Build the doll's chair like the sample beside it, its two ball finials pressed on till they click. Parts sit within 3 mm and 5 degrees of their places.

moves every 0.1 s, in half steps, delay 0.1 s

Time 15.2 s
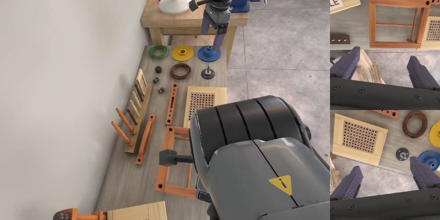C558 R527622400485599497470498596094e605530419 L509613275493599513531490594094e520510201

hold
B499498503
B497493510
B494486520
B491479531
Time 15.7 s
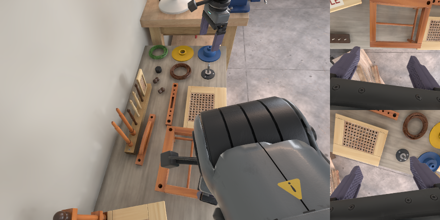C558 R526622400485599497468499595094e604530419 L510613275493599513529490595094e521510201

B488472540
B486466549
B484461556
B482457562
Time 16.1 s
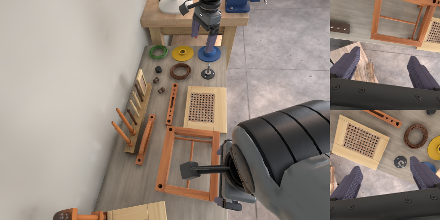C558 R519622399486599495458499591094e593530427 L517613272491599512518490598094e538510200

B481453568
B481449573
B480447576
B480446577
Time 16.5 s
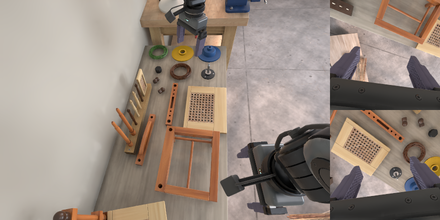C558 R505622393487599492438499578094e573530438 L533613270489599510494490599094e567510204

B479446578
B480447576
B480449574
B481451570
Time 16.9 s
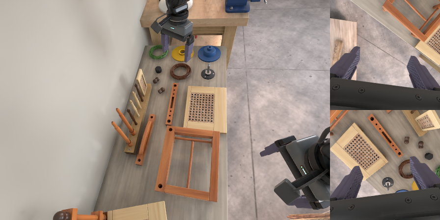C558 R494622386490599489423499563094e548530444 L548613272487599507474490596094e598510216

B482454566
B484459559
B486464552
B488470544
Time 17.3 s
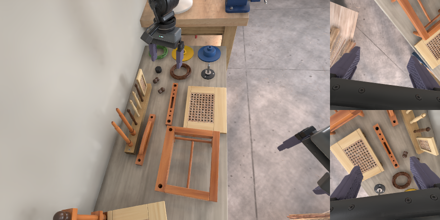C558 R484622377492599488411498546094e526530445 L561613276486599504454490588094e622510231

B490476535
B492483526
B494491516
B497497506
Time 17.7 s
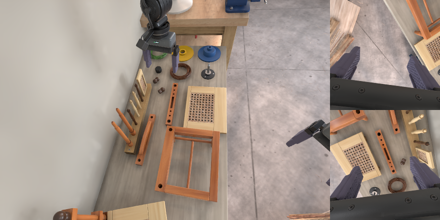C558 R480622370493599487406498535094e514530443 L568613279485599503444490582094e633510242

hold
hold
hold
hold
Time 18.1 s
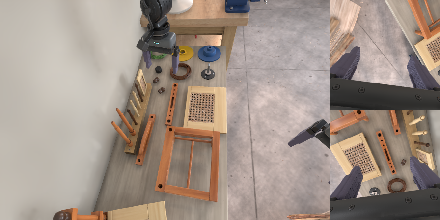C558 R480622370493599486406498534094e513530443 L568613279485599502444490582094e634510243

R488484500498500502460 L495510519503494509460
R476466498496500501460 L489520543507488521460
R466450499496502501460 L485530567511484532460
R460444498493502503500 L483536582514480539500
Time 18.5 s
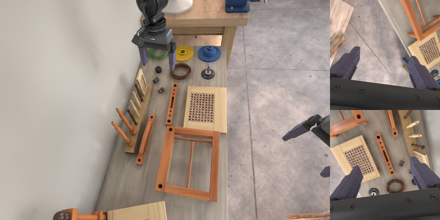C558 R477617370493598484406498535094e513529443 L567616286475597505440481578087e636514242

R454440497493502503500 L481538594517476543460
R456440499493502503500 L480538598519476546460e541588511
R458440495493502503500 L481536594521478546500e547602522
R458442497493502503460 L481534592523480544500e560624540
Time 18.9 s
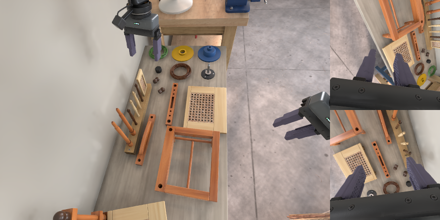C558 R467603369490597479407498536074e512524444 L563625307444582510439451563029e644531243

R458440497491502503465 L484536591525480545500e555632561
R456438497491502503500 L484538591527480547500
R456440497491502503500 L485536593527482547500
R456440495491502503500 L483534593527486545500
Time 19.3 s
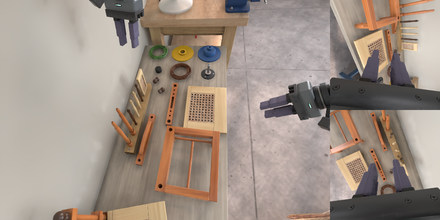C558 R457590368487596473407498538032e511520444 L559633327419557514452422541025e654558256

R456440495491504503500 L485534595531488545500
R456438495489504502500 L487532595531490545500
R456438497489504504500e493478493 L489530591529492545500
R456442497489502504500e491474491 L488528587530494541500
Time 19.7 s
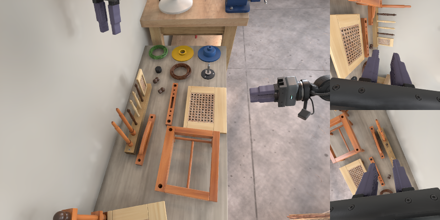C558 R448576367485593467409499540032e509517442 L556640347404524516478404517025e655578281

R464452498491502503500e493476491 L493520570523498532500e506540643
R474464498494502501500e495478493 L497514546515498521500e507522610
R486482496 L501510520507498509500
R496494497
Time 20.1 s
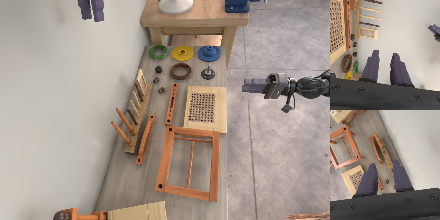C558 R440566367482591461409500542032e508512440 L555645361401501516499400501025e655587311

L500502498500500500500
L500502498
hold
hold
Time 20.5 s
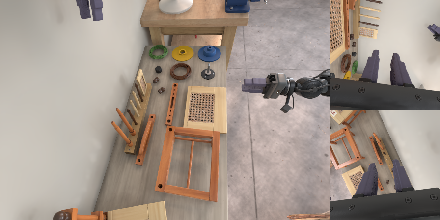C558 R440566367482591462409500542032e508512440 L555645361401500516500400500025e655588314

hold
R500502500 L502502500
R500510500e502508502 L500510500e500510502
R500522500e502522502 L500520500e500522502
R500532500e500532502 L500532500e500534500
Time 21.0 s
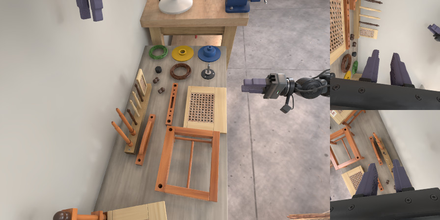C558 R440567367482591462409500542032e508512440 L555645361401500516500400500025e655588314

R500540500e500538502 L500540500e499540504
R500548500e502544502 L500548500e498540514
R500544500e502540502 L500544500e498538510
R500538500e500538502 L500538502e500538502
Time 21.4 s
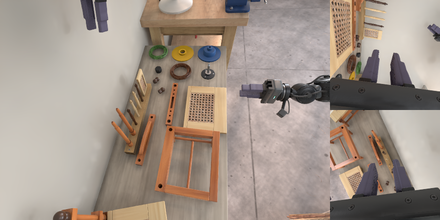C558 R440576367482591462409500542032e508521440 L555655361401500516500400500025e655596315

R498536500e500538502 L500538500e500540500
R500540500e500540502 L500540500e500540502
R500540500e502540502 L500542500e500540502
R500538500e500540502 L500538500e500540498
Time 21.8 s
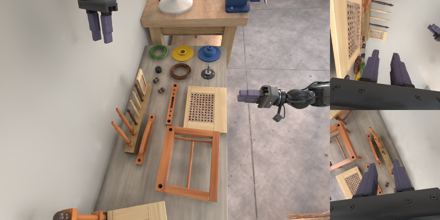C558 R440585367482591461409500542032e508529440 L555664361401500516500400500025e655605316

R500538500e500540502 L500538500e500540498
R500540500e500540502 L500540498e500540500
R500540500e500540502 L500540500e500540502
R500538500e500540502 L500538500e500540500
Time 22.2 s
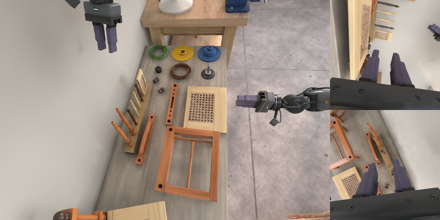C558 R440594367482591462409500542032e508538440 L555673361401500516500400500025e655614316

R500538500e500538502 L500538500e500540498
R500538500e500540502 L500538498e500540498
R500538500e500540502 L500538500e500540498
R500540500e500540502 L500538500e500540500
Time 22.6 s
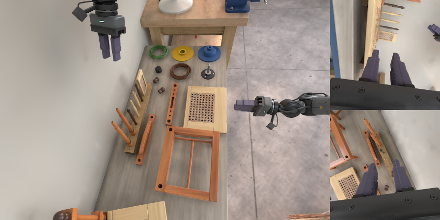C558 R440602367482591462409500542032e508547440 L555681361401500516500400500025e655623316

R500536500e500538502 L500538500e500540500
R500530500e500536500 L500532500e502538490
R500520500e500530500 L500520500e503534484
R500510500e500516500 L500508500e500518490
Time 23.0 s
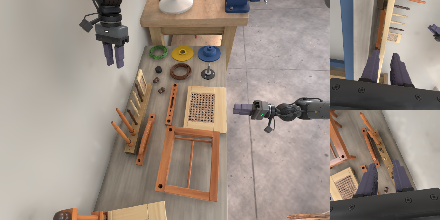C558 R440610367482591462409500542032e508555440 L555689361401500516500400500025e655632315

hold
hold
hold
R500502500
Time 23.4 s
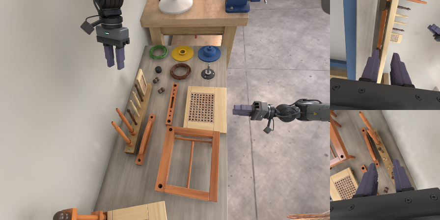C558 R440612367482591461409500542032e508557440 L555691361401500516500400500025e655634313

L500502500
L484502501
L463500504500502502500
L452500507
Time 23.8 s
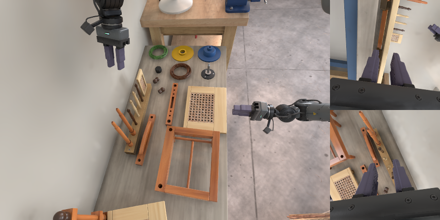C558 R440612367482591462409500542032e508557440 L554691361401501516499400500025e654634314

L454500507
L475500506
L492502501
hold
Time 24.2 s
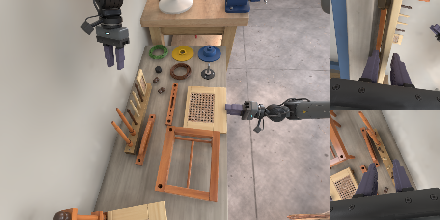C558 R440612367482591462409500542032e508557440 L545691363401499517501400500025e649632320

L502500500500500500474
hold
L500500500
hold
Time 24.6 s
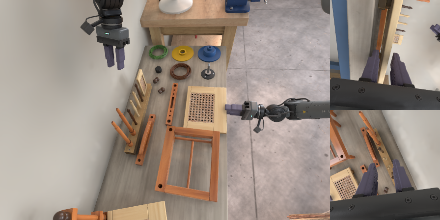C558 R440612367482591462409500542032e508557440 L545691363401500517500400500025e649632320

hold
hold
hold
L500484500
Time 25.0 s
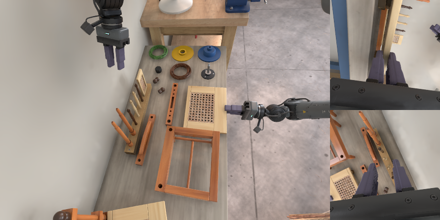C558 R440612367482591462409500542032e508557440 L545691363401500517501400500011e649632320

L500460500
L499430496
L499410496
L497400491e497484418
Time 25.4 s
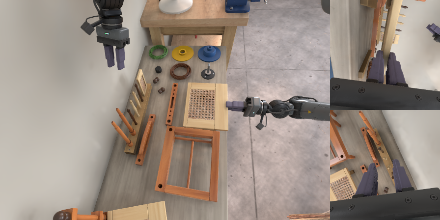C558 R440612367482591462409500542032e508557440 L545683362401501517499400501011e650632309

L496400485e492480424
L488412472
L481426456502502502500
L473440439
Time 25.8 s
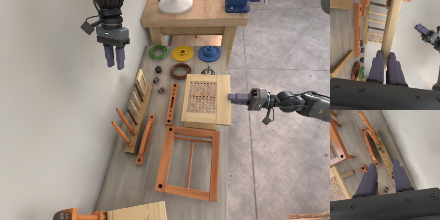C558 R440612367482591462409500542032e508558440 L544662358401501517499400501011e649628292

L470456422
L467472412e496464439
L468484408e497464443
L471494404e502466452
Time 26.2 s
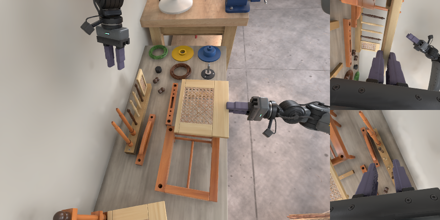C558 R440612367482591462409500542032e508558440 L537652340402501518499400500011e648620277

L475502405499500504500
L477508403
L479512403
L483516404500500500500
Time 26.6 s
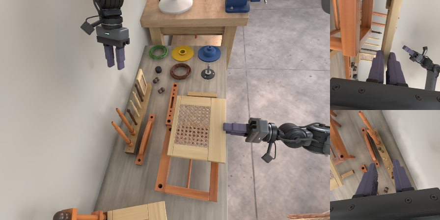C558 R440612367482591462409500542032e508557440 L531653318402500518501400501011e649614267

L487522405
L490524413
L493524428500500502500e495492493
L495524453e492498501
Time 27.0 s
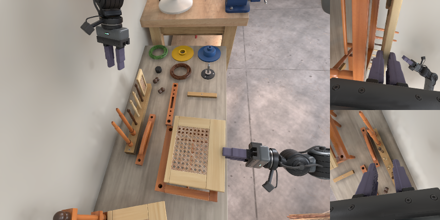C558 R440612367482591462409500542032e508557440 L528657300402500518500400501011e650610263

L496522475
L499514492
hold
L500500498
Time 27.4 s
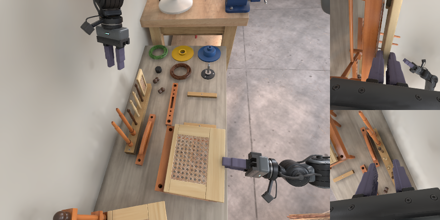C558 R440612367482591462409500542032e508558440 L527662293402500519500400501011e649611264

hold
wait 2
L500500502
L500504502502502500500
L500508500
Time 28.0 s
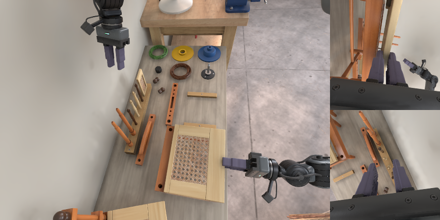C558 R440612367482591462409500542032e508558440 L527662293402500519500400501011e649611264

L500508500
L500508500
L498510500
L498508500
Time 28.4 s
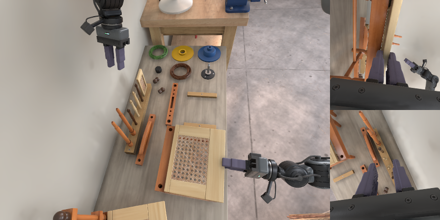C558 R440612367482591462409500542032e508558440 L527664293402500520500400500011e648612265

hold
hold
L500502500500500500513
hold
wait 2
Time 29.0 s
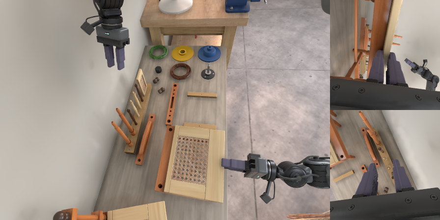C558 R440612367482591462409500542032e508558440 L527665293402500519500400500011e648612266

hold
hold
R499504492500502500500 L509498497
R498514473500508502500 L529498495
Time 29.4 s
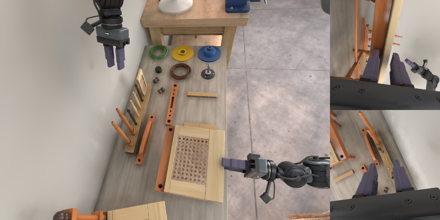C558 R440612367482591462409500542032e508558440 L527665293402500519500400500024e648613266

R498526449498516502500 L548492489500498498540
R497534429498526500500 L558474489496490497540
R493534420498532502500 L558452491492482499540
R488526421497536504500 L554430494488476498540
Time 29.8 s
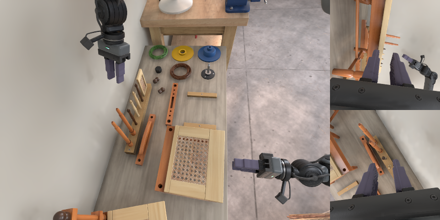C558 R439617357477590463415500553032e506561434 L536662291401501516499400501024e656610261

R489518427498536502500 L549418498486470496540e549472469
R490512425498536502500 L547412497486468496540e540480480
R486512423499536504500 L547412497486470496540e536490492
R485518419499532504500 L549416498486470496528e530502501
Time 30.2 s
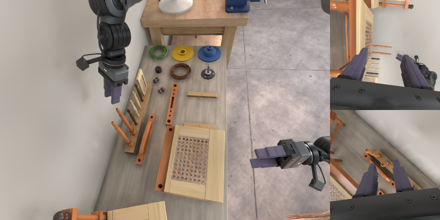C558 R436622338465589471435500576032e503564419 L549643290401505491494401512073e668605254

R488524425498528502500 L545424497488472498500e519510509
R492528448498520502500 L533442497490478498500
R494526475500510502500 L518462499494486499500
R497516491 L508484503
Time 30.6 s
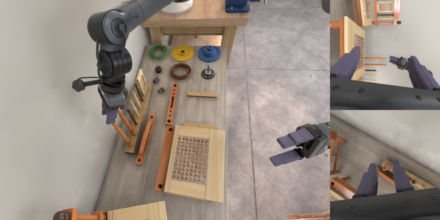C558 R434628324460588477450500587032e503566402 L558628289404507472488402518094e673606255

hold
L498498500
hold
hold
R500516500
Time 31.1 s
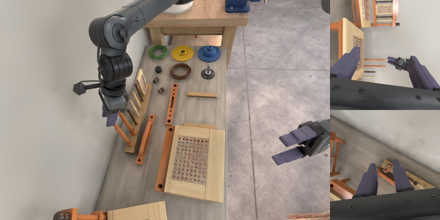C558 R434629323459588477451500587032e504567400 L559627289405506471488402518094e673606256

R498532498
R500544498
R500546500
R500540500
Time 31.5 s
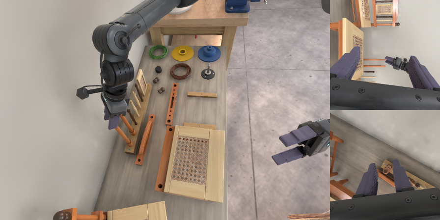C558 R433635323459588477451500587032e504569399 L559626289405506471488402518094e673606256

R500532500
R500516500
R500504500
L500500500
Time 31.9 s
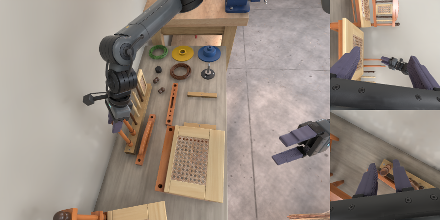C558 R433642323459588477451500587032e505572399 L559627289405506471488402518094e673606256

R500500500500500498468
hold
hold
hold
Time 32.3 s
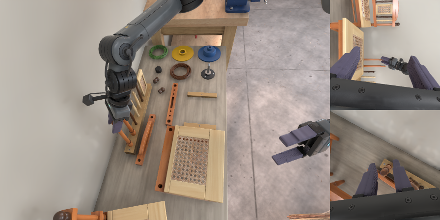C558 R434642323460589477451500587032e505572398 L559627289405506471488402518094e673606256

hold
hold
hold
hold
R500486500
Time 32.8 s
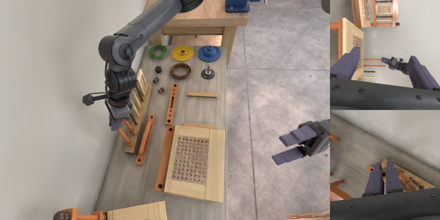C558 R433642323460589477451500587011e505572398 L559627289405506471488402518094e673606256

R500464500
R498436500500498500500
R500414498500494500500
R501404494500490500500
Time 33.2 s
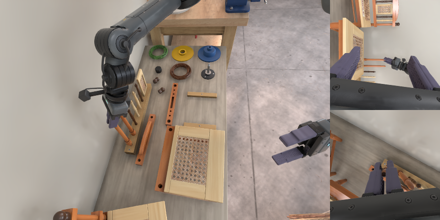C558 R434634323460589477450500587011e504569399 L559627289405506471488402518094e673606256

R501402484500486500500
R503412468500486500500
R510428453500486500500
R519448434500482500500
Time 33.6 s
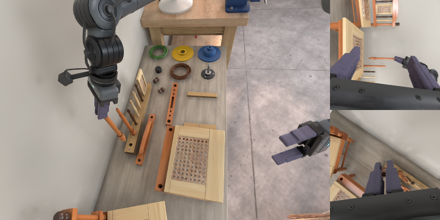C558 R434613319462588473442500582011e503559396 L559627289405506471488402518094e673606256

R527466417500480500500
R537480409500478502500
R545492406500478502500
R555504410500478500500
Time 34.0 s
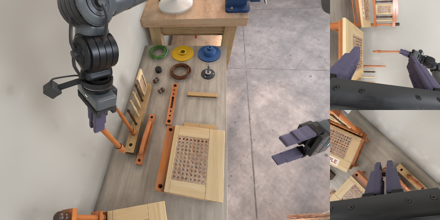C558 R440605302466588467431500572011e506553382 L559627289405506471488402518094e673606256

R564510415500478500500
R571512424500480500500
R581514436500482500500
R583512450500484500500
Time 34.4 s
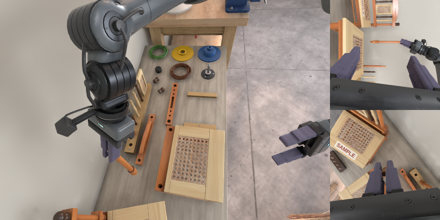C558 R453606282472588463420500560011e511552370 L559627289405506471488402518094e673606256

R580510468498488500500
R561512483498492500500
R535516495
R516514499500498498500
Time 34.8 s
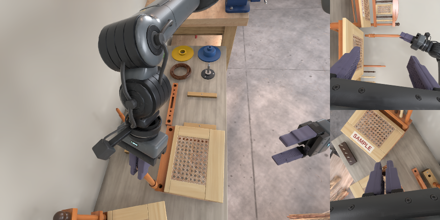C558 R470609274475588459414500552010e511557371 L559627289405506471488402518094e673606256

hold
hold
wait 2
R500498500
R500496500
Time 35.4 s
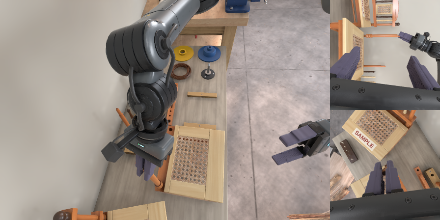C558 R472611274476588459414500551010e511558371 L559627289405506471488402518094e673606256

R500498500
R500504500
R500508500
R500510500
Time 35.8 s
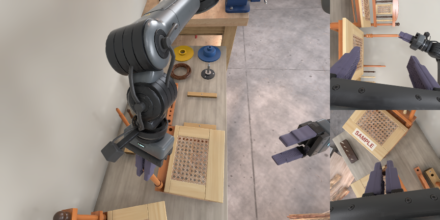C558 R472611274476588459414500551010e511558371 L559627289405506471488402518094e673606256

R500510500
R500510500
R500510500
R500512500
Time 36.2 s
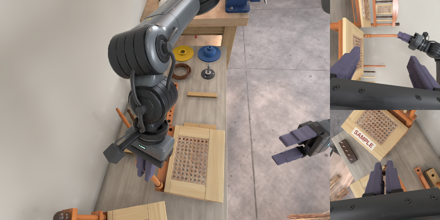C558 R472613274476588459414500551010e511559371 L559627289405506471488402518094e673606256

R500510500
R500510500
R500510500
R500510500
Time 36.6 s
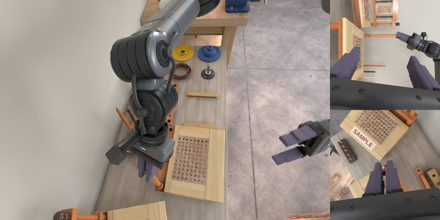C558 R472615274476588459414500551010e511561371 L559627289405506471488402518094e673606256

R500506500
hold
hold
R500502500500500502518
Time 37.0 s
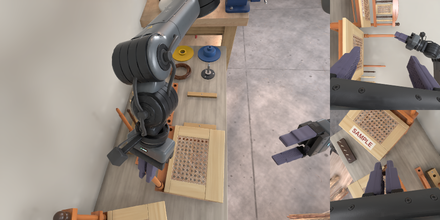C558 R472617274476588459414500551010e511561372 L559627289405506471488402518094e673606256

hold
hold
hold
hold
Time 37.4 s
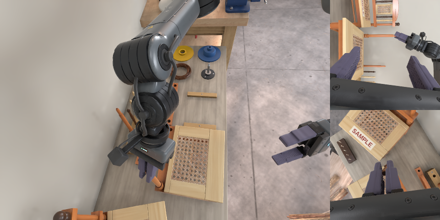C558 R472617274476588459414500551013e511562372 L559627289405506471488402518094e673606256

R500500500
R500494500
R500474500
R500452500
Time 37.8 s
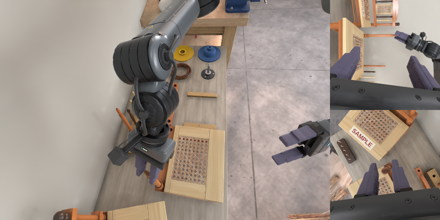C558 R472617274476588459414500551028e511562372 L559627289405506471488402518094e673606256

R500436500
R498434500502502498500
R491450503502504498500
R481476507500506500500
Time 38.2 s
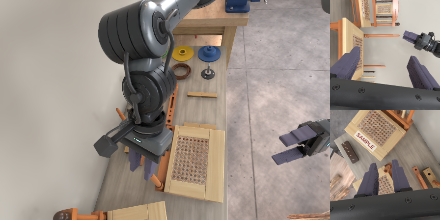C558 R472602274475588460414500552028e511554370 L559627289405506471488402518094e673606256

R463504518500508500500
R447524528500512500500
R435538542500516498500
R427542553502518498500
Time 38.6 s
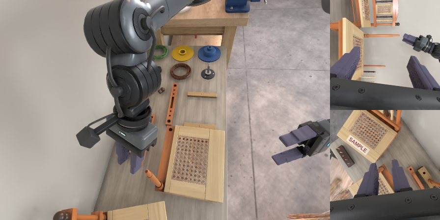C558 R462605279473588462419500558028e511553371 L559627289405506471488402518094e673606256

R425542561502520500500
R428540568500524500503
R437538577500526498500
R442534582502526498500
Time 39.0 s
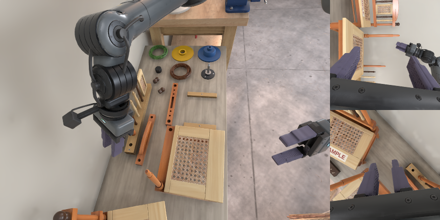C558 R446614294468589468430500571028e508556376 L559627289405506471488402518094e673606256

R452532587502526500500
R461528593502524500500
R470528599502522498500
R480526598500518498500
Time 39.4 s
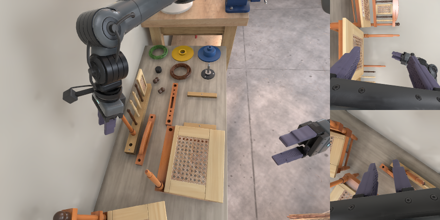C558 R437620311464590475443500582031e505560389 L559627289404506471488402518094e673606256

R493524594500516500500
R503524585502514500500
R505526559500510498500
R505524531
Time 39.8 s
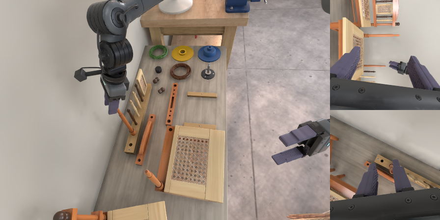C558 R435625332461590481454499589031e503565407 L559627289404506471488402518094e673606256

R504514513500502500500
R501506504
hold
hold
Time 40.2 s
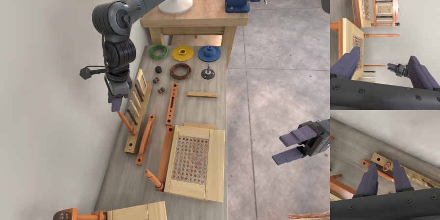C558 R436629337461590482457500590031e503567411 L559627289405506471488402518094e673606256

R498514498
R497532495
R499542496
R500546498
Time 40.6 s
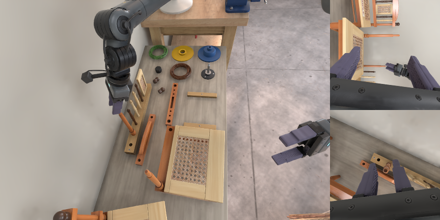C558 R436632336461590482456500590031e504568410 L559627289405506471488402518094e673606256

R500540500
R500532502
R500518500
hold
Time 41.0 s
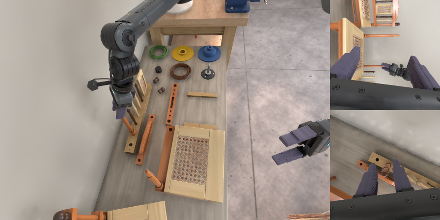C558 R436642336461590482457499590031e504571410 L559627289405506471488402518094e673606256

hold
R500500500500500498469
hold
hold
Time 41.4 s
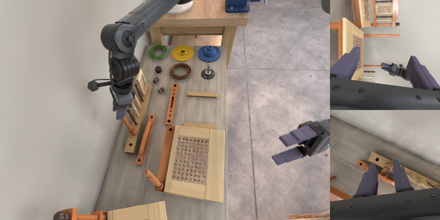C558 R436642336462590482457500590031e504572409 L559627289405506471488402518094e673606256

hold
hold
hold
R500496500
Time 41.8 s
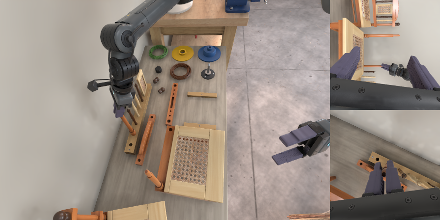C558 R436642336462591482456500590011e504572409 L559627289405506471488402518094e673606256

R500474500
R498446500
R498418500500494500500
R502404500500486500500
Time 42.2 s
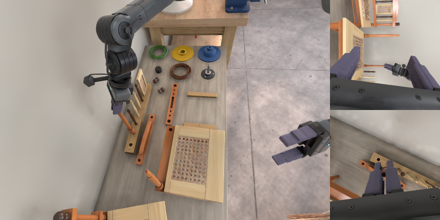C558 R436634336462591481456500590011e504569410 L559627289405506471488402518094e673606256

R510406502500482500500
R522418501500480500500
R545436499500478500500e497466532
R567452497500474500500e499456546
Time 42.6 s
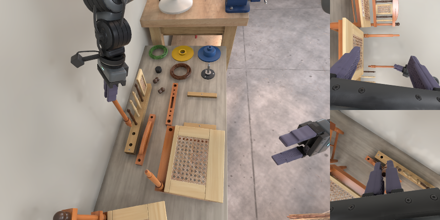C558 R438616336464590477445500584011e502561413 L558627289404506471488402518094e673606256

R590470492500470500500e501458547
R603482486500468498500e503460545
R609492479500468498500e505464533 Le500502502
R608498473500470498500e505474521
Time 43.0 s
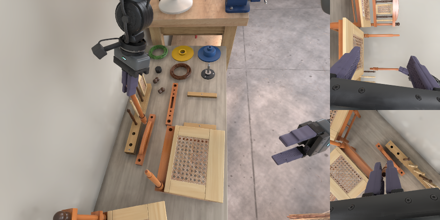C558 R460607334470590468426499567011e503552423 L559627289404506471488402518094e673607256

R599504473500476498500e501490506
R585508475500482500500
R556514481500490500500
R528518488500494498500
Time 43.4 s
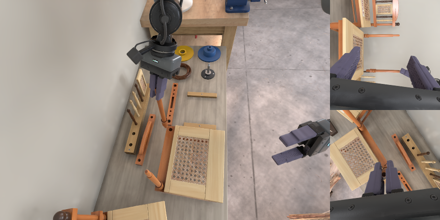C558 R480608328476590464416499554011e503549425 L559627289405506471488402518094e673607256

R509512495
R500504500498500500500
hold
R500500500
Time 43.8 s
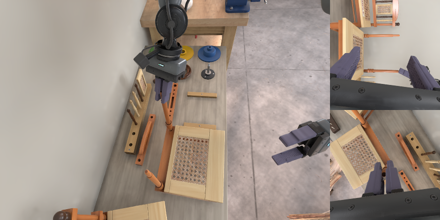C558 R482611327477590463415500553011e503550425 L559627289405506471488402518094e673607256

hold
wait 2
R500500498
hold
hold
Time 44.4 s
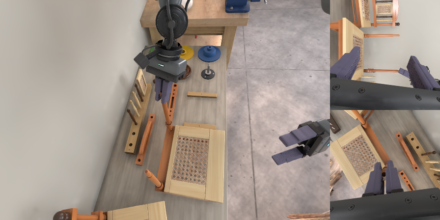C558 R482611327477590463415500553011e503550425 L559627289405506471488402518094e673607256

hold
R500502500
R500506502502500500500
R500510502
R500512500
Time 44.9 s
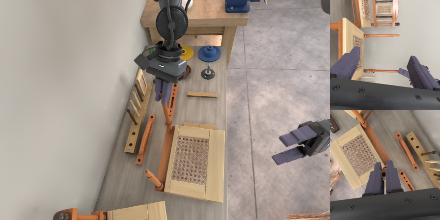C558 R482612327477590464415500553011e503551424 L559627289405506471488402518094e673607256

R500510500
R500510502
R500510500
R500510500
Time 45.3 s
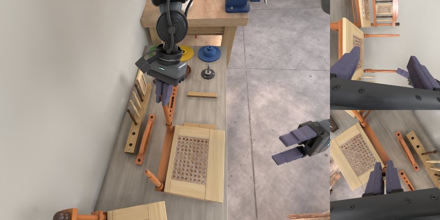C558 R482614327477590464415500553011e503552425 L559627289405506471488402518094e673607256

R500510500
R500510500
R500510500
R500510500
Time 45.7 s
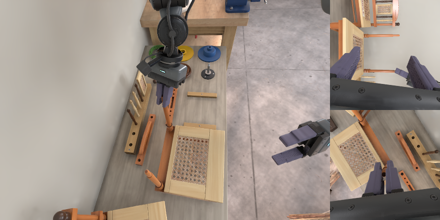C558 R482616327477590464415500553011e503552425 L559627289405506471488402518094e673607256

R500510500
R500510500
R498508500
hold
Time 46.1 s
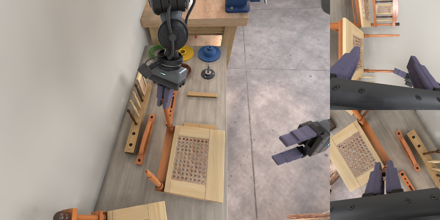C558 R482619327477590464415500553011e503553425 L559627289405506471488402518094e673607256

R500502500
hold
hold
R500502500500500500517
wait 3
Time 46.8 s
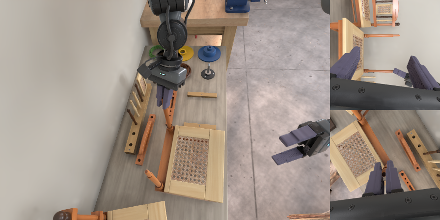C558 R482619327477591464415500553011e503554425 L559627289405506471488402518094e673607256

hold
hold
R500486500
R500462500
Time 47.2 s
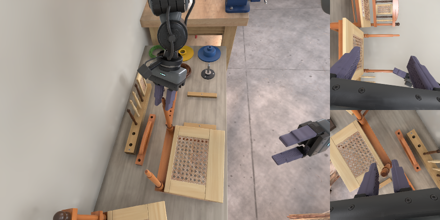C558 R482619327477591464415500553028e503554425 L559627289405506471488402518094e673607256

R500442500
R500434500e500460498 Le502500500
R505444507500498500500e503458509
R511468520e505472519 Le496500499
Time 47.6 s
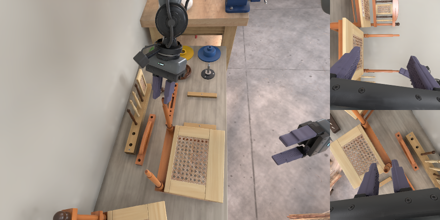C558 R482608327477590464415500553028e503548424 L559627289404506471488402518094e673607256

R519500535502496500500e508484538
R521530546500494500500e512498551
R521556558500492498500e516520563
R520570564500490500500e520534566
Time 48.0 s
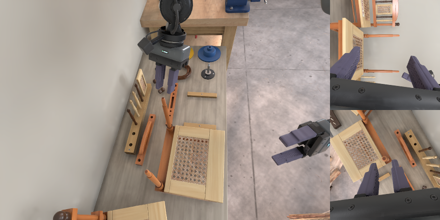C558 R486607334478590463414499551028e505545432 L558626289405506471488402518094e673607256

R514578565502488500500
R506580564500488500500
R498582562500486500518
R493584560500486498500
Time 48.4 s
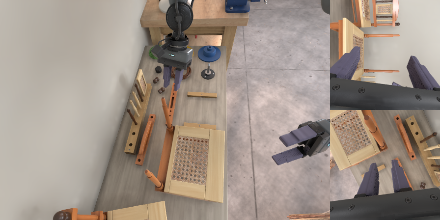C558 R489623348481591462410499543028e510551447 L559627289404506471488402518094e673606256

R488586553500486498500
R485588546500486500500
R482592540502486500500
R481594531502486500500
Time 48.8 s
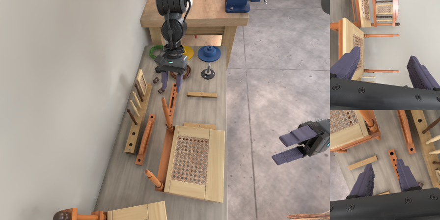C558 R486643360486591461405500533046e515555455 L559627289405506471488402518094e673606256

R482598523500486500500
R485600518500488500500
R490598511500492500500
R495596505500492500500e486530463
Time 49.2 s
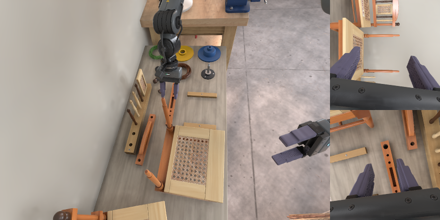C558 R482665366491591461403500522046e514561452 L559627289405506471488402518094e673607256

R495582503500494500500e486528461
R498562502500496500500
R500540502
R500516500
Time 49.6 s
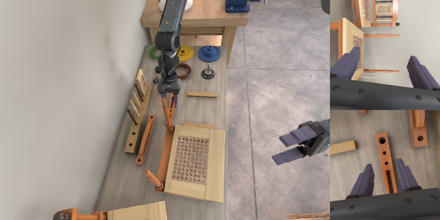C558 R482682367493592460402500518046e511568444 L559627289405506471488402518094e673607256

R500502500500500502500
hold
hold
hold
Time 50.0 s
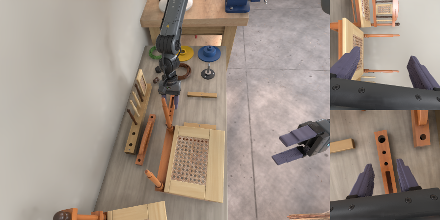C558 R482686367492591460402499517046e511569443 L559627289405506471488402518094e673607256

R498520500
R498540500500498498500
R500548500
R500542500
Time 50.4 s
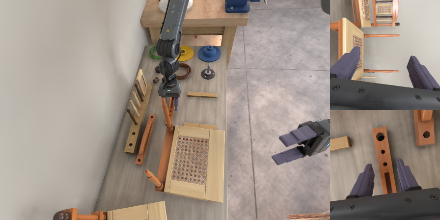C558 R481690367493592460401500517046e510571441 L559627289405506471488402518094e673607256

R500524502
hold
hold
R500500498500500500460
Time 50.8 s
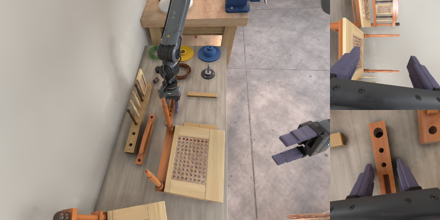C558 R481696367494592460401500517046e510574438 L559627289405506471488402518094e673607256

R500500498500500500460
R500500500500500500460
R500500500500500500460
hold
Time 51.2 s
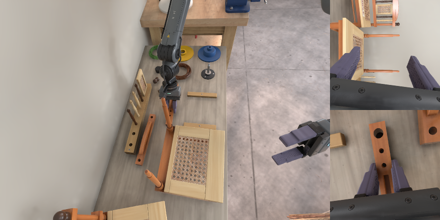C558 R481696367494592460401500517028e510574438 L559627289405506471488402518094e673607256

hold
R500496500
R500474498
R497448495
R486426484
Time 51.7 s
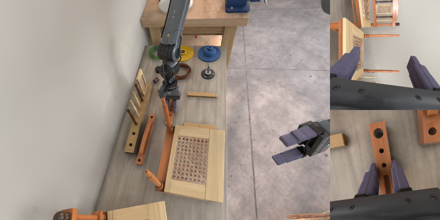C558 R482695367494592460401500516028e510573439 L559627289405506471488402518094e673607256

R478412470
R472406461
R470408459
R468408456500502500500
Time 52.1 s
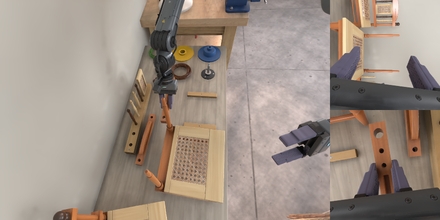C558 R477675361493591460401500517028e510566442 L559627289405506471488402518094e673607256

R469406455e487468480
R471406455
R471408455
R475410453
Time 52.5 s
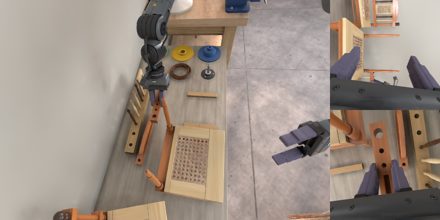C558 R470654352493591460402500517028e508559439 L559626289405506471488402518094e673606256

R480408450
R482408447
R487410443
R492414438
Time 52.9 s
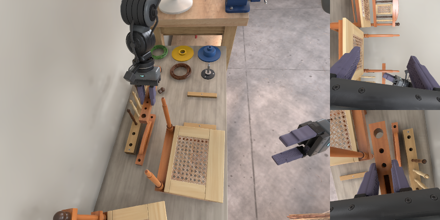C558 R465633341493591460402500517028e505553432 L559627289405506471488402518094e673606256

R496418435
R503424428e492464436
R511430421500502500500e495460428
R518438416e498468421
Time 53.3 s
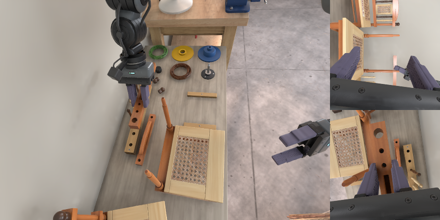C558 R464617328493591460402500517028e502546419 L559627289405506471488402518094e673606256

R524448411
R531462408
R535474408
R533492420
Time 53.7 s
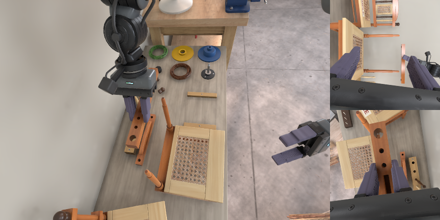C558 R469603306493591460402500518028e503540401 L559627289405506471488402518094e673606256

R527506435
R516520460
R509526481
R503518494
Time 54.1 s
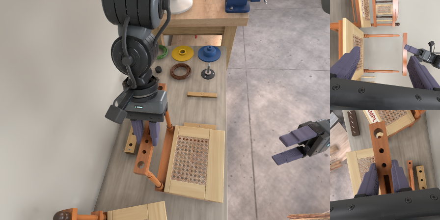C558 R475604291493591460402500518028e505540388 L559627289405506471488402518094e673606256

hold
hold
hold
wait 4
R502510502502500500500
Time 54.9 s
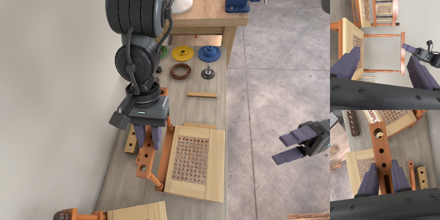C558 R475606291493591460402500518028e505541388 L559627289405506471488402518094e673606256

R502522502
R502532500
R500536500
R500534500
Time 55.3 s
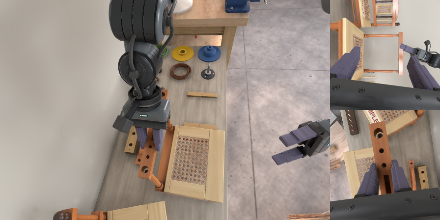C558 R476611291493592461402500518028e505543388 L559627289405506471488402518094e673606256

R500530500
R500526500
R500526500
R500536500
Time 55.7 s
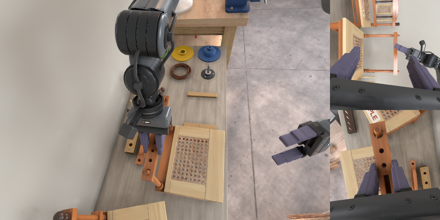C558 R476618291493592461402500518028e504547388 L559627289405506471488402518094e673606256

R500548500
R500560500
R500566502
R500570502
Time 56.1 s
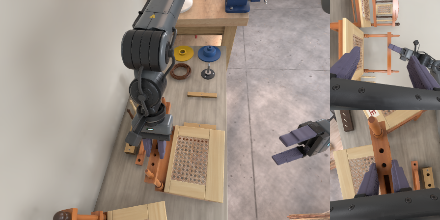C558 R476628291493592461402500518028e505552387 L559627289405506471488402518094e673606256

R500570500
R500570500
R500568500
R500558500
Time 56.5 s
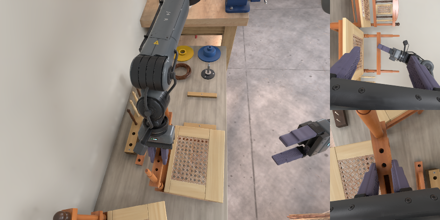C558 R476644291493592461402500518028e506560385 L559627289405506471488402518094e673606256

R500544500
R500530500
R500518500
R500508502
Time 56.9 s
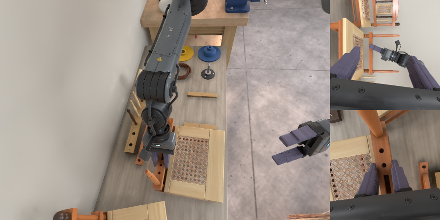C558 R476655291493592461402500518028e507566383 L559627289405506471488402518094e673606256

hold
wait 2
R500502500500500500514
hold
hold
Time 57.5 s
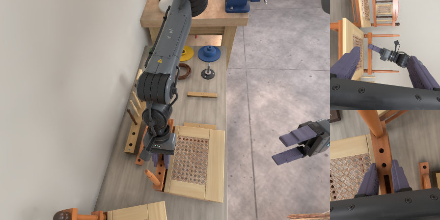C558 R476656291493592460402500518028e507566383 L559627289405506471488402518094e673606256

hold
hold
hold
R500486500
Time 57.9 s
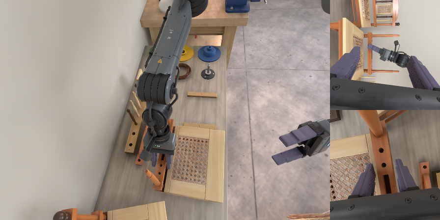C558 R476656291493592460402500518042e507566383 L559627289405506471488402518094e673606256

R500464500
R496438501500504500500
R495418505502510498500
R491408517502514498500
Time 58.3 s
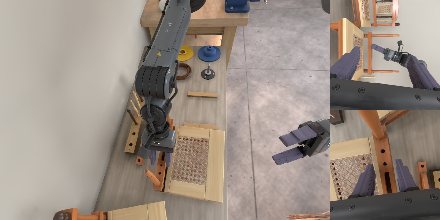C558 R476648291492591460402500519042e506563385 L559627289405506471488402518094e673606256

R485408530502518498500e485448528
R476418547505520497500
R468432560505522497500
R464450573504526499500
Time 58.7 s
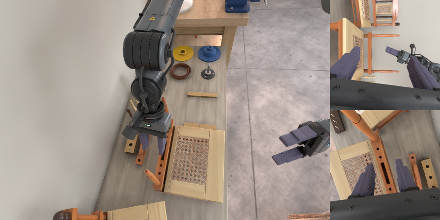C558 R472628298488592464405501532042e503552392 L559627289404506471488402518094e673606256

R460468585504528499500
R456488588503528496487
R453508590505530497500
R453526590505530497500
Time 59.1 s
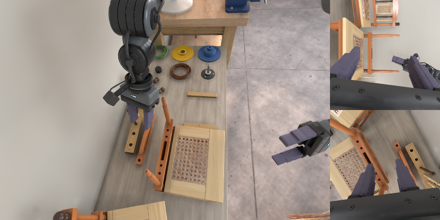C558 R463620316483593469414502552042e502549405 L559627289404506471488402518094e673606256

R456536584505530497500
R457544582505530497500
R457552578504528499500
R458556574504524499500
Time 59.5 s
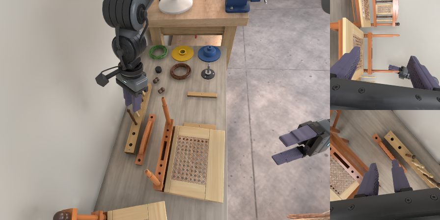C558 R454628336479595477429501570029e502552416 L559627289404506471488402518094e673606256

R458560570502522498500
R459562566502520498500
R462562561502518498500
R468552548502514500500
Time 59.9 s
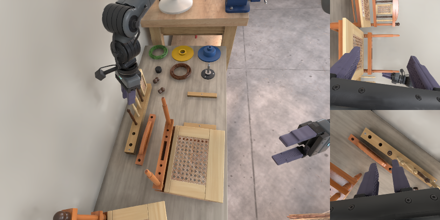C558 R444641352477596483442501582029e503557421 L559627289405506471488402518094e673606256

R479542531502508500500
R489526517500504500500e499504496
R497510506500502500500
R498500500
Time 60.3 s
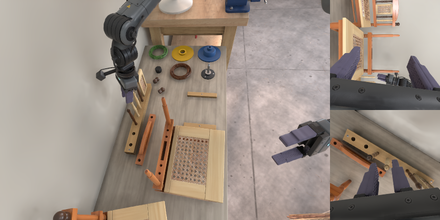C558 R440651359477596486448500586029e503560421 L559627289405506471488402518094e673606256

hold
hold
hold
R500514498
R500528498
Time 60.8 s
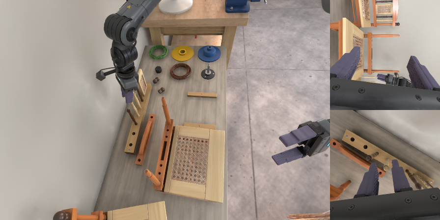C558 R439651360476596486449500586029e503560420 L559627289405506471488402518094e673606256

R502538498
R500540500
R500536500
R500526500
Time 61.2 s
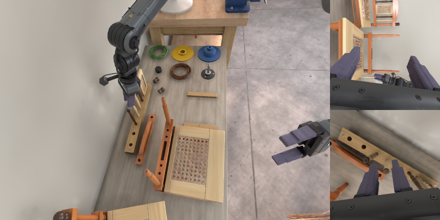C558 R439659359476596486449500586029e503563418 L559627289405506471488402518094e673606256

R500514500
hold
hold
R500500500500500500471
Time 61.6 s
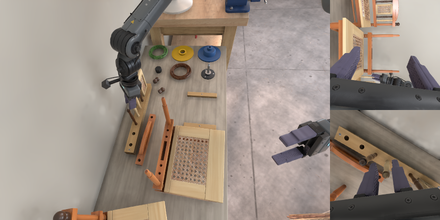C558 R439662359476596486449500586029e503565417 L559627289405506471488402518094e673606256

hold
hold
hold
hold
hold
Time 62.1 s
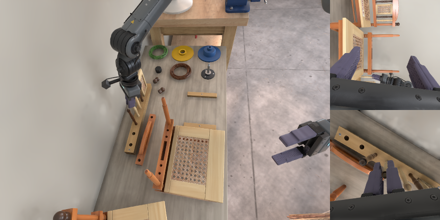C558 R439662359476596486449500586012e503565417 L559627289405506471488402518094e673606256

R500496500
R500476500
R500454500498498500500
R505430497500490500500
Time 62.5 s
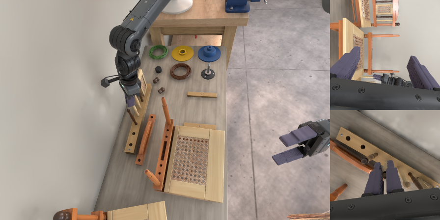C558 R439659359476596486449500586012e503564418 L559627289405506471488402518094e673606256

R512414490500482500500
R522414477500478500500
R532422463500476500500
R537434445500472500500
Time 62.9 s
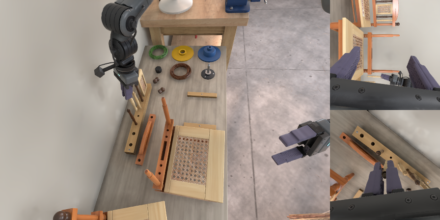C558 R443641356478596482437500578012e503557423 L558627289404506471488402518094e673606256

R539446431500468498500
R541456423500466498500
R539462423500466500500e495476457
R538466425500466500500
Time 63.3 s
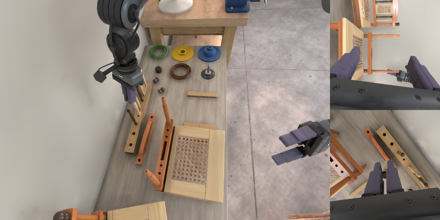C558 R452629340483596477420500560012e502552418 L559627289405506471488402518094e673606256

R543468424500466500500
R552470425500466500500
R560470431500468500500
R565474448498474500500
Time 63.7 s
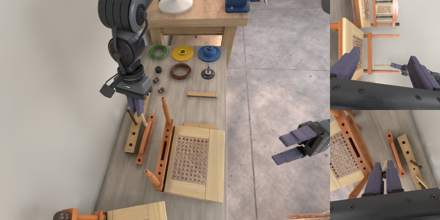C558 R462622323490596474407500537012e502547408 L559626289405506471488402518094e673606256

R570482469500480500500
R568490493500482498500
R560496507500486498500
R539506512500492500500
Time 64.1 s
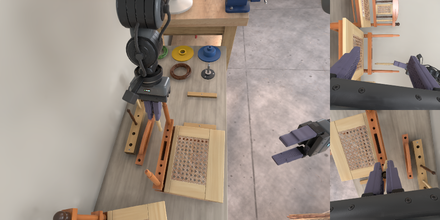C558 R477618318494596472402500522012e502546406 L559627289405506471488402518094e673606256

R521514509500496500500
R508512503
R502504500
hold
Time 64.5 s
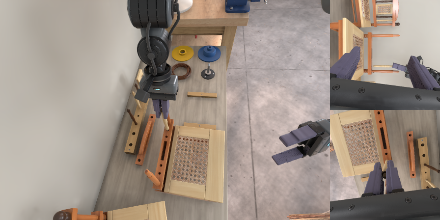C558 R481620319495596472402500519012e502547409 L559627289405506471488402518094e673606256

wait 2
R500504500500498500500
R500510502
R500512502
R500510500
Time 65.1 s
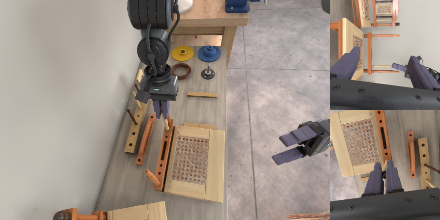C558 R481621319495596472402500518012e502547409 L559627289405506471488402518094e673606256

R498510500
R500510500
R500510500
R500510500
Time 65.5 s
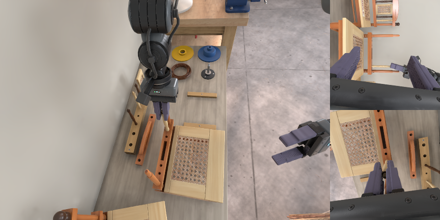C558 R481624319495596472402500518012e502549409 L559627289405506471488402518094e673606256

R500506500
R500502500
hold
hold
R500502500500500500512
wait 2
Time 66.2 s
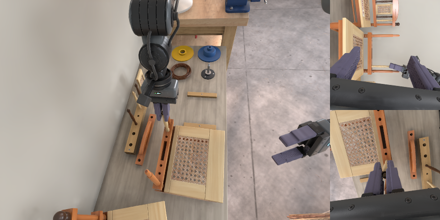C558 R481625319495596472402500518012e502549409 L559627289405506471488402518094e673606256

hold
R500500500
hold
R500484500
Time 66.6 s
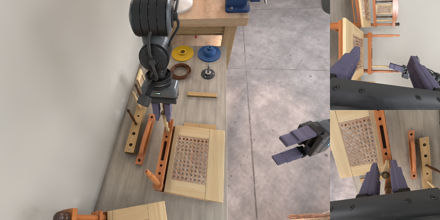C558 R481625320495596473402500518024e502549409 L559627289405506471488402518094e673606256

R500460498
R498440498500502500500e502460502
R498432500500504500500e504446501
R492446501500506500500e506448501
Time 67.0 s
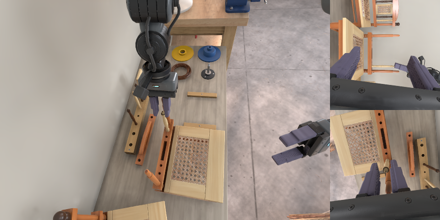C558 R481615319495596472402500519024e502545409 L559627289405506471488402518094e673606256

R480476499500510500500e504468499
R457500501498514502500
R432512505498518502500
R414520519498526502500
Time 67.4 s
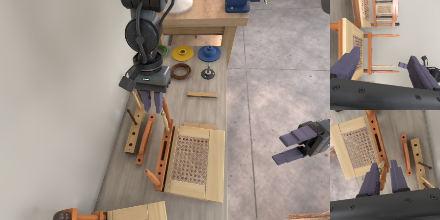C558 R474611320492596472404500528024e503538409 L559626289405506471488402518094e673606256

R406522530497532504500
R411526538495536503505
R422534544495536503500
R435544550495536503500
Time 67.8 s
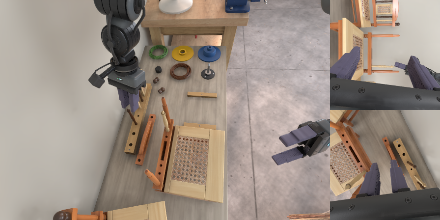C558 R454616327483595472414500551024e502541409 L559627289405506471488402518094e673607256

R445554550495536503500
R453564553497536504500
R461574555497536504500
R469582552495534503500
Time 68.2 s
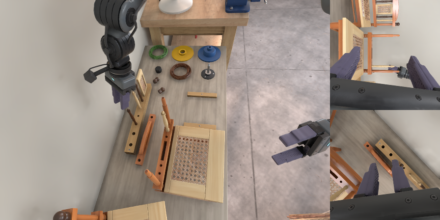C558 R443629339474594476431499573029e502548414 L559627289405506471488402518094e673607256

R478588547495528503500
R486578538497522504500
R493560521500514502500e504520503
R496538510500508502500e501510496
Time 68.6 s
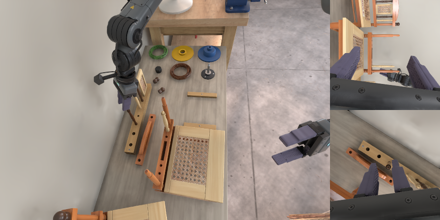C558 R438647348468592480447500585029e502557418 L559627289405506471488402518094e673606256

R500516502
hold
hold
hold
hold
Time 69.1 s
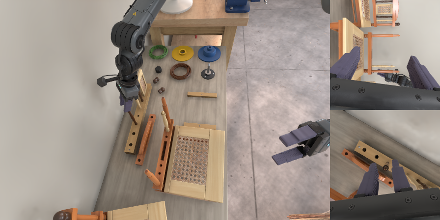C558 R438651349466592481449500586029e502558417 L559627289405506471488402518094e673606256

R498514498
R498530498500498498500
R500538498
R500540500
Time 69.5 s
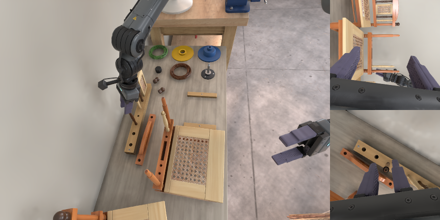C558 R438655348467593480449500586029e502560416 L559627289405506471488402518094e673606256

R500536500
R500528500
R500516500
hold
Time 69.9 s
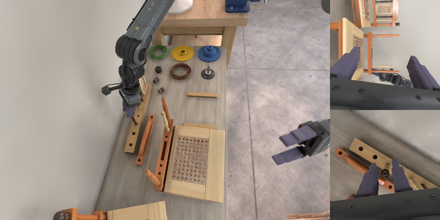C558 R438662348468593481448500586029e503563413 L559627289405506471488402518094e673606256

hold
R500498500498500500471
hold
hold
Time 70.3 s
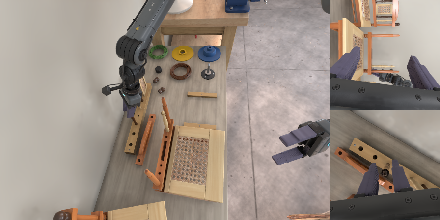C558 R438662348468592480448501586029e503564414 L559627289405506471488402518094e673606256

hold
hold
hold
R500496500
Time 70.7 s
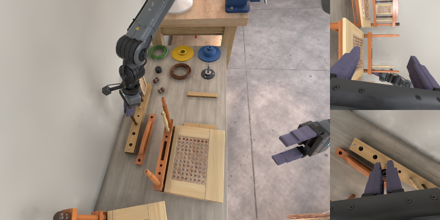C558 R438662348468592480448501586012e503564414 L559627289405506471488402518094e673606256

R500478500
R500454500500498500500
R500434498500492500500
R505422493500484500500
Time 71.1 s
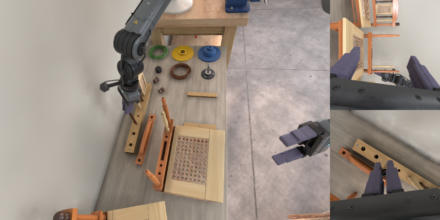C558 R438657348468592480448501585012e503561416 L559627289405506471488402518094e673606256

R513422480500480500500
R524430463500476500500
R533436447500472500500
R539438435500468500500
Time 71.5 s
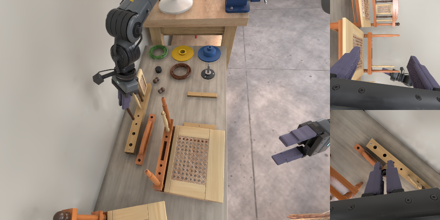C558 R441640344471592475436500577012e502554419 L559627289404506471488402518094e673606256

R543444436500466498500e498468473 Le500500498
R544450438500466498500
R546452440500466500500
R552454441500464500500
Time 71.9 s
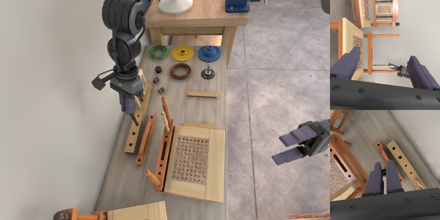C558 R451626328479592468417501555012e502547414 L559627289405506471488402518094e673606256

R560458443500466500500
R568460442500468500500
R572470453500472500500
R572482467500478500500
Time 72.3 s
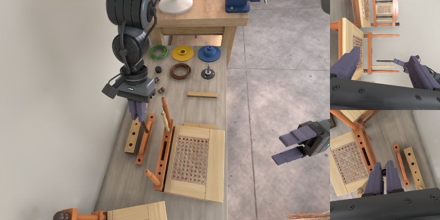C558 R465617315488592463405500532012e502543409 L559627289405506471488402518094e672606256

R565500488500482500500
R554514503500486500500
R535524508500492498500
R517524507500496498500
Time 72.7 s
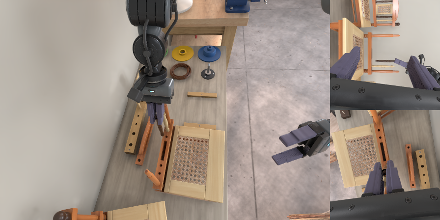C558 R478618313492592462402500520012e502543410 L559627289404506471488402518094e672606256

R508514503
hold
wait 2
R498502500
R500506500500500502500
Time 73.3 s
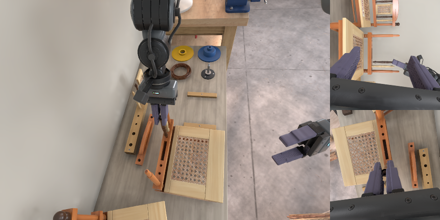C558 R480621314493592462402500519012e502544411 L559627289405506471488402518094e673606256

R502510500
R500512500
R500510500
R500508500
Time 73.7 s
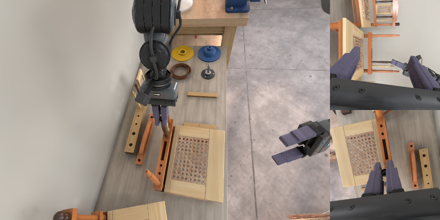C558 R480623314493592462402500519012e502545411 L559627289405506471488402518094e672606256

R500510500
R500512500
R500508500
hold
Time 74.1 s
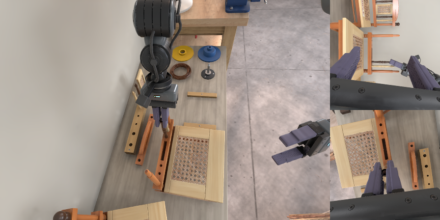C558 R480625314492592462402500519012e502546410 L559627289405506471488402518094e672606256

hold
hold
R500502500500500500512
Re500494500
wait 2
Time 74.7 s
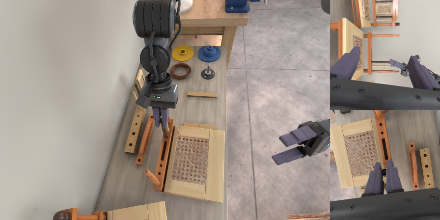C558 R480625314493592462402500519012e502546410 L559626289405506471488402518094e673606256

hold
hold
R500486500
R500462500
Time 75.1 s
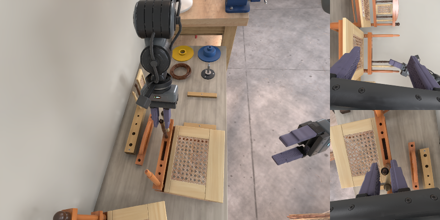C558 R480625314493592462402500519024e502546410 L559627289405506471488402518094e673606256

R498438500
R498420500500504500500
R495420505500506500500
R490434515500506500500
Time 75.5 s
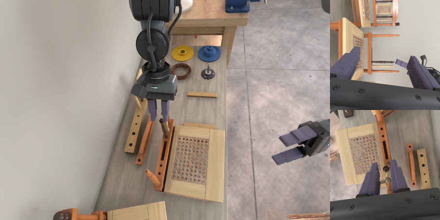C558 R480613314492592462402500520024e502541411 L559627289405506471488402518094e673606256

R481456531500506500500
R472474550500506500500
R463494567498510500500
R457512578498512502500e508508564
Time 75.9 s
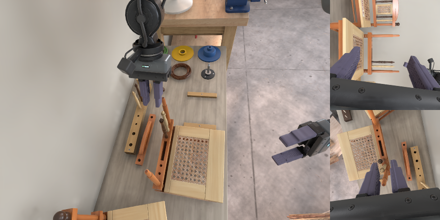C558 R476602321490592462403500524024e503537417 L559627289404506471488402518094e673606256

R452526584500514502500
R452534584498516500500
R455544582498518500505
R455550578498518502500
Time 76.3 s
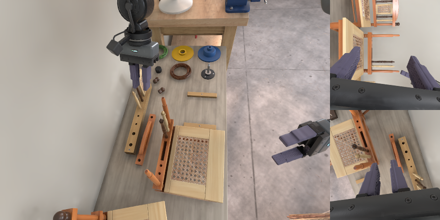C558 R466607339486591462406500535024e505540432 L559627289404506471488402518094e673606256

R458554574498518502500
R458556574498518502500
R458560572500518500500
R460564571500516500500
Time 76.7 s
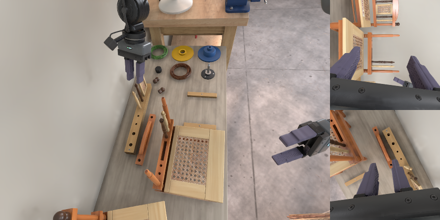C558 R456618356480591463412500548029e509546444 L559627289404506471488402518094e673606256

R463568565498514502500
R466572563498514502500
R468574560498512502500
R473574552500510502500e505512509
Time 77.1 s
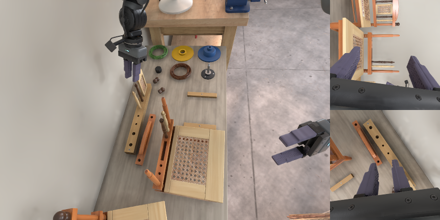C558 R448634371475590465418500558029e512551450 L559627289405506471488402518094e673606256

R480566539500508502500e500508500
R486554522498506500500
R494536511500504500500
hold
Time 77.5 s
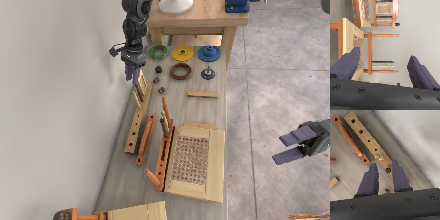C558 R443649380473590466422500563029e512554450 L559627289405506471488402518094e672607256

R500502500
hold
hold
R500514500
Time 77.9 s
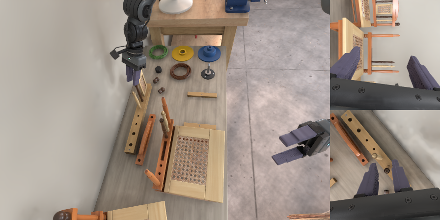C558 R443650381472590467423500563029e512554450 L559627289405506471488402518094e672607256

R498528500498500500500
R498538500
R500540500
R500536498
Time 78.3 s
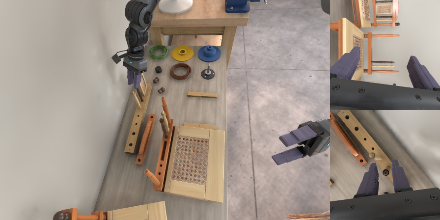C558 R443657381472590466423500563029e511556448 L559627289405506471488402518094e672607256

R500528500
R500516500
R500504500
hold
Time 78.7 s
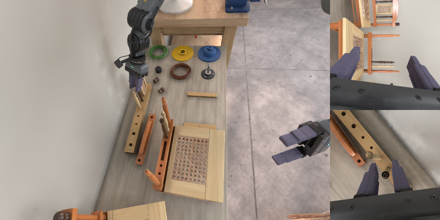C558 R443662380472590466423500563029e510558446 L559627289405506471488402518094e672607256

R500500502500500500471
hold
hold
hold
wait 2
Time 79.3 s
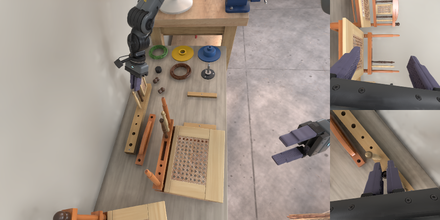C558 R443662381472590466423500563013e510558446 L559627289405506471488402518094e672607256

R502496500
R500474498
R501450496
R508426491500496498500
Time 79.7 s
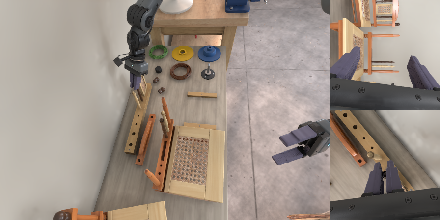C558 R443658380472590466423500563012e511558447 L559627289405506471488402518094e673607256

R515412484500492498500
R528412466500490500500
R538420449500490500500
R543430436500488500500
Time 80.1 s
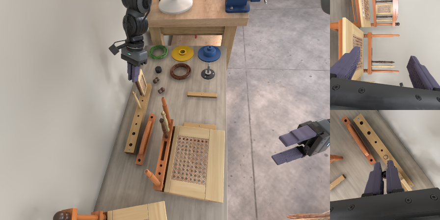C558 R448639375474590464419500559012e513553452 L559627289404506471488402518094e673606256

R543442424500486500500e486480473 Le502500500
R538452415500486500500
R533456408500486500500
R529462405500484498500
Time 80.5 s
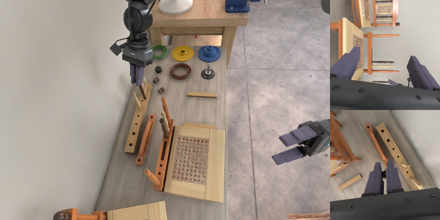C558 R456627357478590462413500550012e511549447 L559627289405506471488402518094e673607256

R526466403500482498500
R522470400500484500500
R522474400500484502500
R522478398500484500500e485482419
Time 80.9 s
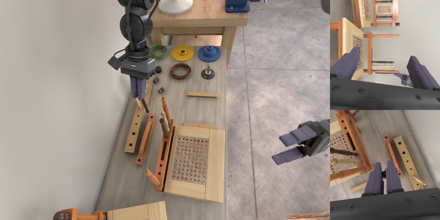C558 R462620335483590460408500539012e505546432 L559627289405506471488402518094e673607256

R524482399500484500500e489480415
R524486399498486502500
R526492399498488500500
R528496399500488500500
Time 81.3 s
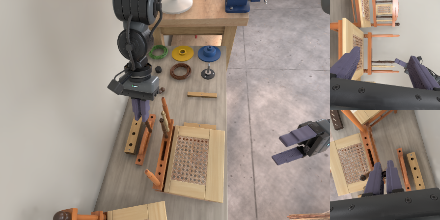C558 R467616312488590457404500528012e502543413 L559627289405506471488402518094e673607256

R530498401500490500500
R528504411500492500500
R526512427500494500500
R517520454500496502500
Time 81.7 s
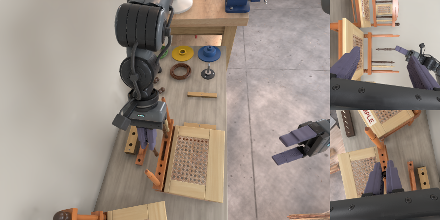C558 R473616291492590457402501520012e504542393 L559627289405506471488402518094e673607256

R508522477
R501514492498498500500
hold
R500500502500500500500
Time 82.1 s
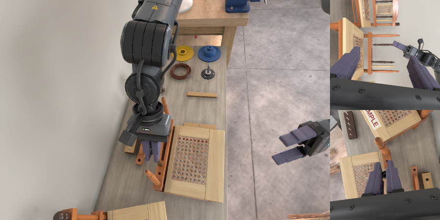C558 R475620287492590456402500519012e505545386 L559627289405506471488402518094e673607256

hold
hold
R502504500
R504508501502500500500
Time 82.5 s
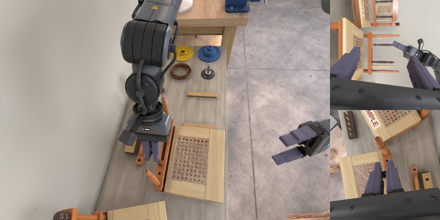C558 R475620287492590456402500519012e505545386 L559627289405506471488402518094e673607256

R502510502
R500510500
R500512500
R500512500
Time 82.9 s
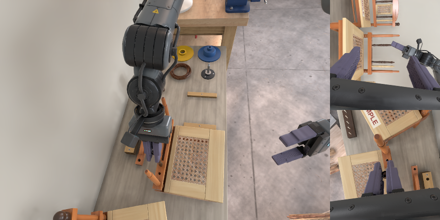C558 R475622287492590457402500519012e505545386 L559627289405506471488402518094e673607256

R500510500
R500508500
R500506500
hold
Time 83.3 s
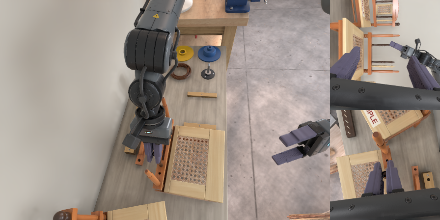C558 R475624287492590457402500519012e505547386 L559627289405506471488402518094e673607256

hold
hold
R502502500500500502512
hold
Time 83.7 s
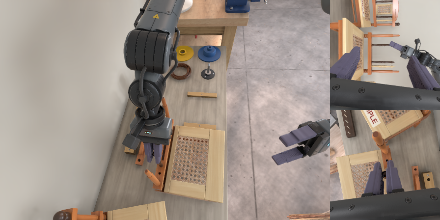C558 R475624287492590457402500519012e505547386 L559627289405506471488402518094e673607256

R500502500500500500500
hold
R500500500
hold
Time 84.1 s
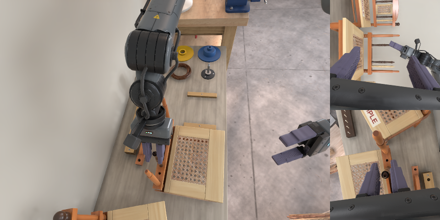C558 R475625287491590457402500519024e505547386 L559627289405506471488402518094e673607256

R498484500
R498460500
R500438500500502500500
R500428500500506500500
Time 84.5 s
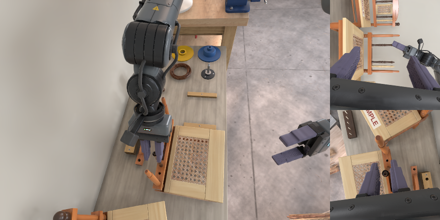C558 R475619287491590457402499519024e505545386 L559627289405506471488402518094e673607256

R495442505500508500500
R491472517500510500500
R482500536500514500500
R470520558500518500500
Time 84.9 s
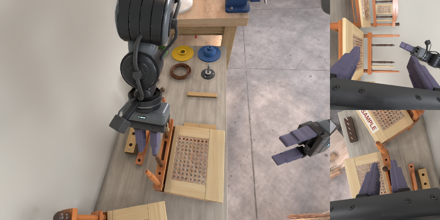C558 R474609289488590457403499526024e505539388 L559627289405506471488402518094e673607256

R461524579500520498500e487504567
R455512594500526500500e490498577
R454498598500530500500e493502582
R454490600500532500500
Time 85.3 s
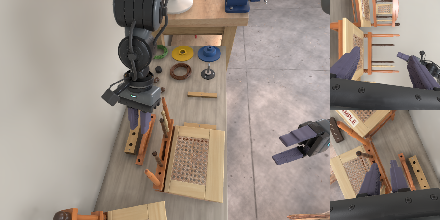C558 R466612305482590460408499540024e502540403 L559627289404506471488402518094e673607256

R454488600500534500505
R456488600500536500500
R458494601502538500500
R458500599502538500500
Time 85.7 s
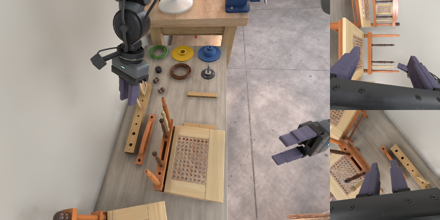C558 R455610331470590467425500566024e503541420 L559627289404506471488402518094e673607256

R460510597500538500500
R464524598500538500500
R467544594500536500500e513514549
R472564585500534500500e510518538
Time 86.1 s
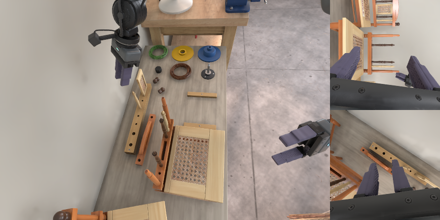C558 R447613353462590477447500585029e505544433 L559627289404506471488402518094e673607256

R478578572500532500500e506524525
R485590558500530500500e504528515
R489598543500526500500e500528500
R493600529500522500500
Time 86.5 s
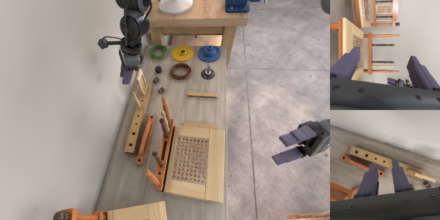C558 R442632368458590487469500595029e507549439 L559627289405506471488402518094e673607256

R495588517500518502500
R499568508500512502500
R499542504500508500500
R500518502
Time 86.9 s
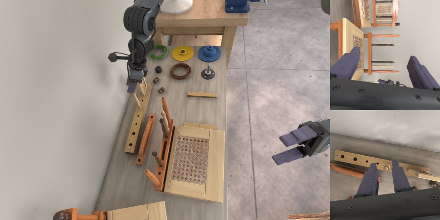C558 R442650372456590492481500598029e506555436 L559627289405506471488402518094e673607256

hold
hold
hold
R498512498500498500500
R499528496
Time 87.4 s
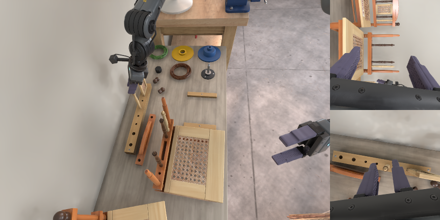C558 R442651372456590492482500598029e506556435 L559627289405506471488402518094e673607256

R500538498
R500540500
R500536500
R498528500
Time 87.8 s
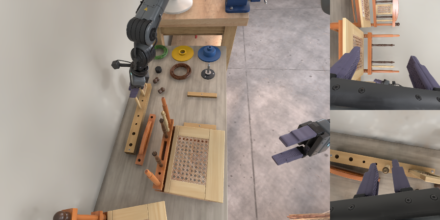C558 R441658371456590492481500598029e505559433 L559627289405506471488402518094e673607256

R500514500
hold
hold
R500500500500500500471
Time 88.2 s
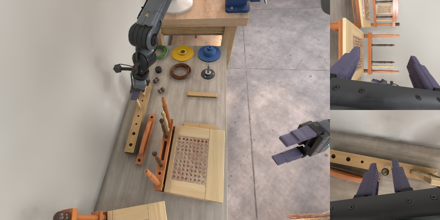C558 R441662371456590492481500598029e505560431 L559627289405506471488402518094e673607256

hold
hold
hold
hold
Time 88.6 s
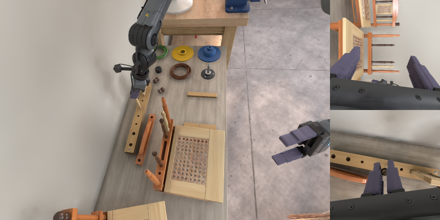C558 R441662371456590492481500598012e505560431 L559627289405506471488402518094e673607256

hold
R500496500
R500476500
R498452498500498500500
R499426494500490500500e504468525
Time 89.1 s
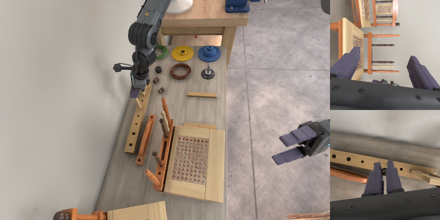C558 R442660371456590492481500598012e505560432 L559627289405506471488402518094e673607256

R502410486500482500500e506462527
R505408466500480500500e500464510
R507416446500478498500
R509426431500474498500
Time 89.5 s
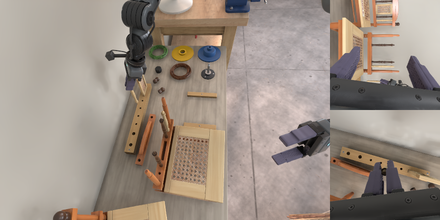C558 R442644369457589488472500596012e506552437 L559626289405506471488402518094e673606256

R509436416500472500500
R510448410500470500500
R513454405500468500500
R513458405500466500500
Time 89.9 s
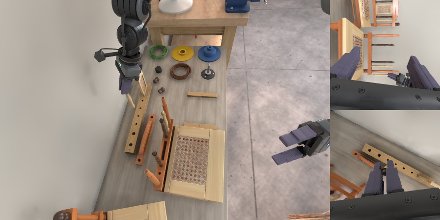C558 R444627350462590478450500587012e504547429 L559627289405506471488402518094e673607256

R515462403500464500500
R519468406498464500500
R521470406498464500500
R523472406500466502500e501478429
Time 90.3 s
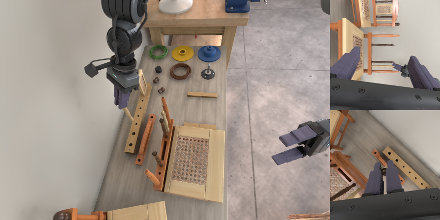C558 R447619328469590468429500570012e502544415 L559627289405506471488402518094e673607256

R526472403500466502500
R532476404500466500500
R537480405500468500500
R543482406498470500500
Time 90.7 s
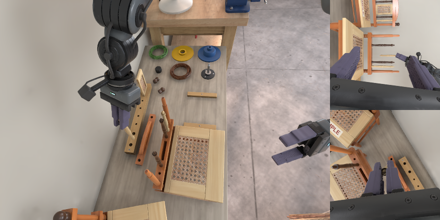C558 R453613307478590461412500548012e503540398 L559627289405506471488402518094e673607256

R551488411498474500500
R557500424500478500500
R560512441500482500500
R554524464500484500500
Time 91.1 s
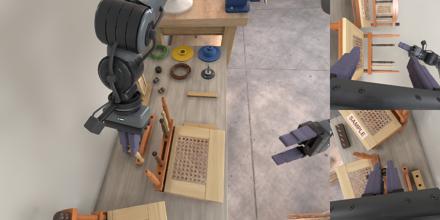C558 R464610287487590457404500529012e507539383 L559627289405506471488402518094e673607256

R543536483500486500500
R527542494500492500500
R512538498500496500500
R504524501
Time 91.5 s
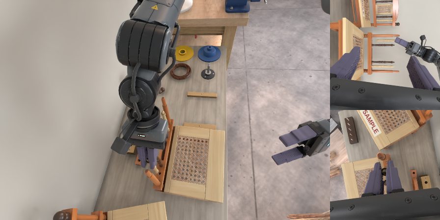C558 R474617281491590456402500520012e507543380 L559627289405506471488402518094e673607256

R500506500500498500500
hold
hold
R500500502
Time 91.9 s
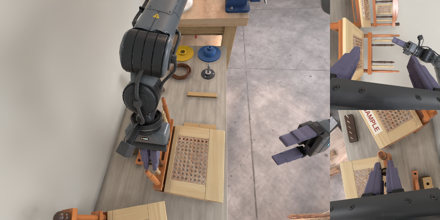C558 R474620281492590456402500518012e507544380 L559627289405506471488402518094e673607256

R499504504
R499508504498502500500
R500510502
R500510500
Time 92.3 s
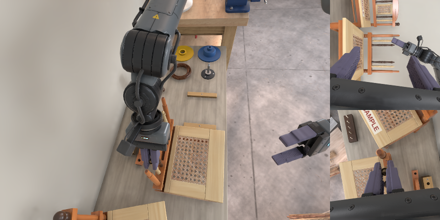C558 R474621282492589456402500519012e507545381 L559627289405506471488402518094e673607256

R500510500
R500510500
R500510500
R500510500
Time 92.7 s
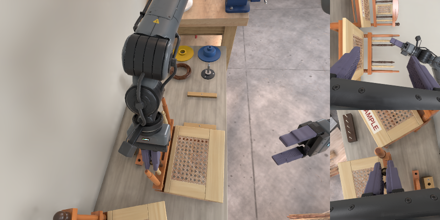C558 R474624282492589456402500519012e507546381 L559627289405506471488402518094e673607256

hold
hold
R500500500500500500512
hold
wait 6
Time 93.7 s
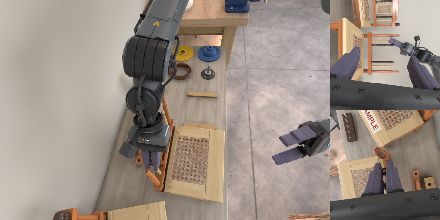C558 R474625282492589456402500519012e507547381 L559627289405506471488402518094e673607256

hold
hold
R500496500
R500474500
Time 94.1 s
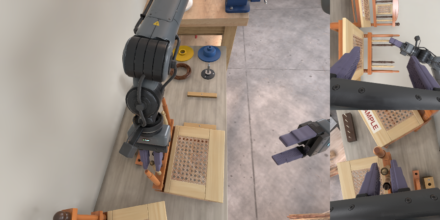C558 R474625282492589456402500519024e507547381 L559627289405506471488402518094e673607256

R500450500
R498432500
R495430503
R489450517
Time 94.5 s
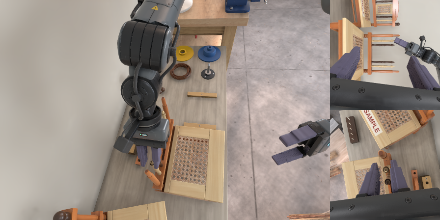C558 R474615282492589456402500519024e507542381 L559627289405506471488402518094e673607256

R485480532
R479510555
R474528575
R473534591502498500500
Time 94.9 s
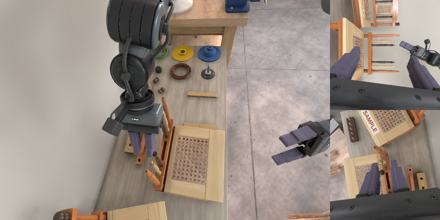C558 R471609287492589456402500519024e505539388 L559627289404506471488402518094e673607256

R476530599e486508587
R477526604e492504590
R477522604
R477520604
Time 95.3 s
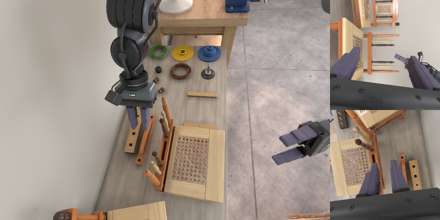C558 R465616311492590456402500518024e502541408 L559626289404506471488402518094e673606256

R479518604500500500504
R479518606
R479520606502498498500
R479522604
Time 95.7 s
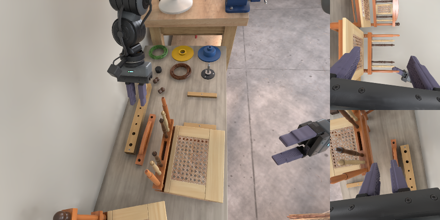C558 R461620334491589456402499518024e504544428 L559627289404506471488402518094e673606256

R480522602
R479528604
R478532602502500500500
R478536598
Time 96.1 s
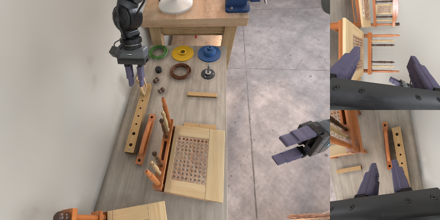C558 R457625355492590457402500517028e509547444 L559627289404506471488402518094e673606256

R479542596
R479550596
R480556590
R479562580502498500500
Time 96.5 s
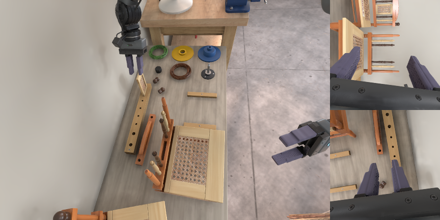C558 R452635380492590458402500517028e514551453 L559627289404506471488402518094e673606256

R479566570
R484558548
R491546529
R496524512
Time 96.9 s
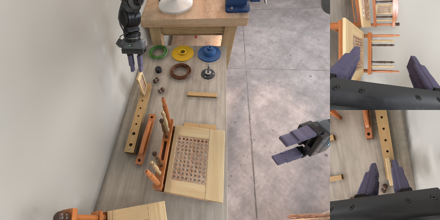C558 R448649395493591458401500516028e515554455 L559627289405506471488402518094e673606256

R499508504
hold
hold
R498516498e495498491
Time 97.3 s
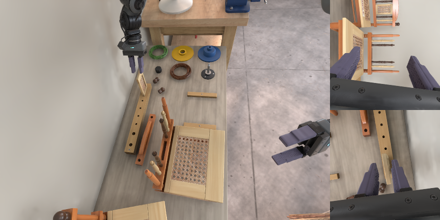C558 R447652397493591458401500516028e515554454 L559627289405506471488402518094e673606256

R498532498e490502484
R499540496498500500500
R500546498
R500540500
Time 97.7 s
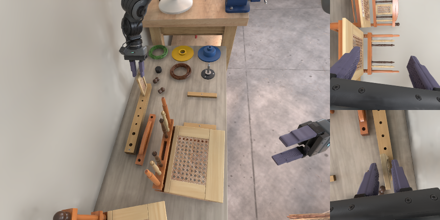C558 R447659396493590458401500517028e513555451 L559626289405506471488402518094e673606256

R500530500
R500518500
hold
hold
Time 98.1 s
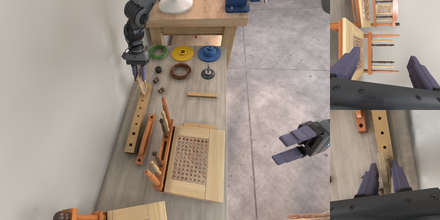C558 R447665396493590458401500517028e512558448 L559627289405506471488402518094e673606256

R498498500500500500472
hold
R500500500
hold
hold
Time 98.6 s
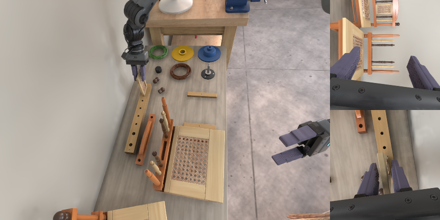C558 R447665396493590458401500517028e512558448 L559627289405506471488402518094e673606256

hold
R500496500
R500476500
R500450500
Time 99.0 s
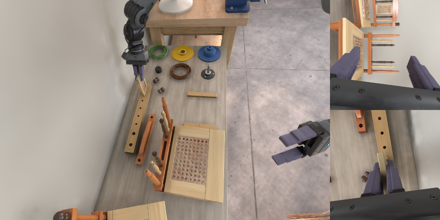C558 R447665396493590458401500517013e512558449 L559627289405506471488402518094e673606256

R499426494
R498410486
R499408467
R500414447
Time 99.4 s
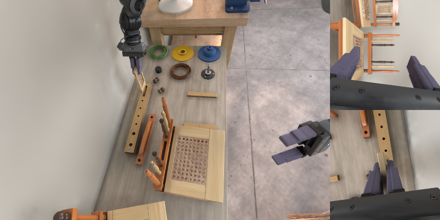C558 R447652395492590458401500517013e514553454 L559627289404506471488402518094e673606256

R501428427
R499440415
R503452407500502500500e479478456
R503460403
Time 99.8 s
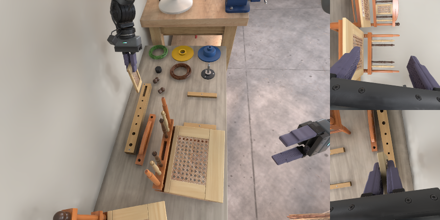C558 R447635383493590458401500517013e512550450 L559627289405506471488402518094e673606256

R504466401
R506470400
R510474400
R514476401
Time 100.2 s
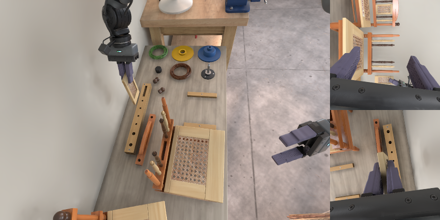C558 R448625358492590458402500518013e507546437 L559627289405506471488402518094e673606256

R518478402500502500500
R520480400
R524482401
R530484401e495486428
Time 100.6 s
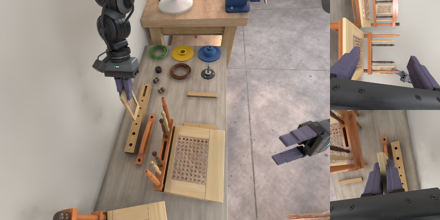C558 R451620336492590458402500519013e503544422 L559627289405506471488402518094e673606256

R537486405
R547488408
R558494416
R567500426
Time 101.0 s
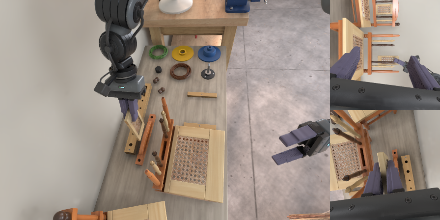C558 R459617314492590458402500519013e502542407 L559627289405506471488402518094e673607256

R571506447
R566512468
R545518485
R525522496
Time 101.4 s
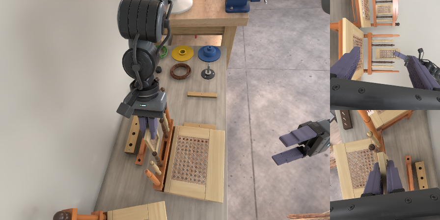C558 R474618301492590458402500519013e502542400 L559627289405506471488402518094e673607256

R510514500
hold
R498500500500502500500
hold
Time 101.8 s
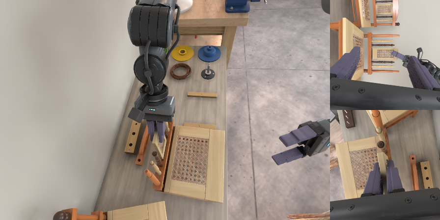C558 R478621301492590458402500519013e502544400 L559627289405506471488402518094e673606256

hold
hold
R500502500
R500506500498500500500
R500510500
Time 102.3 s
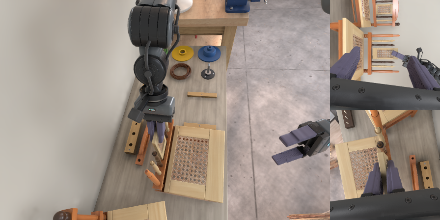C558 R477622301492590458402500519013e502544400 L559627289405506471488402518094e673606256

R500510500
R500508500
R500508500
R500510500
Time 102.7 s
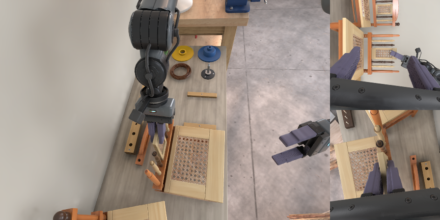C558 R477624301492590457402500519013e502545400 L559627289405506471488402518094e673606256

R500510500
R500510500
R500508500
R500504500
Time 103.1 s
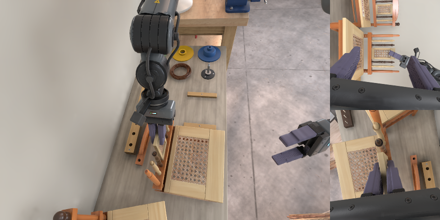C558 R477626301492590457402500519013e502546400 L559627289405506471488402518094e673606256

hold
hold
R500502500500500500513
hold
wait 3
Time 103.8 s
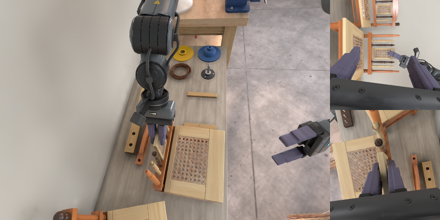C558 R477626300492590458402500519017e502547400 L559627289405506471488402518094e673606256

hold
R500484500
R500460500
R498438500e502466502
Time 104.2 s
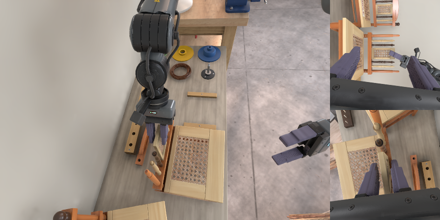C558 R477625301492590457402500519026e502546400 L559627289405506471488402518094e673607256

R498424502e503460505
R491432503e503468505
R482456509e503478507
R464486512
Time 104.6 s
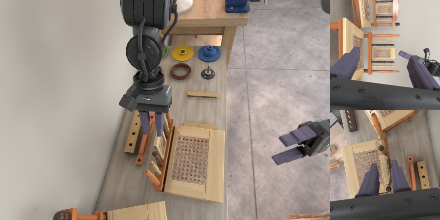C558 R476609301492590457402500519026e503539401 L559627289404506471488402518094e673606256

R445518516
R438546522
R438566531500502502500
R445580540
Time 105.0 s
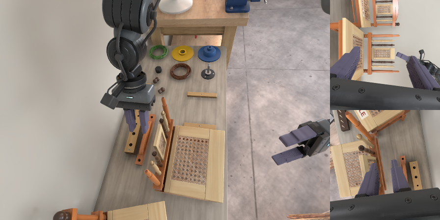C558 R464615306492590457402500520026e503540401 L559626289405506471488402518094e673607256

R457588544
R466590545500502500500
R472592546
R481594546
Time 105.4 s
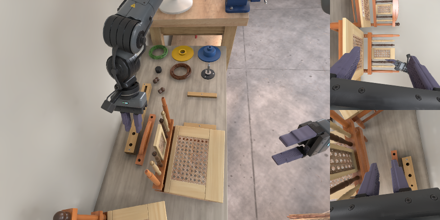C558 R455635316491590458402500521026e502549404 L559627289405506471488402518094e673607256

R485594544498502502500
R489596545
R491598543500502500500
R494596538
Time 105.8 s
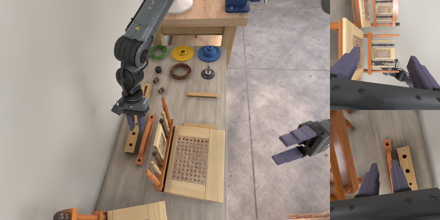C558 R452656326490590457402500522026e502560408 L559627289405506471488402518094e673607256

R497596530
R500584524
R500564514
R499540504
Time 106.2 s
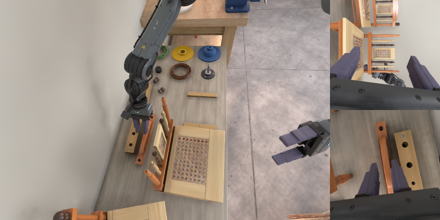C558 R451676332490590457402500522026e504571406 L559627289405506471488402518094e673607256

hold
R500502500
hold
hold
R500512500500502500500
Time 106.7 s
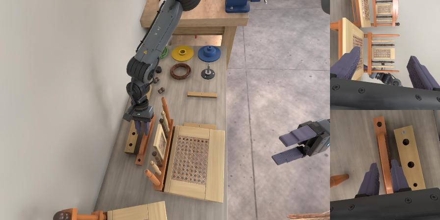C558 R451680332490590457402500522026e505574404 L559627289405506471488402518094e673607256

R500526500
R502536500
R502538502
R500534500
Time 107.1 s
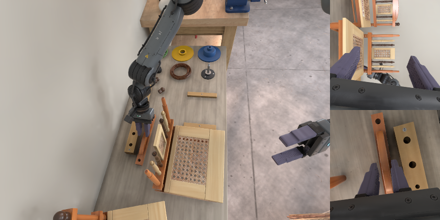C558 R451685332490590458403500523026e506577402 L559627289405506471488402518094e673607256

R500526502
R500512500
hold
R500500500
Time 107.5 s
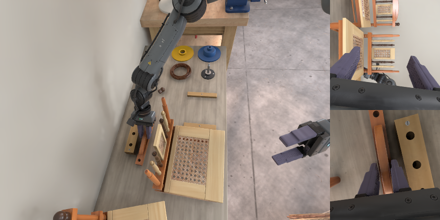C558 R451690333490590457403500523026e508582399 L559627289405506471488402518094e673607256

R500500498500500500474
hold
hold
hold
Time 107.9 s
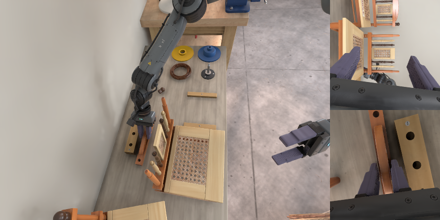C558 R451690332490590457403500523019e508582399 L559627289405506471488402518094e673607256

hold
hold
R500496500
R500474500
R498448500
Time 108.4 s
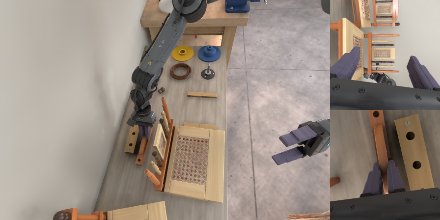C558 R452690333490590457403500523015e508581399 L559627289405506471488402518094e673607256

R498420498
R503402494
R506394489500498500500e482430536
R506392485e487430528
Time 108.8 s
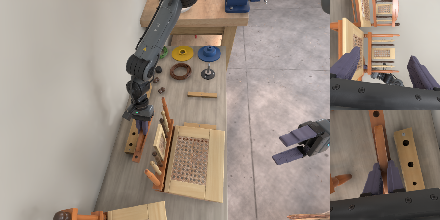C558 R452674332489590458403499523015e504570407 L559627289404506471488402518094e673607256

R505392481
R505394479500498498500
R506394477
R504394474
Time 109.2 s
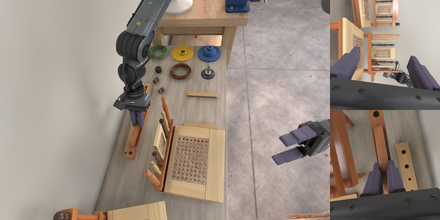C558 R453650328490590457402500522015e502557412 L559627289404506471488402518094e673606256

R504394474500498500500
R506394473
R511396471
R517400470500498500500
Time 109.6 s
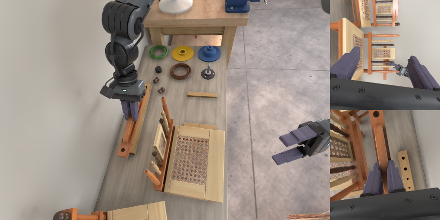C558 R454629323491590457402500521015e502546413 L559627289404506471488402518094e673606256

R530404464
R543412458
R556428452
R567448448500498500500e506470475
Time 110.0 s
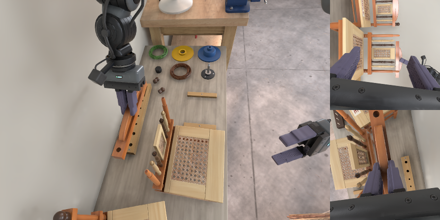C558 R461605315491590457402499520015e503537409 L559627289405506471488402518094e673606256

R566472452e505478479
R559494459
R541512474
R520520487
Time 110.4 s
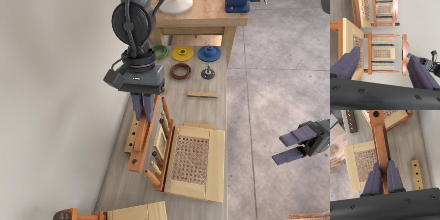C558 R475598304491590457402499519015e504533404 L559627289405506471488402518094e673607256

R507516495
hold
hold
hold
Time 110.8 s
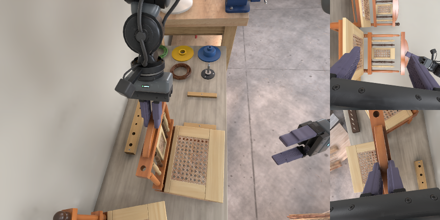C558 R478601302491590457402500519015e503534403 L559627289405506471488402518094e673607256

R500502502
R500506500500498500500
R498510500
R498510500
R500510500
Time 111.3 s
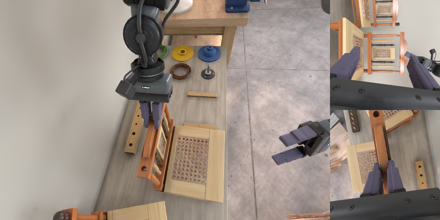C558 R478602302492590457402500518015e503535403 L559627289405506471488402518094e673607256

R500510500
R500510500
R500510500
R500510500
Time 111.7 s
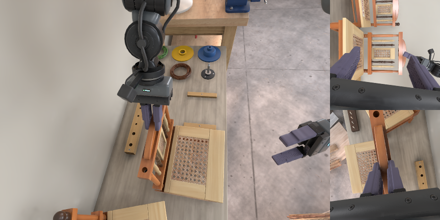C558 R478605302492590457402500518015e503536403 L559627289405506471488402518094e673607256

R500510500
R500510500
R500510500
R500510500
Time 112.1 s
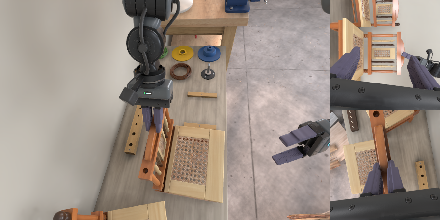C558 R478607302492590457402500518015e503537403 L559627289405506471488402518094e673607256

R500510502
R500510502
R500510500
R500510498
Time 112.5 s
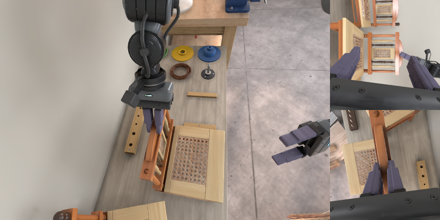C558 R478610302492590457402500518015e503538403 L559627289405506471488402518094e673607256

R498510498
R498510500
R500510502
R500508502
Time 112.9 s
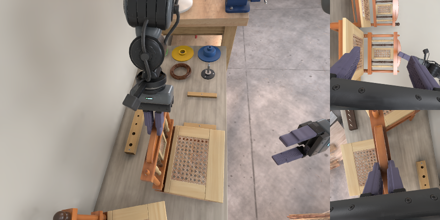C558 R477612302492590457402500518015e503540403 L559627289405506471488402518094e673607256

hold
R500502500
hold
hold
R500502500500500500512
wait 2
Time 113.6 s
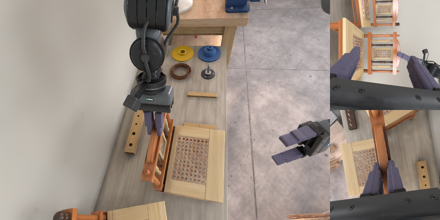C558 R477613302492590457402500518015e502540403 L559627289405506471488402518094e673607256

hold
hold
hold
R500486500
R500460498
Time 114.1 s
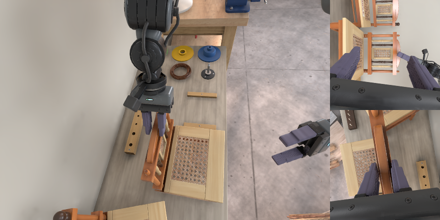C558 R477613302492590457402500518027e502540403 L559627289405506471488402518094e673607256

R498434498498502500500
R498416500498506502500
R497420506498508502500
R496436512498506502500
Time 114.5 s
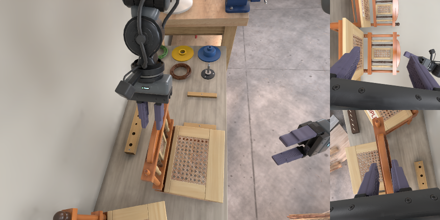C558 R477600302490589456402499521027e503535404 L559627289405506471488402518094e673606256

R490470523498506502500
R482508538496506501500
R475540555496508501500e496520560
R471556566495512503500
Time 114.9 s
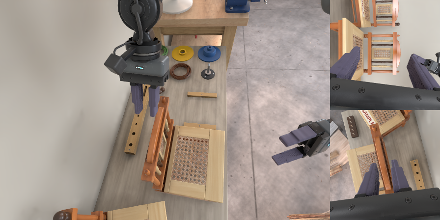C558 R475593307487588454403499525027e503533410 L559627289404506471488402518094e673606256

R470562572495514503500
R472566576493514503500
R473564579493514505500
R475562581493516505500
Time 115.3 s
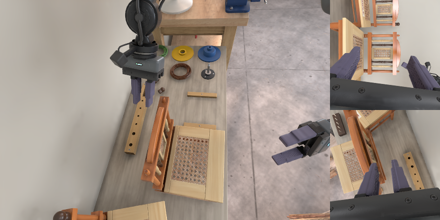C558 R469606323480586453406498535027e504540427 L559626289404506471488402518094e673607256

R479560580491518505500
R481560580491518505500
R483562582491520505513
R487562583491520505500
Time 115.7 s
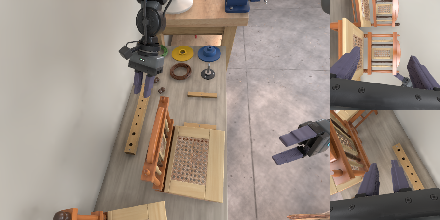C558 R464620341470582451412497547027e509548444 L559627289404506471488402518094e673607256

R491560584491518505500
R493560582491518505500
R497564583493520507500
R501564581493520507500
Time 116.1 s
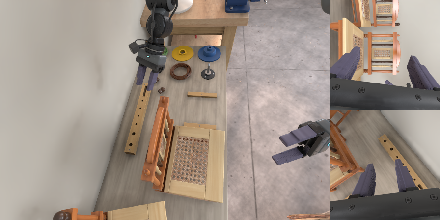C558 R462634360460577451420497560040e518553459 L559627289404506471488402518094e673607256

R504566580491518505500
R506568578491516505500
R510570577493514505500
R513572571493514503500
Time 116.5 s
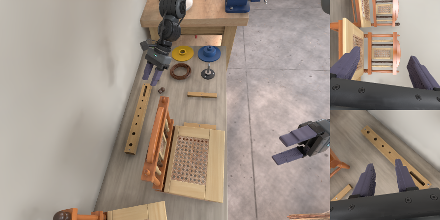C558 R462647376451573453429498570040e525555467 L559627289404506471488402518094e673607256

R516576567493514503500
R517578561495512505500
R518582553495512503500
R517584543495510503500
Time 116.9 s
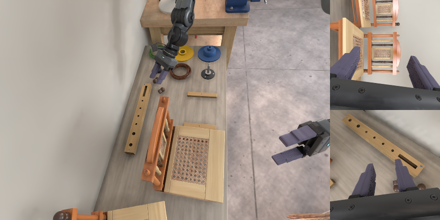C558 R466666393443569455437499578040e525557467 L559627289405506471488402518094e673607256

R513576530495508503500
R508560515498506502500e485542469
R503538505498504502500
hold
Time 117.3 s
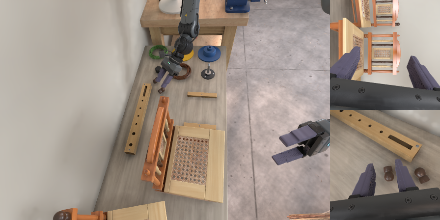C558 R469682400439567457442500582040e520566460 L559627289405506471488402518094e673607256

hold
R498500502
hold
hold
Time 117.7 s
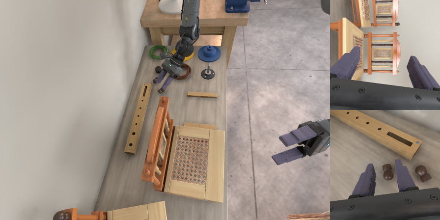C558 R469684401439566457443501582040e520568458 L559627289405506471488402518094e673607256

R500514500502496498500
R498528500502492498500
R496536499e498528486
R498538500500496500500
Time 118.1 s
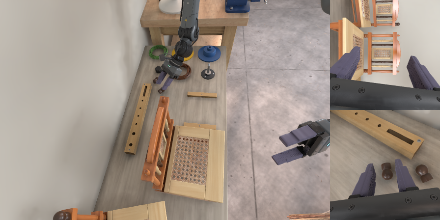C558 R469687401440567456441500580040e519570457 L559627289405506471488402518094e673607256

R502534500
R500526500500498500460
R500514500
hold
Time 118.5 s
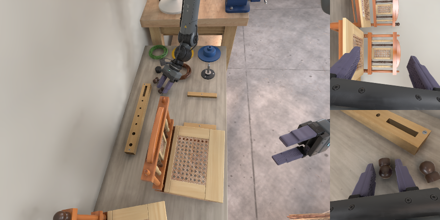C558 R469695401441567454439500579040e518576453 L559627289405506471488402518094e673607256

hold
hold
hold
R498496500500502500500
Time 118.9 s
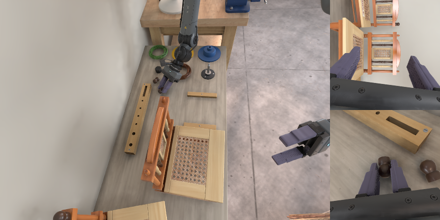C558 R469695401442567455439500579025e518576453 L559627289405506471488402518094e673607256

R498476500498504498500
R498450500495508495500
R495424491489514490500
R491410478484522485500
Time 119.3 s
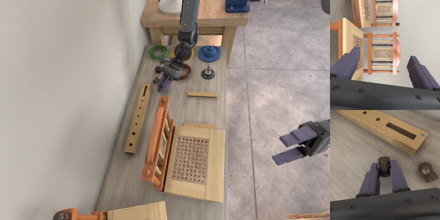C558 R469690401441567455442503581024e519572456 L559627289405506471488402518094e673607256

R488408462481528481500
R486410449479530480500
R483414441479532478500
R482418436477534476500
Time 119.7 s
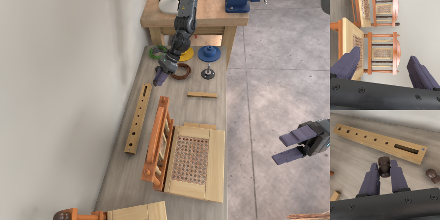C558 R466669393441569458461521589024e523560465 L559627289404506471488402518094e673607256

R483424430476536476500
R483428426474540474500
R486430423470542471500
R486432421468546471500
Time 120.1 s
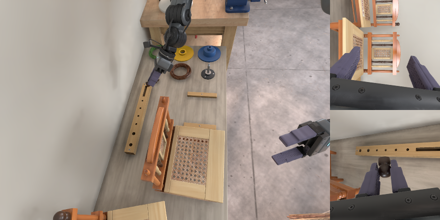C558 R462652378443572461493543590024e523557465 L559627289405506471488402518094e673607256

R487436419469548469500
R489440415467550466500e461502441
R489442415467550466500e460498435
R492442414467550466500e461496429
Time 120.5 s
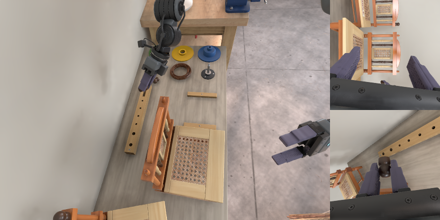C558 R459637359446575462535561571024e515557455 L559627289405506471488402518094e673607256

R494446412465552464500e463498427
R496448410465552466500
R498448409467550466500
R501450407467550466500
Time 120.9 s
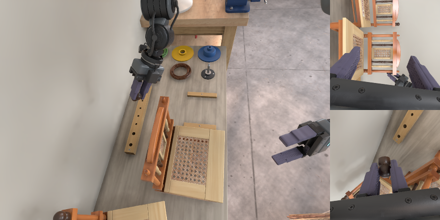C558 R457625340451578461572561533024e507557439 L559627289405506471488402518094e673607256

R501452405469548469500
R505454404470544471500
R510456402472542473500
R511458403474540476500
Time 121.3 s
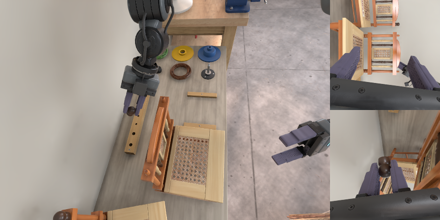C558 R458614318456580459589544489024e502557420 L559627289405506471488402518094e673607256

R518462402474538476500
R524466403475536478500
R532470404479532480500e509490416
R539476407481528481500
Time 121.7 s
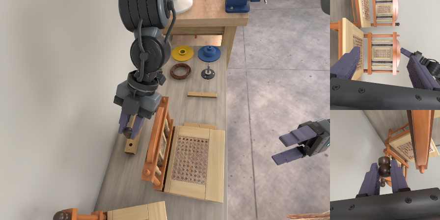C558 R461605296458579455587521456024e502556400 L559627289405506471488402518094e673607256

R543488420482526483500
R544502438486522486500
R532512463489514492500
R519520481493506495500
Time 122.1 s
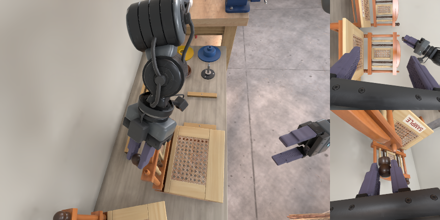C558 R469602280459579454579505439024e506556384 L559627289405506471488402518094e673606256

R509516493496502497500
hold
hold
hold
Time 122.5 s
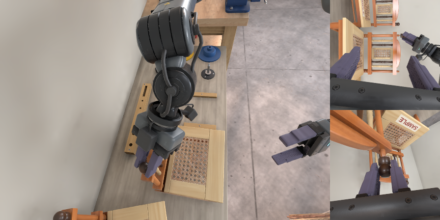C558 R473605276460578452576499435024e506559382 L559627289405506471488402518094e673606256

hold
R498502500502500502500
R496502499
R498504498500500502500
R498506500500500502500
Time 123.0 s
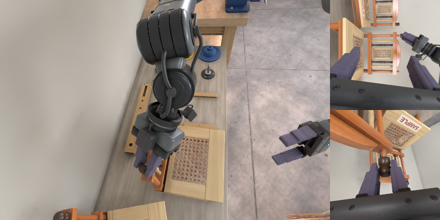C558 R472605276459578452576501435024e506559382 L559627289405506471488402518094e673606256

R498510500
R500510500
R500510500
R500510500
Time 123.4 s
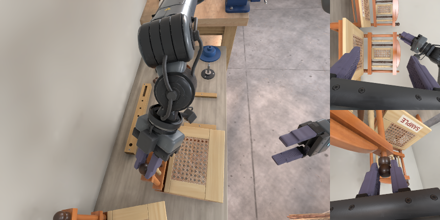C558 R472607275458577452576501435024e507560382 L559627289405506471488402518094e673606256

R500510500
R500510500
R500510500
R500508500
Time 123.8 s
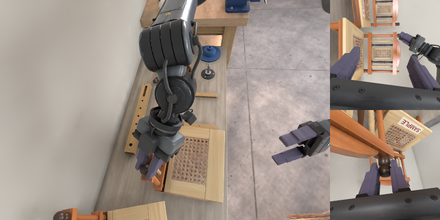C558 R472609275458577452576501435024e507561383 L559627289405506471488402518094e673606256

R500504500
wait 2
R502508502
R501512504
R501516504
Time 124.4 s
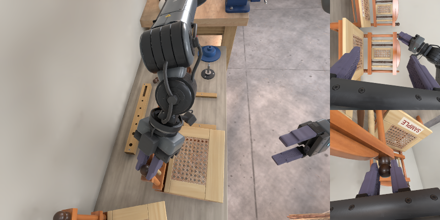C558 R472610275458577452576501435024e507561383 L559627289405506471488402518094e673606256

R503520505
R505524507
R505528507
R505532509
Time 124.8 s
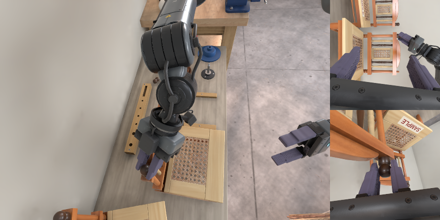C558 R472610276457576451576501435024e506562384 L558626289405506471488402518094e673606256

R507534509
hold
hold
hold
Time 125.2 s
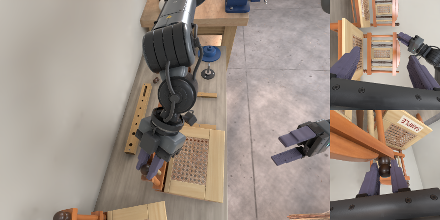C558 R472611276457575450576501435024e506563385 L558626289404506471488402518094e673606256

R503526509
R503518507e502492490
R501510504
R500502502504500499513
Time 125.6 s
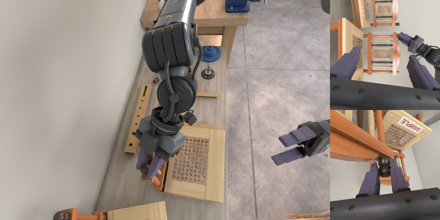C558 R472611276457576451576501435024e506562385 L558627289404506471488402518094e673606256

R500502500504500499500
hold
hold
R500494500
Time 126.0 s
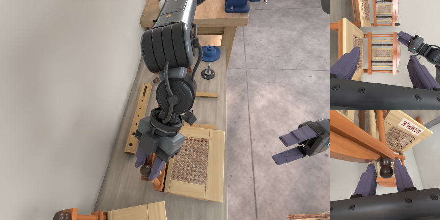C558 R472611276458577452576501435037e506561383 L559627289405506471488402518094e673607256

R500472500
R500448500
R500430502502500498500
R497426508
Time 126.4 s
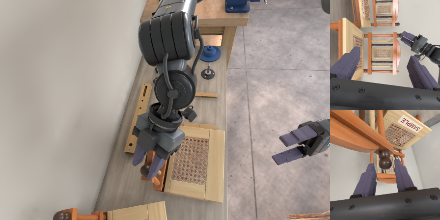C558 R472605276458577453576502435037e506558383 L559626289405506471488402518094e673606256

R489446520505500497500
R478476539505500497500
R465506557505500497500
R456532572507500495500e483508556
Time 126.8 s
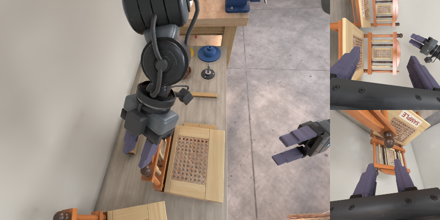C558 R471593279460579454576501435037e506552384 L559626289405506471488402518094e673606256

R453544582507500493500e486510561
R454548586507500493500
R456550588507500493500
R457552590509498493500
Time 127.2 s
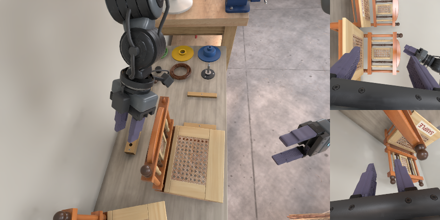C558 R461600296463583458576501435037e503555397 L559626289404506471488402518094e673606256

R459550591509498493500
R461550593511500492500
R465550594512500490500
R467550594511500492500
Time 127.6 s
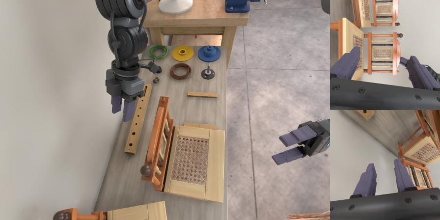C558 R451613319469588465577502436037e502558410 L559627289404506471488402518094e673607256

R470550597511500492500
R472550597512500490503e504500539
R476550597512500490500
R481548596512500490500
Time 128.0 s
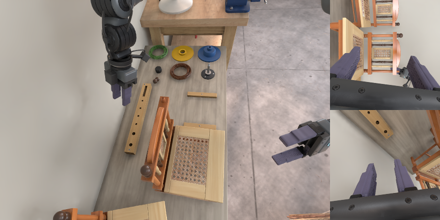C558 R445623338475593472577502436037e503560419 L559627289404506471488402518094e673606256

R486552599512498490500
R488550599511498492500
R494550600511500492500
R498552599512500490500
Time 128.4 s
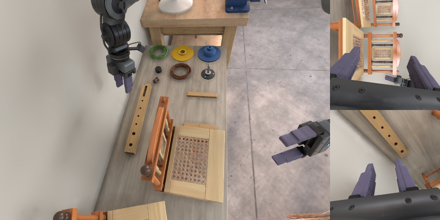C558 R441635363483597481578501437040e504561427 L559627289404506471488402518094e673606256

R504554600512500490500
R511554597511500492500
R517556594511500494500
R524558593509500493500
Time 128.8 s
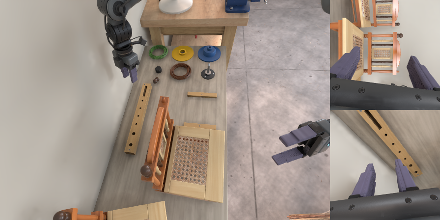C558 R442646383490599488578501437040e507564434 L559627289404506471488402518094e673606256

R531562588509500493500
R537566583509500493500
R541570573507498493500
R545576564507498493500
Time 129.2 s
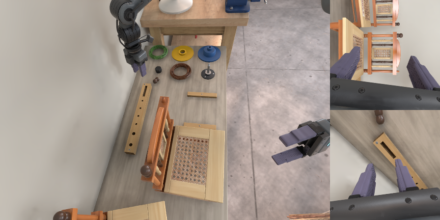C558 R448659403495600496578501438040e510566443 L559627289404506471488402518094e673606256

R542584551507500495500e508516511
R536586538505500497500
R521572520503500496500
R509554508505500497500
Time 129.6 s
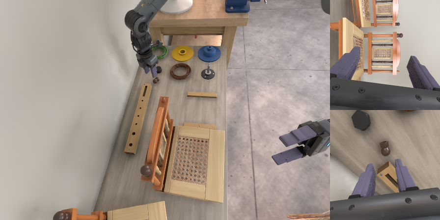C558 R459680417500600501579501438040e513570446 L559627289405506471488402518094e673607256

R502528500
hold
hold
hold
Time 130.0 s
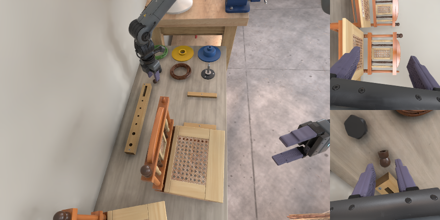C558 R460687418502600503579501438040e512574443 L559626289405506471488402518094e673607256

R498512498496500501500
R497526495493500503500
R498534498495500503500
R500536500
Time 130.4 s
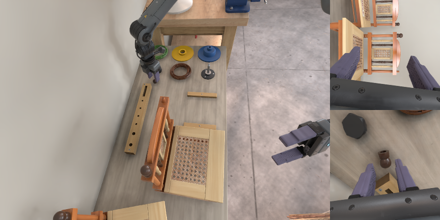C558 R460690418501600501579500438040e513576442 L559627289405506471488402518094e673607256

R500532500
R500526500
R500514500
hold
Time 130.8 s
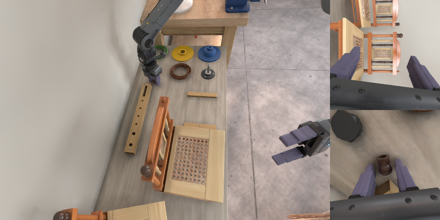C558 R459697417500600500579500438040e513580439 L559627289405506471488402518094e673607256

hold
R500500500500500500460
hold
hold
hold
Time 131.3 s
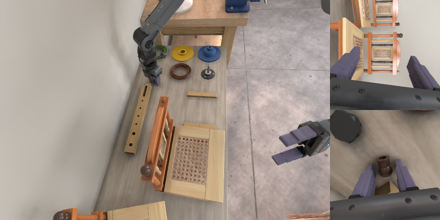C558 R460698418500600500579500438038e513580439 L559627289405506471488402518094e673607256

hold
hold
R500496500
R500474498498500502500
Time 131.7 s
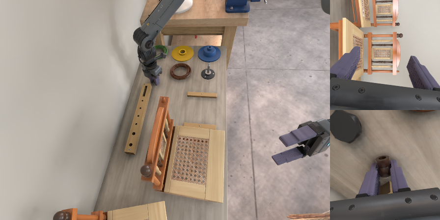C558 R460698418500600500579500438024e513580439 L559627289405506471488402518094e673607256

R501450496495500505500
R504426486491502509500
R510410473484502514500
R513406459481502517500
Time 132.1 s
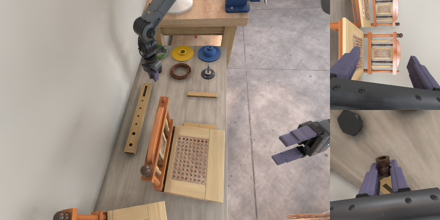C558 R460687416496600496578501438024e514573448 L559627289404506471488402518094e673607256

R516410448479504517500
R514410437476504521500
R510410437476504523500
R508414438476504523500
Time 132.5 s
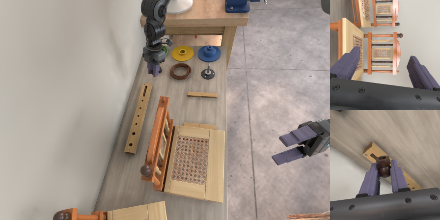C558 R463664403478595479576504435024e521559462 L559627289404506471488402518094e673607256

R506418436474504524500
R504420438474504526500
R504424440474504524500
R502426439472504524500
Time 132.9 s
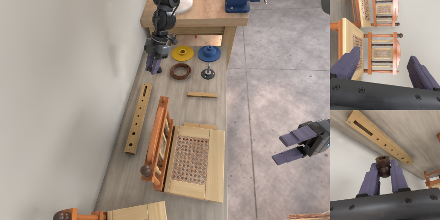C558 R464645389460584463573505432024e527550469 L559627289404506471488402518094e673607256

R501428441474504526500
R503428442474504526500e510498512
R506430440474504526500
R504428436474506526500
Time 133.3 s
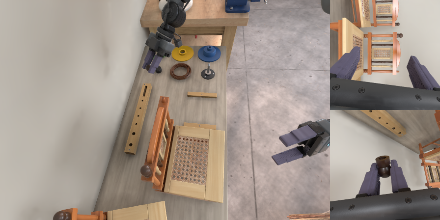C558 R464629376443565450569505428024e530546473 L559626289405506471488402518094e673606256

R509430433474506524500
R512428427474504526500
R515428421474504526500
R519434416474504524500
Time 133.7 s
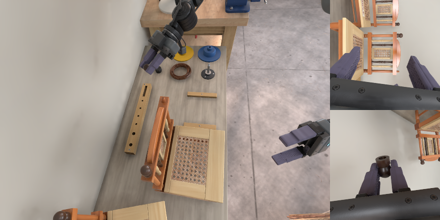C558 R466613360430542442565504425024e528549471 L559627289405506471488402518094e673606256

R524440411476504523500
R533452408478504521500
R541466409480504521500
R541486419483504518500
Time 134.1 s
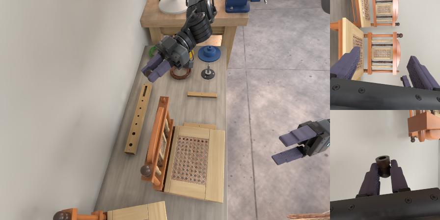C558 R473600340424519438563501422024e519561460 L558627289405506471488402518094e673606256

R539504431486502514500
R529516456490502511500
R516520478
R505514493
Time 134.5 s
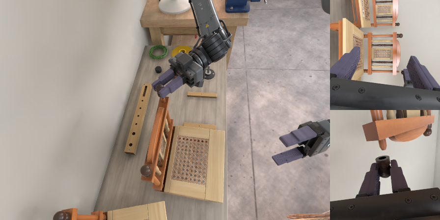C558 R480602328421507439561500421024e514580442 L559627289405506471488402518094e673606256

R502506498500500502500
hold
hold
hold
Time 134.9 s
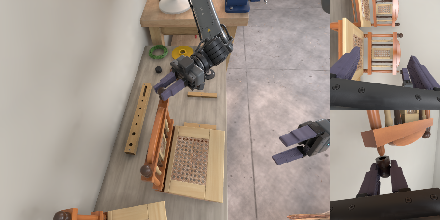C558 R481603327421505439561500421024e515583440 L559627289405506471488402518094e673606256

R498504500
R496508497500500502500
R498510498
R500510498
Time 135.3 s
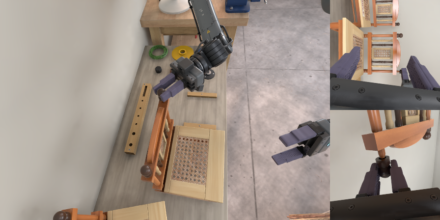C558 R480604327421505439561501421024e515583440 L559627289405506471488402518094e673606256

R500510500
R500510500
R500512500
R500512500
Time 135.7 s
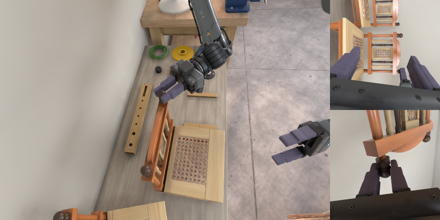C558 R480607327421505439561501421024e515585439 L559627289405506471488402518094e673606256

R500510500
R500510500
hold
hold
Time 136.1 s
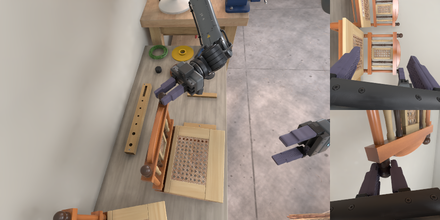C558 R480608327421504439561501421024e515586439 L559627289405506471488402518094e673606256

hold
R502510502e497498495
R504514503
R506518503
R506522503
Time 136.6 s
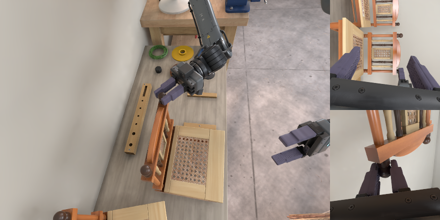C558 R480608327421503439561500421024e515585438 L558627289404506471488402518094e673607256

R508526503
R508528503
R508528503
hold
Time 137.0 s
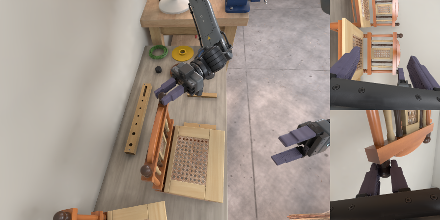C558 R480609327421502439561500421024e515586438 L558626289405506471488402518094e673607256

hold
R506522503
R504514503
R502508500
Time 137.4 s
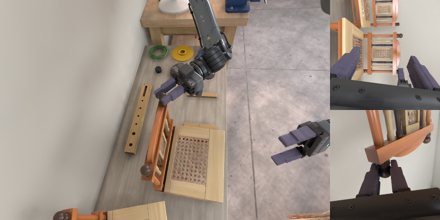C558 R480609327421502439561500421024e515586438 L558627289405506471488402518094e673607256

R500502500505500497513
hold
R500500500
hold
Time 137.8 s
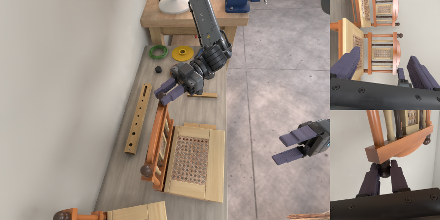C558 R480609327421504439561500421027e515585439 L559627289405506471488402518094e673607256

hold
hold
R498496500
R500480500
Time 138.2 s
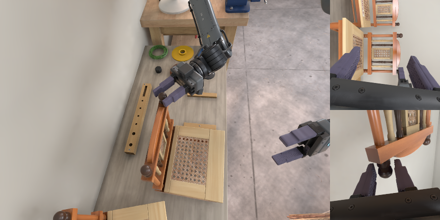C558 R480609327421505439561501421037e515585439 L559626289405506471488402518094e673607256

R502462502500500500533
R511444510
R523434518
R534432526
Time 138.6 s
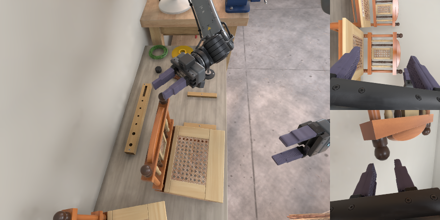C558 R482598328421505439561501421037e514582441 L559626289404506471488402518094e673607256

R538438530
R530452525e498484510
R520468515
R509482508
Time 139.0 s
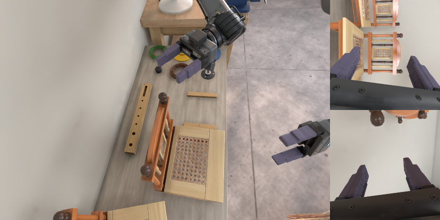C558 R489586334421505439561501421070e514578445 L559627289404506471488402518094e673607256

hold
hold
hold
hold
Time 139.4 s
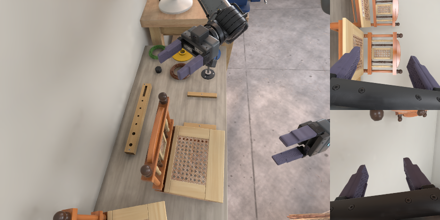C558 R490585335421505439561501421070e514577445 L559626289405506471488402518094e673607256

hold
hold
hold
hold
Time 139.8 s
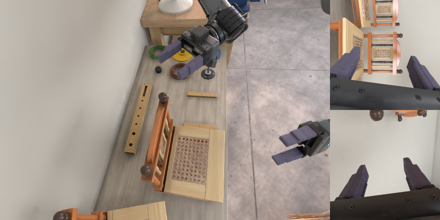C558 R490585335421505439561501421070e514577445 L559627289405506471488402518094e673607256

hold
hold
hold
hold
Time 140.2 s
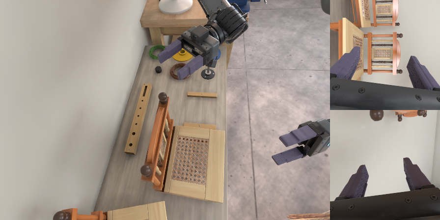C558 R490585334421505439561501421070e514577445 L559627289405506471488402518094e673607256

done
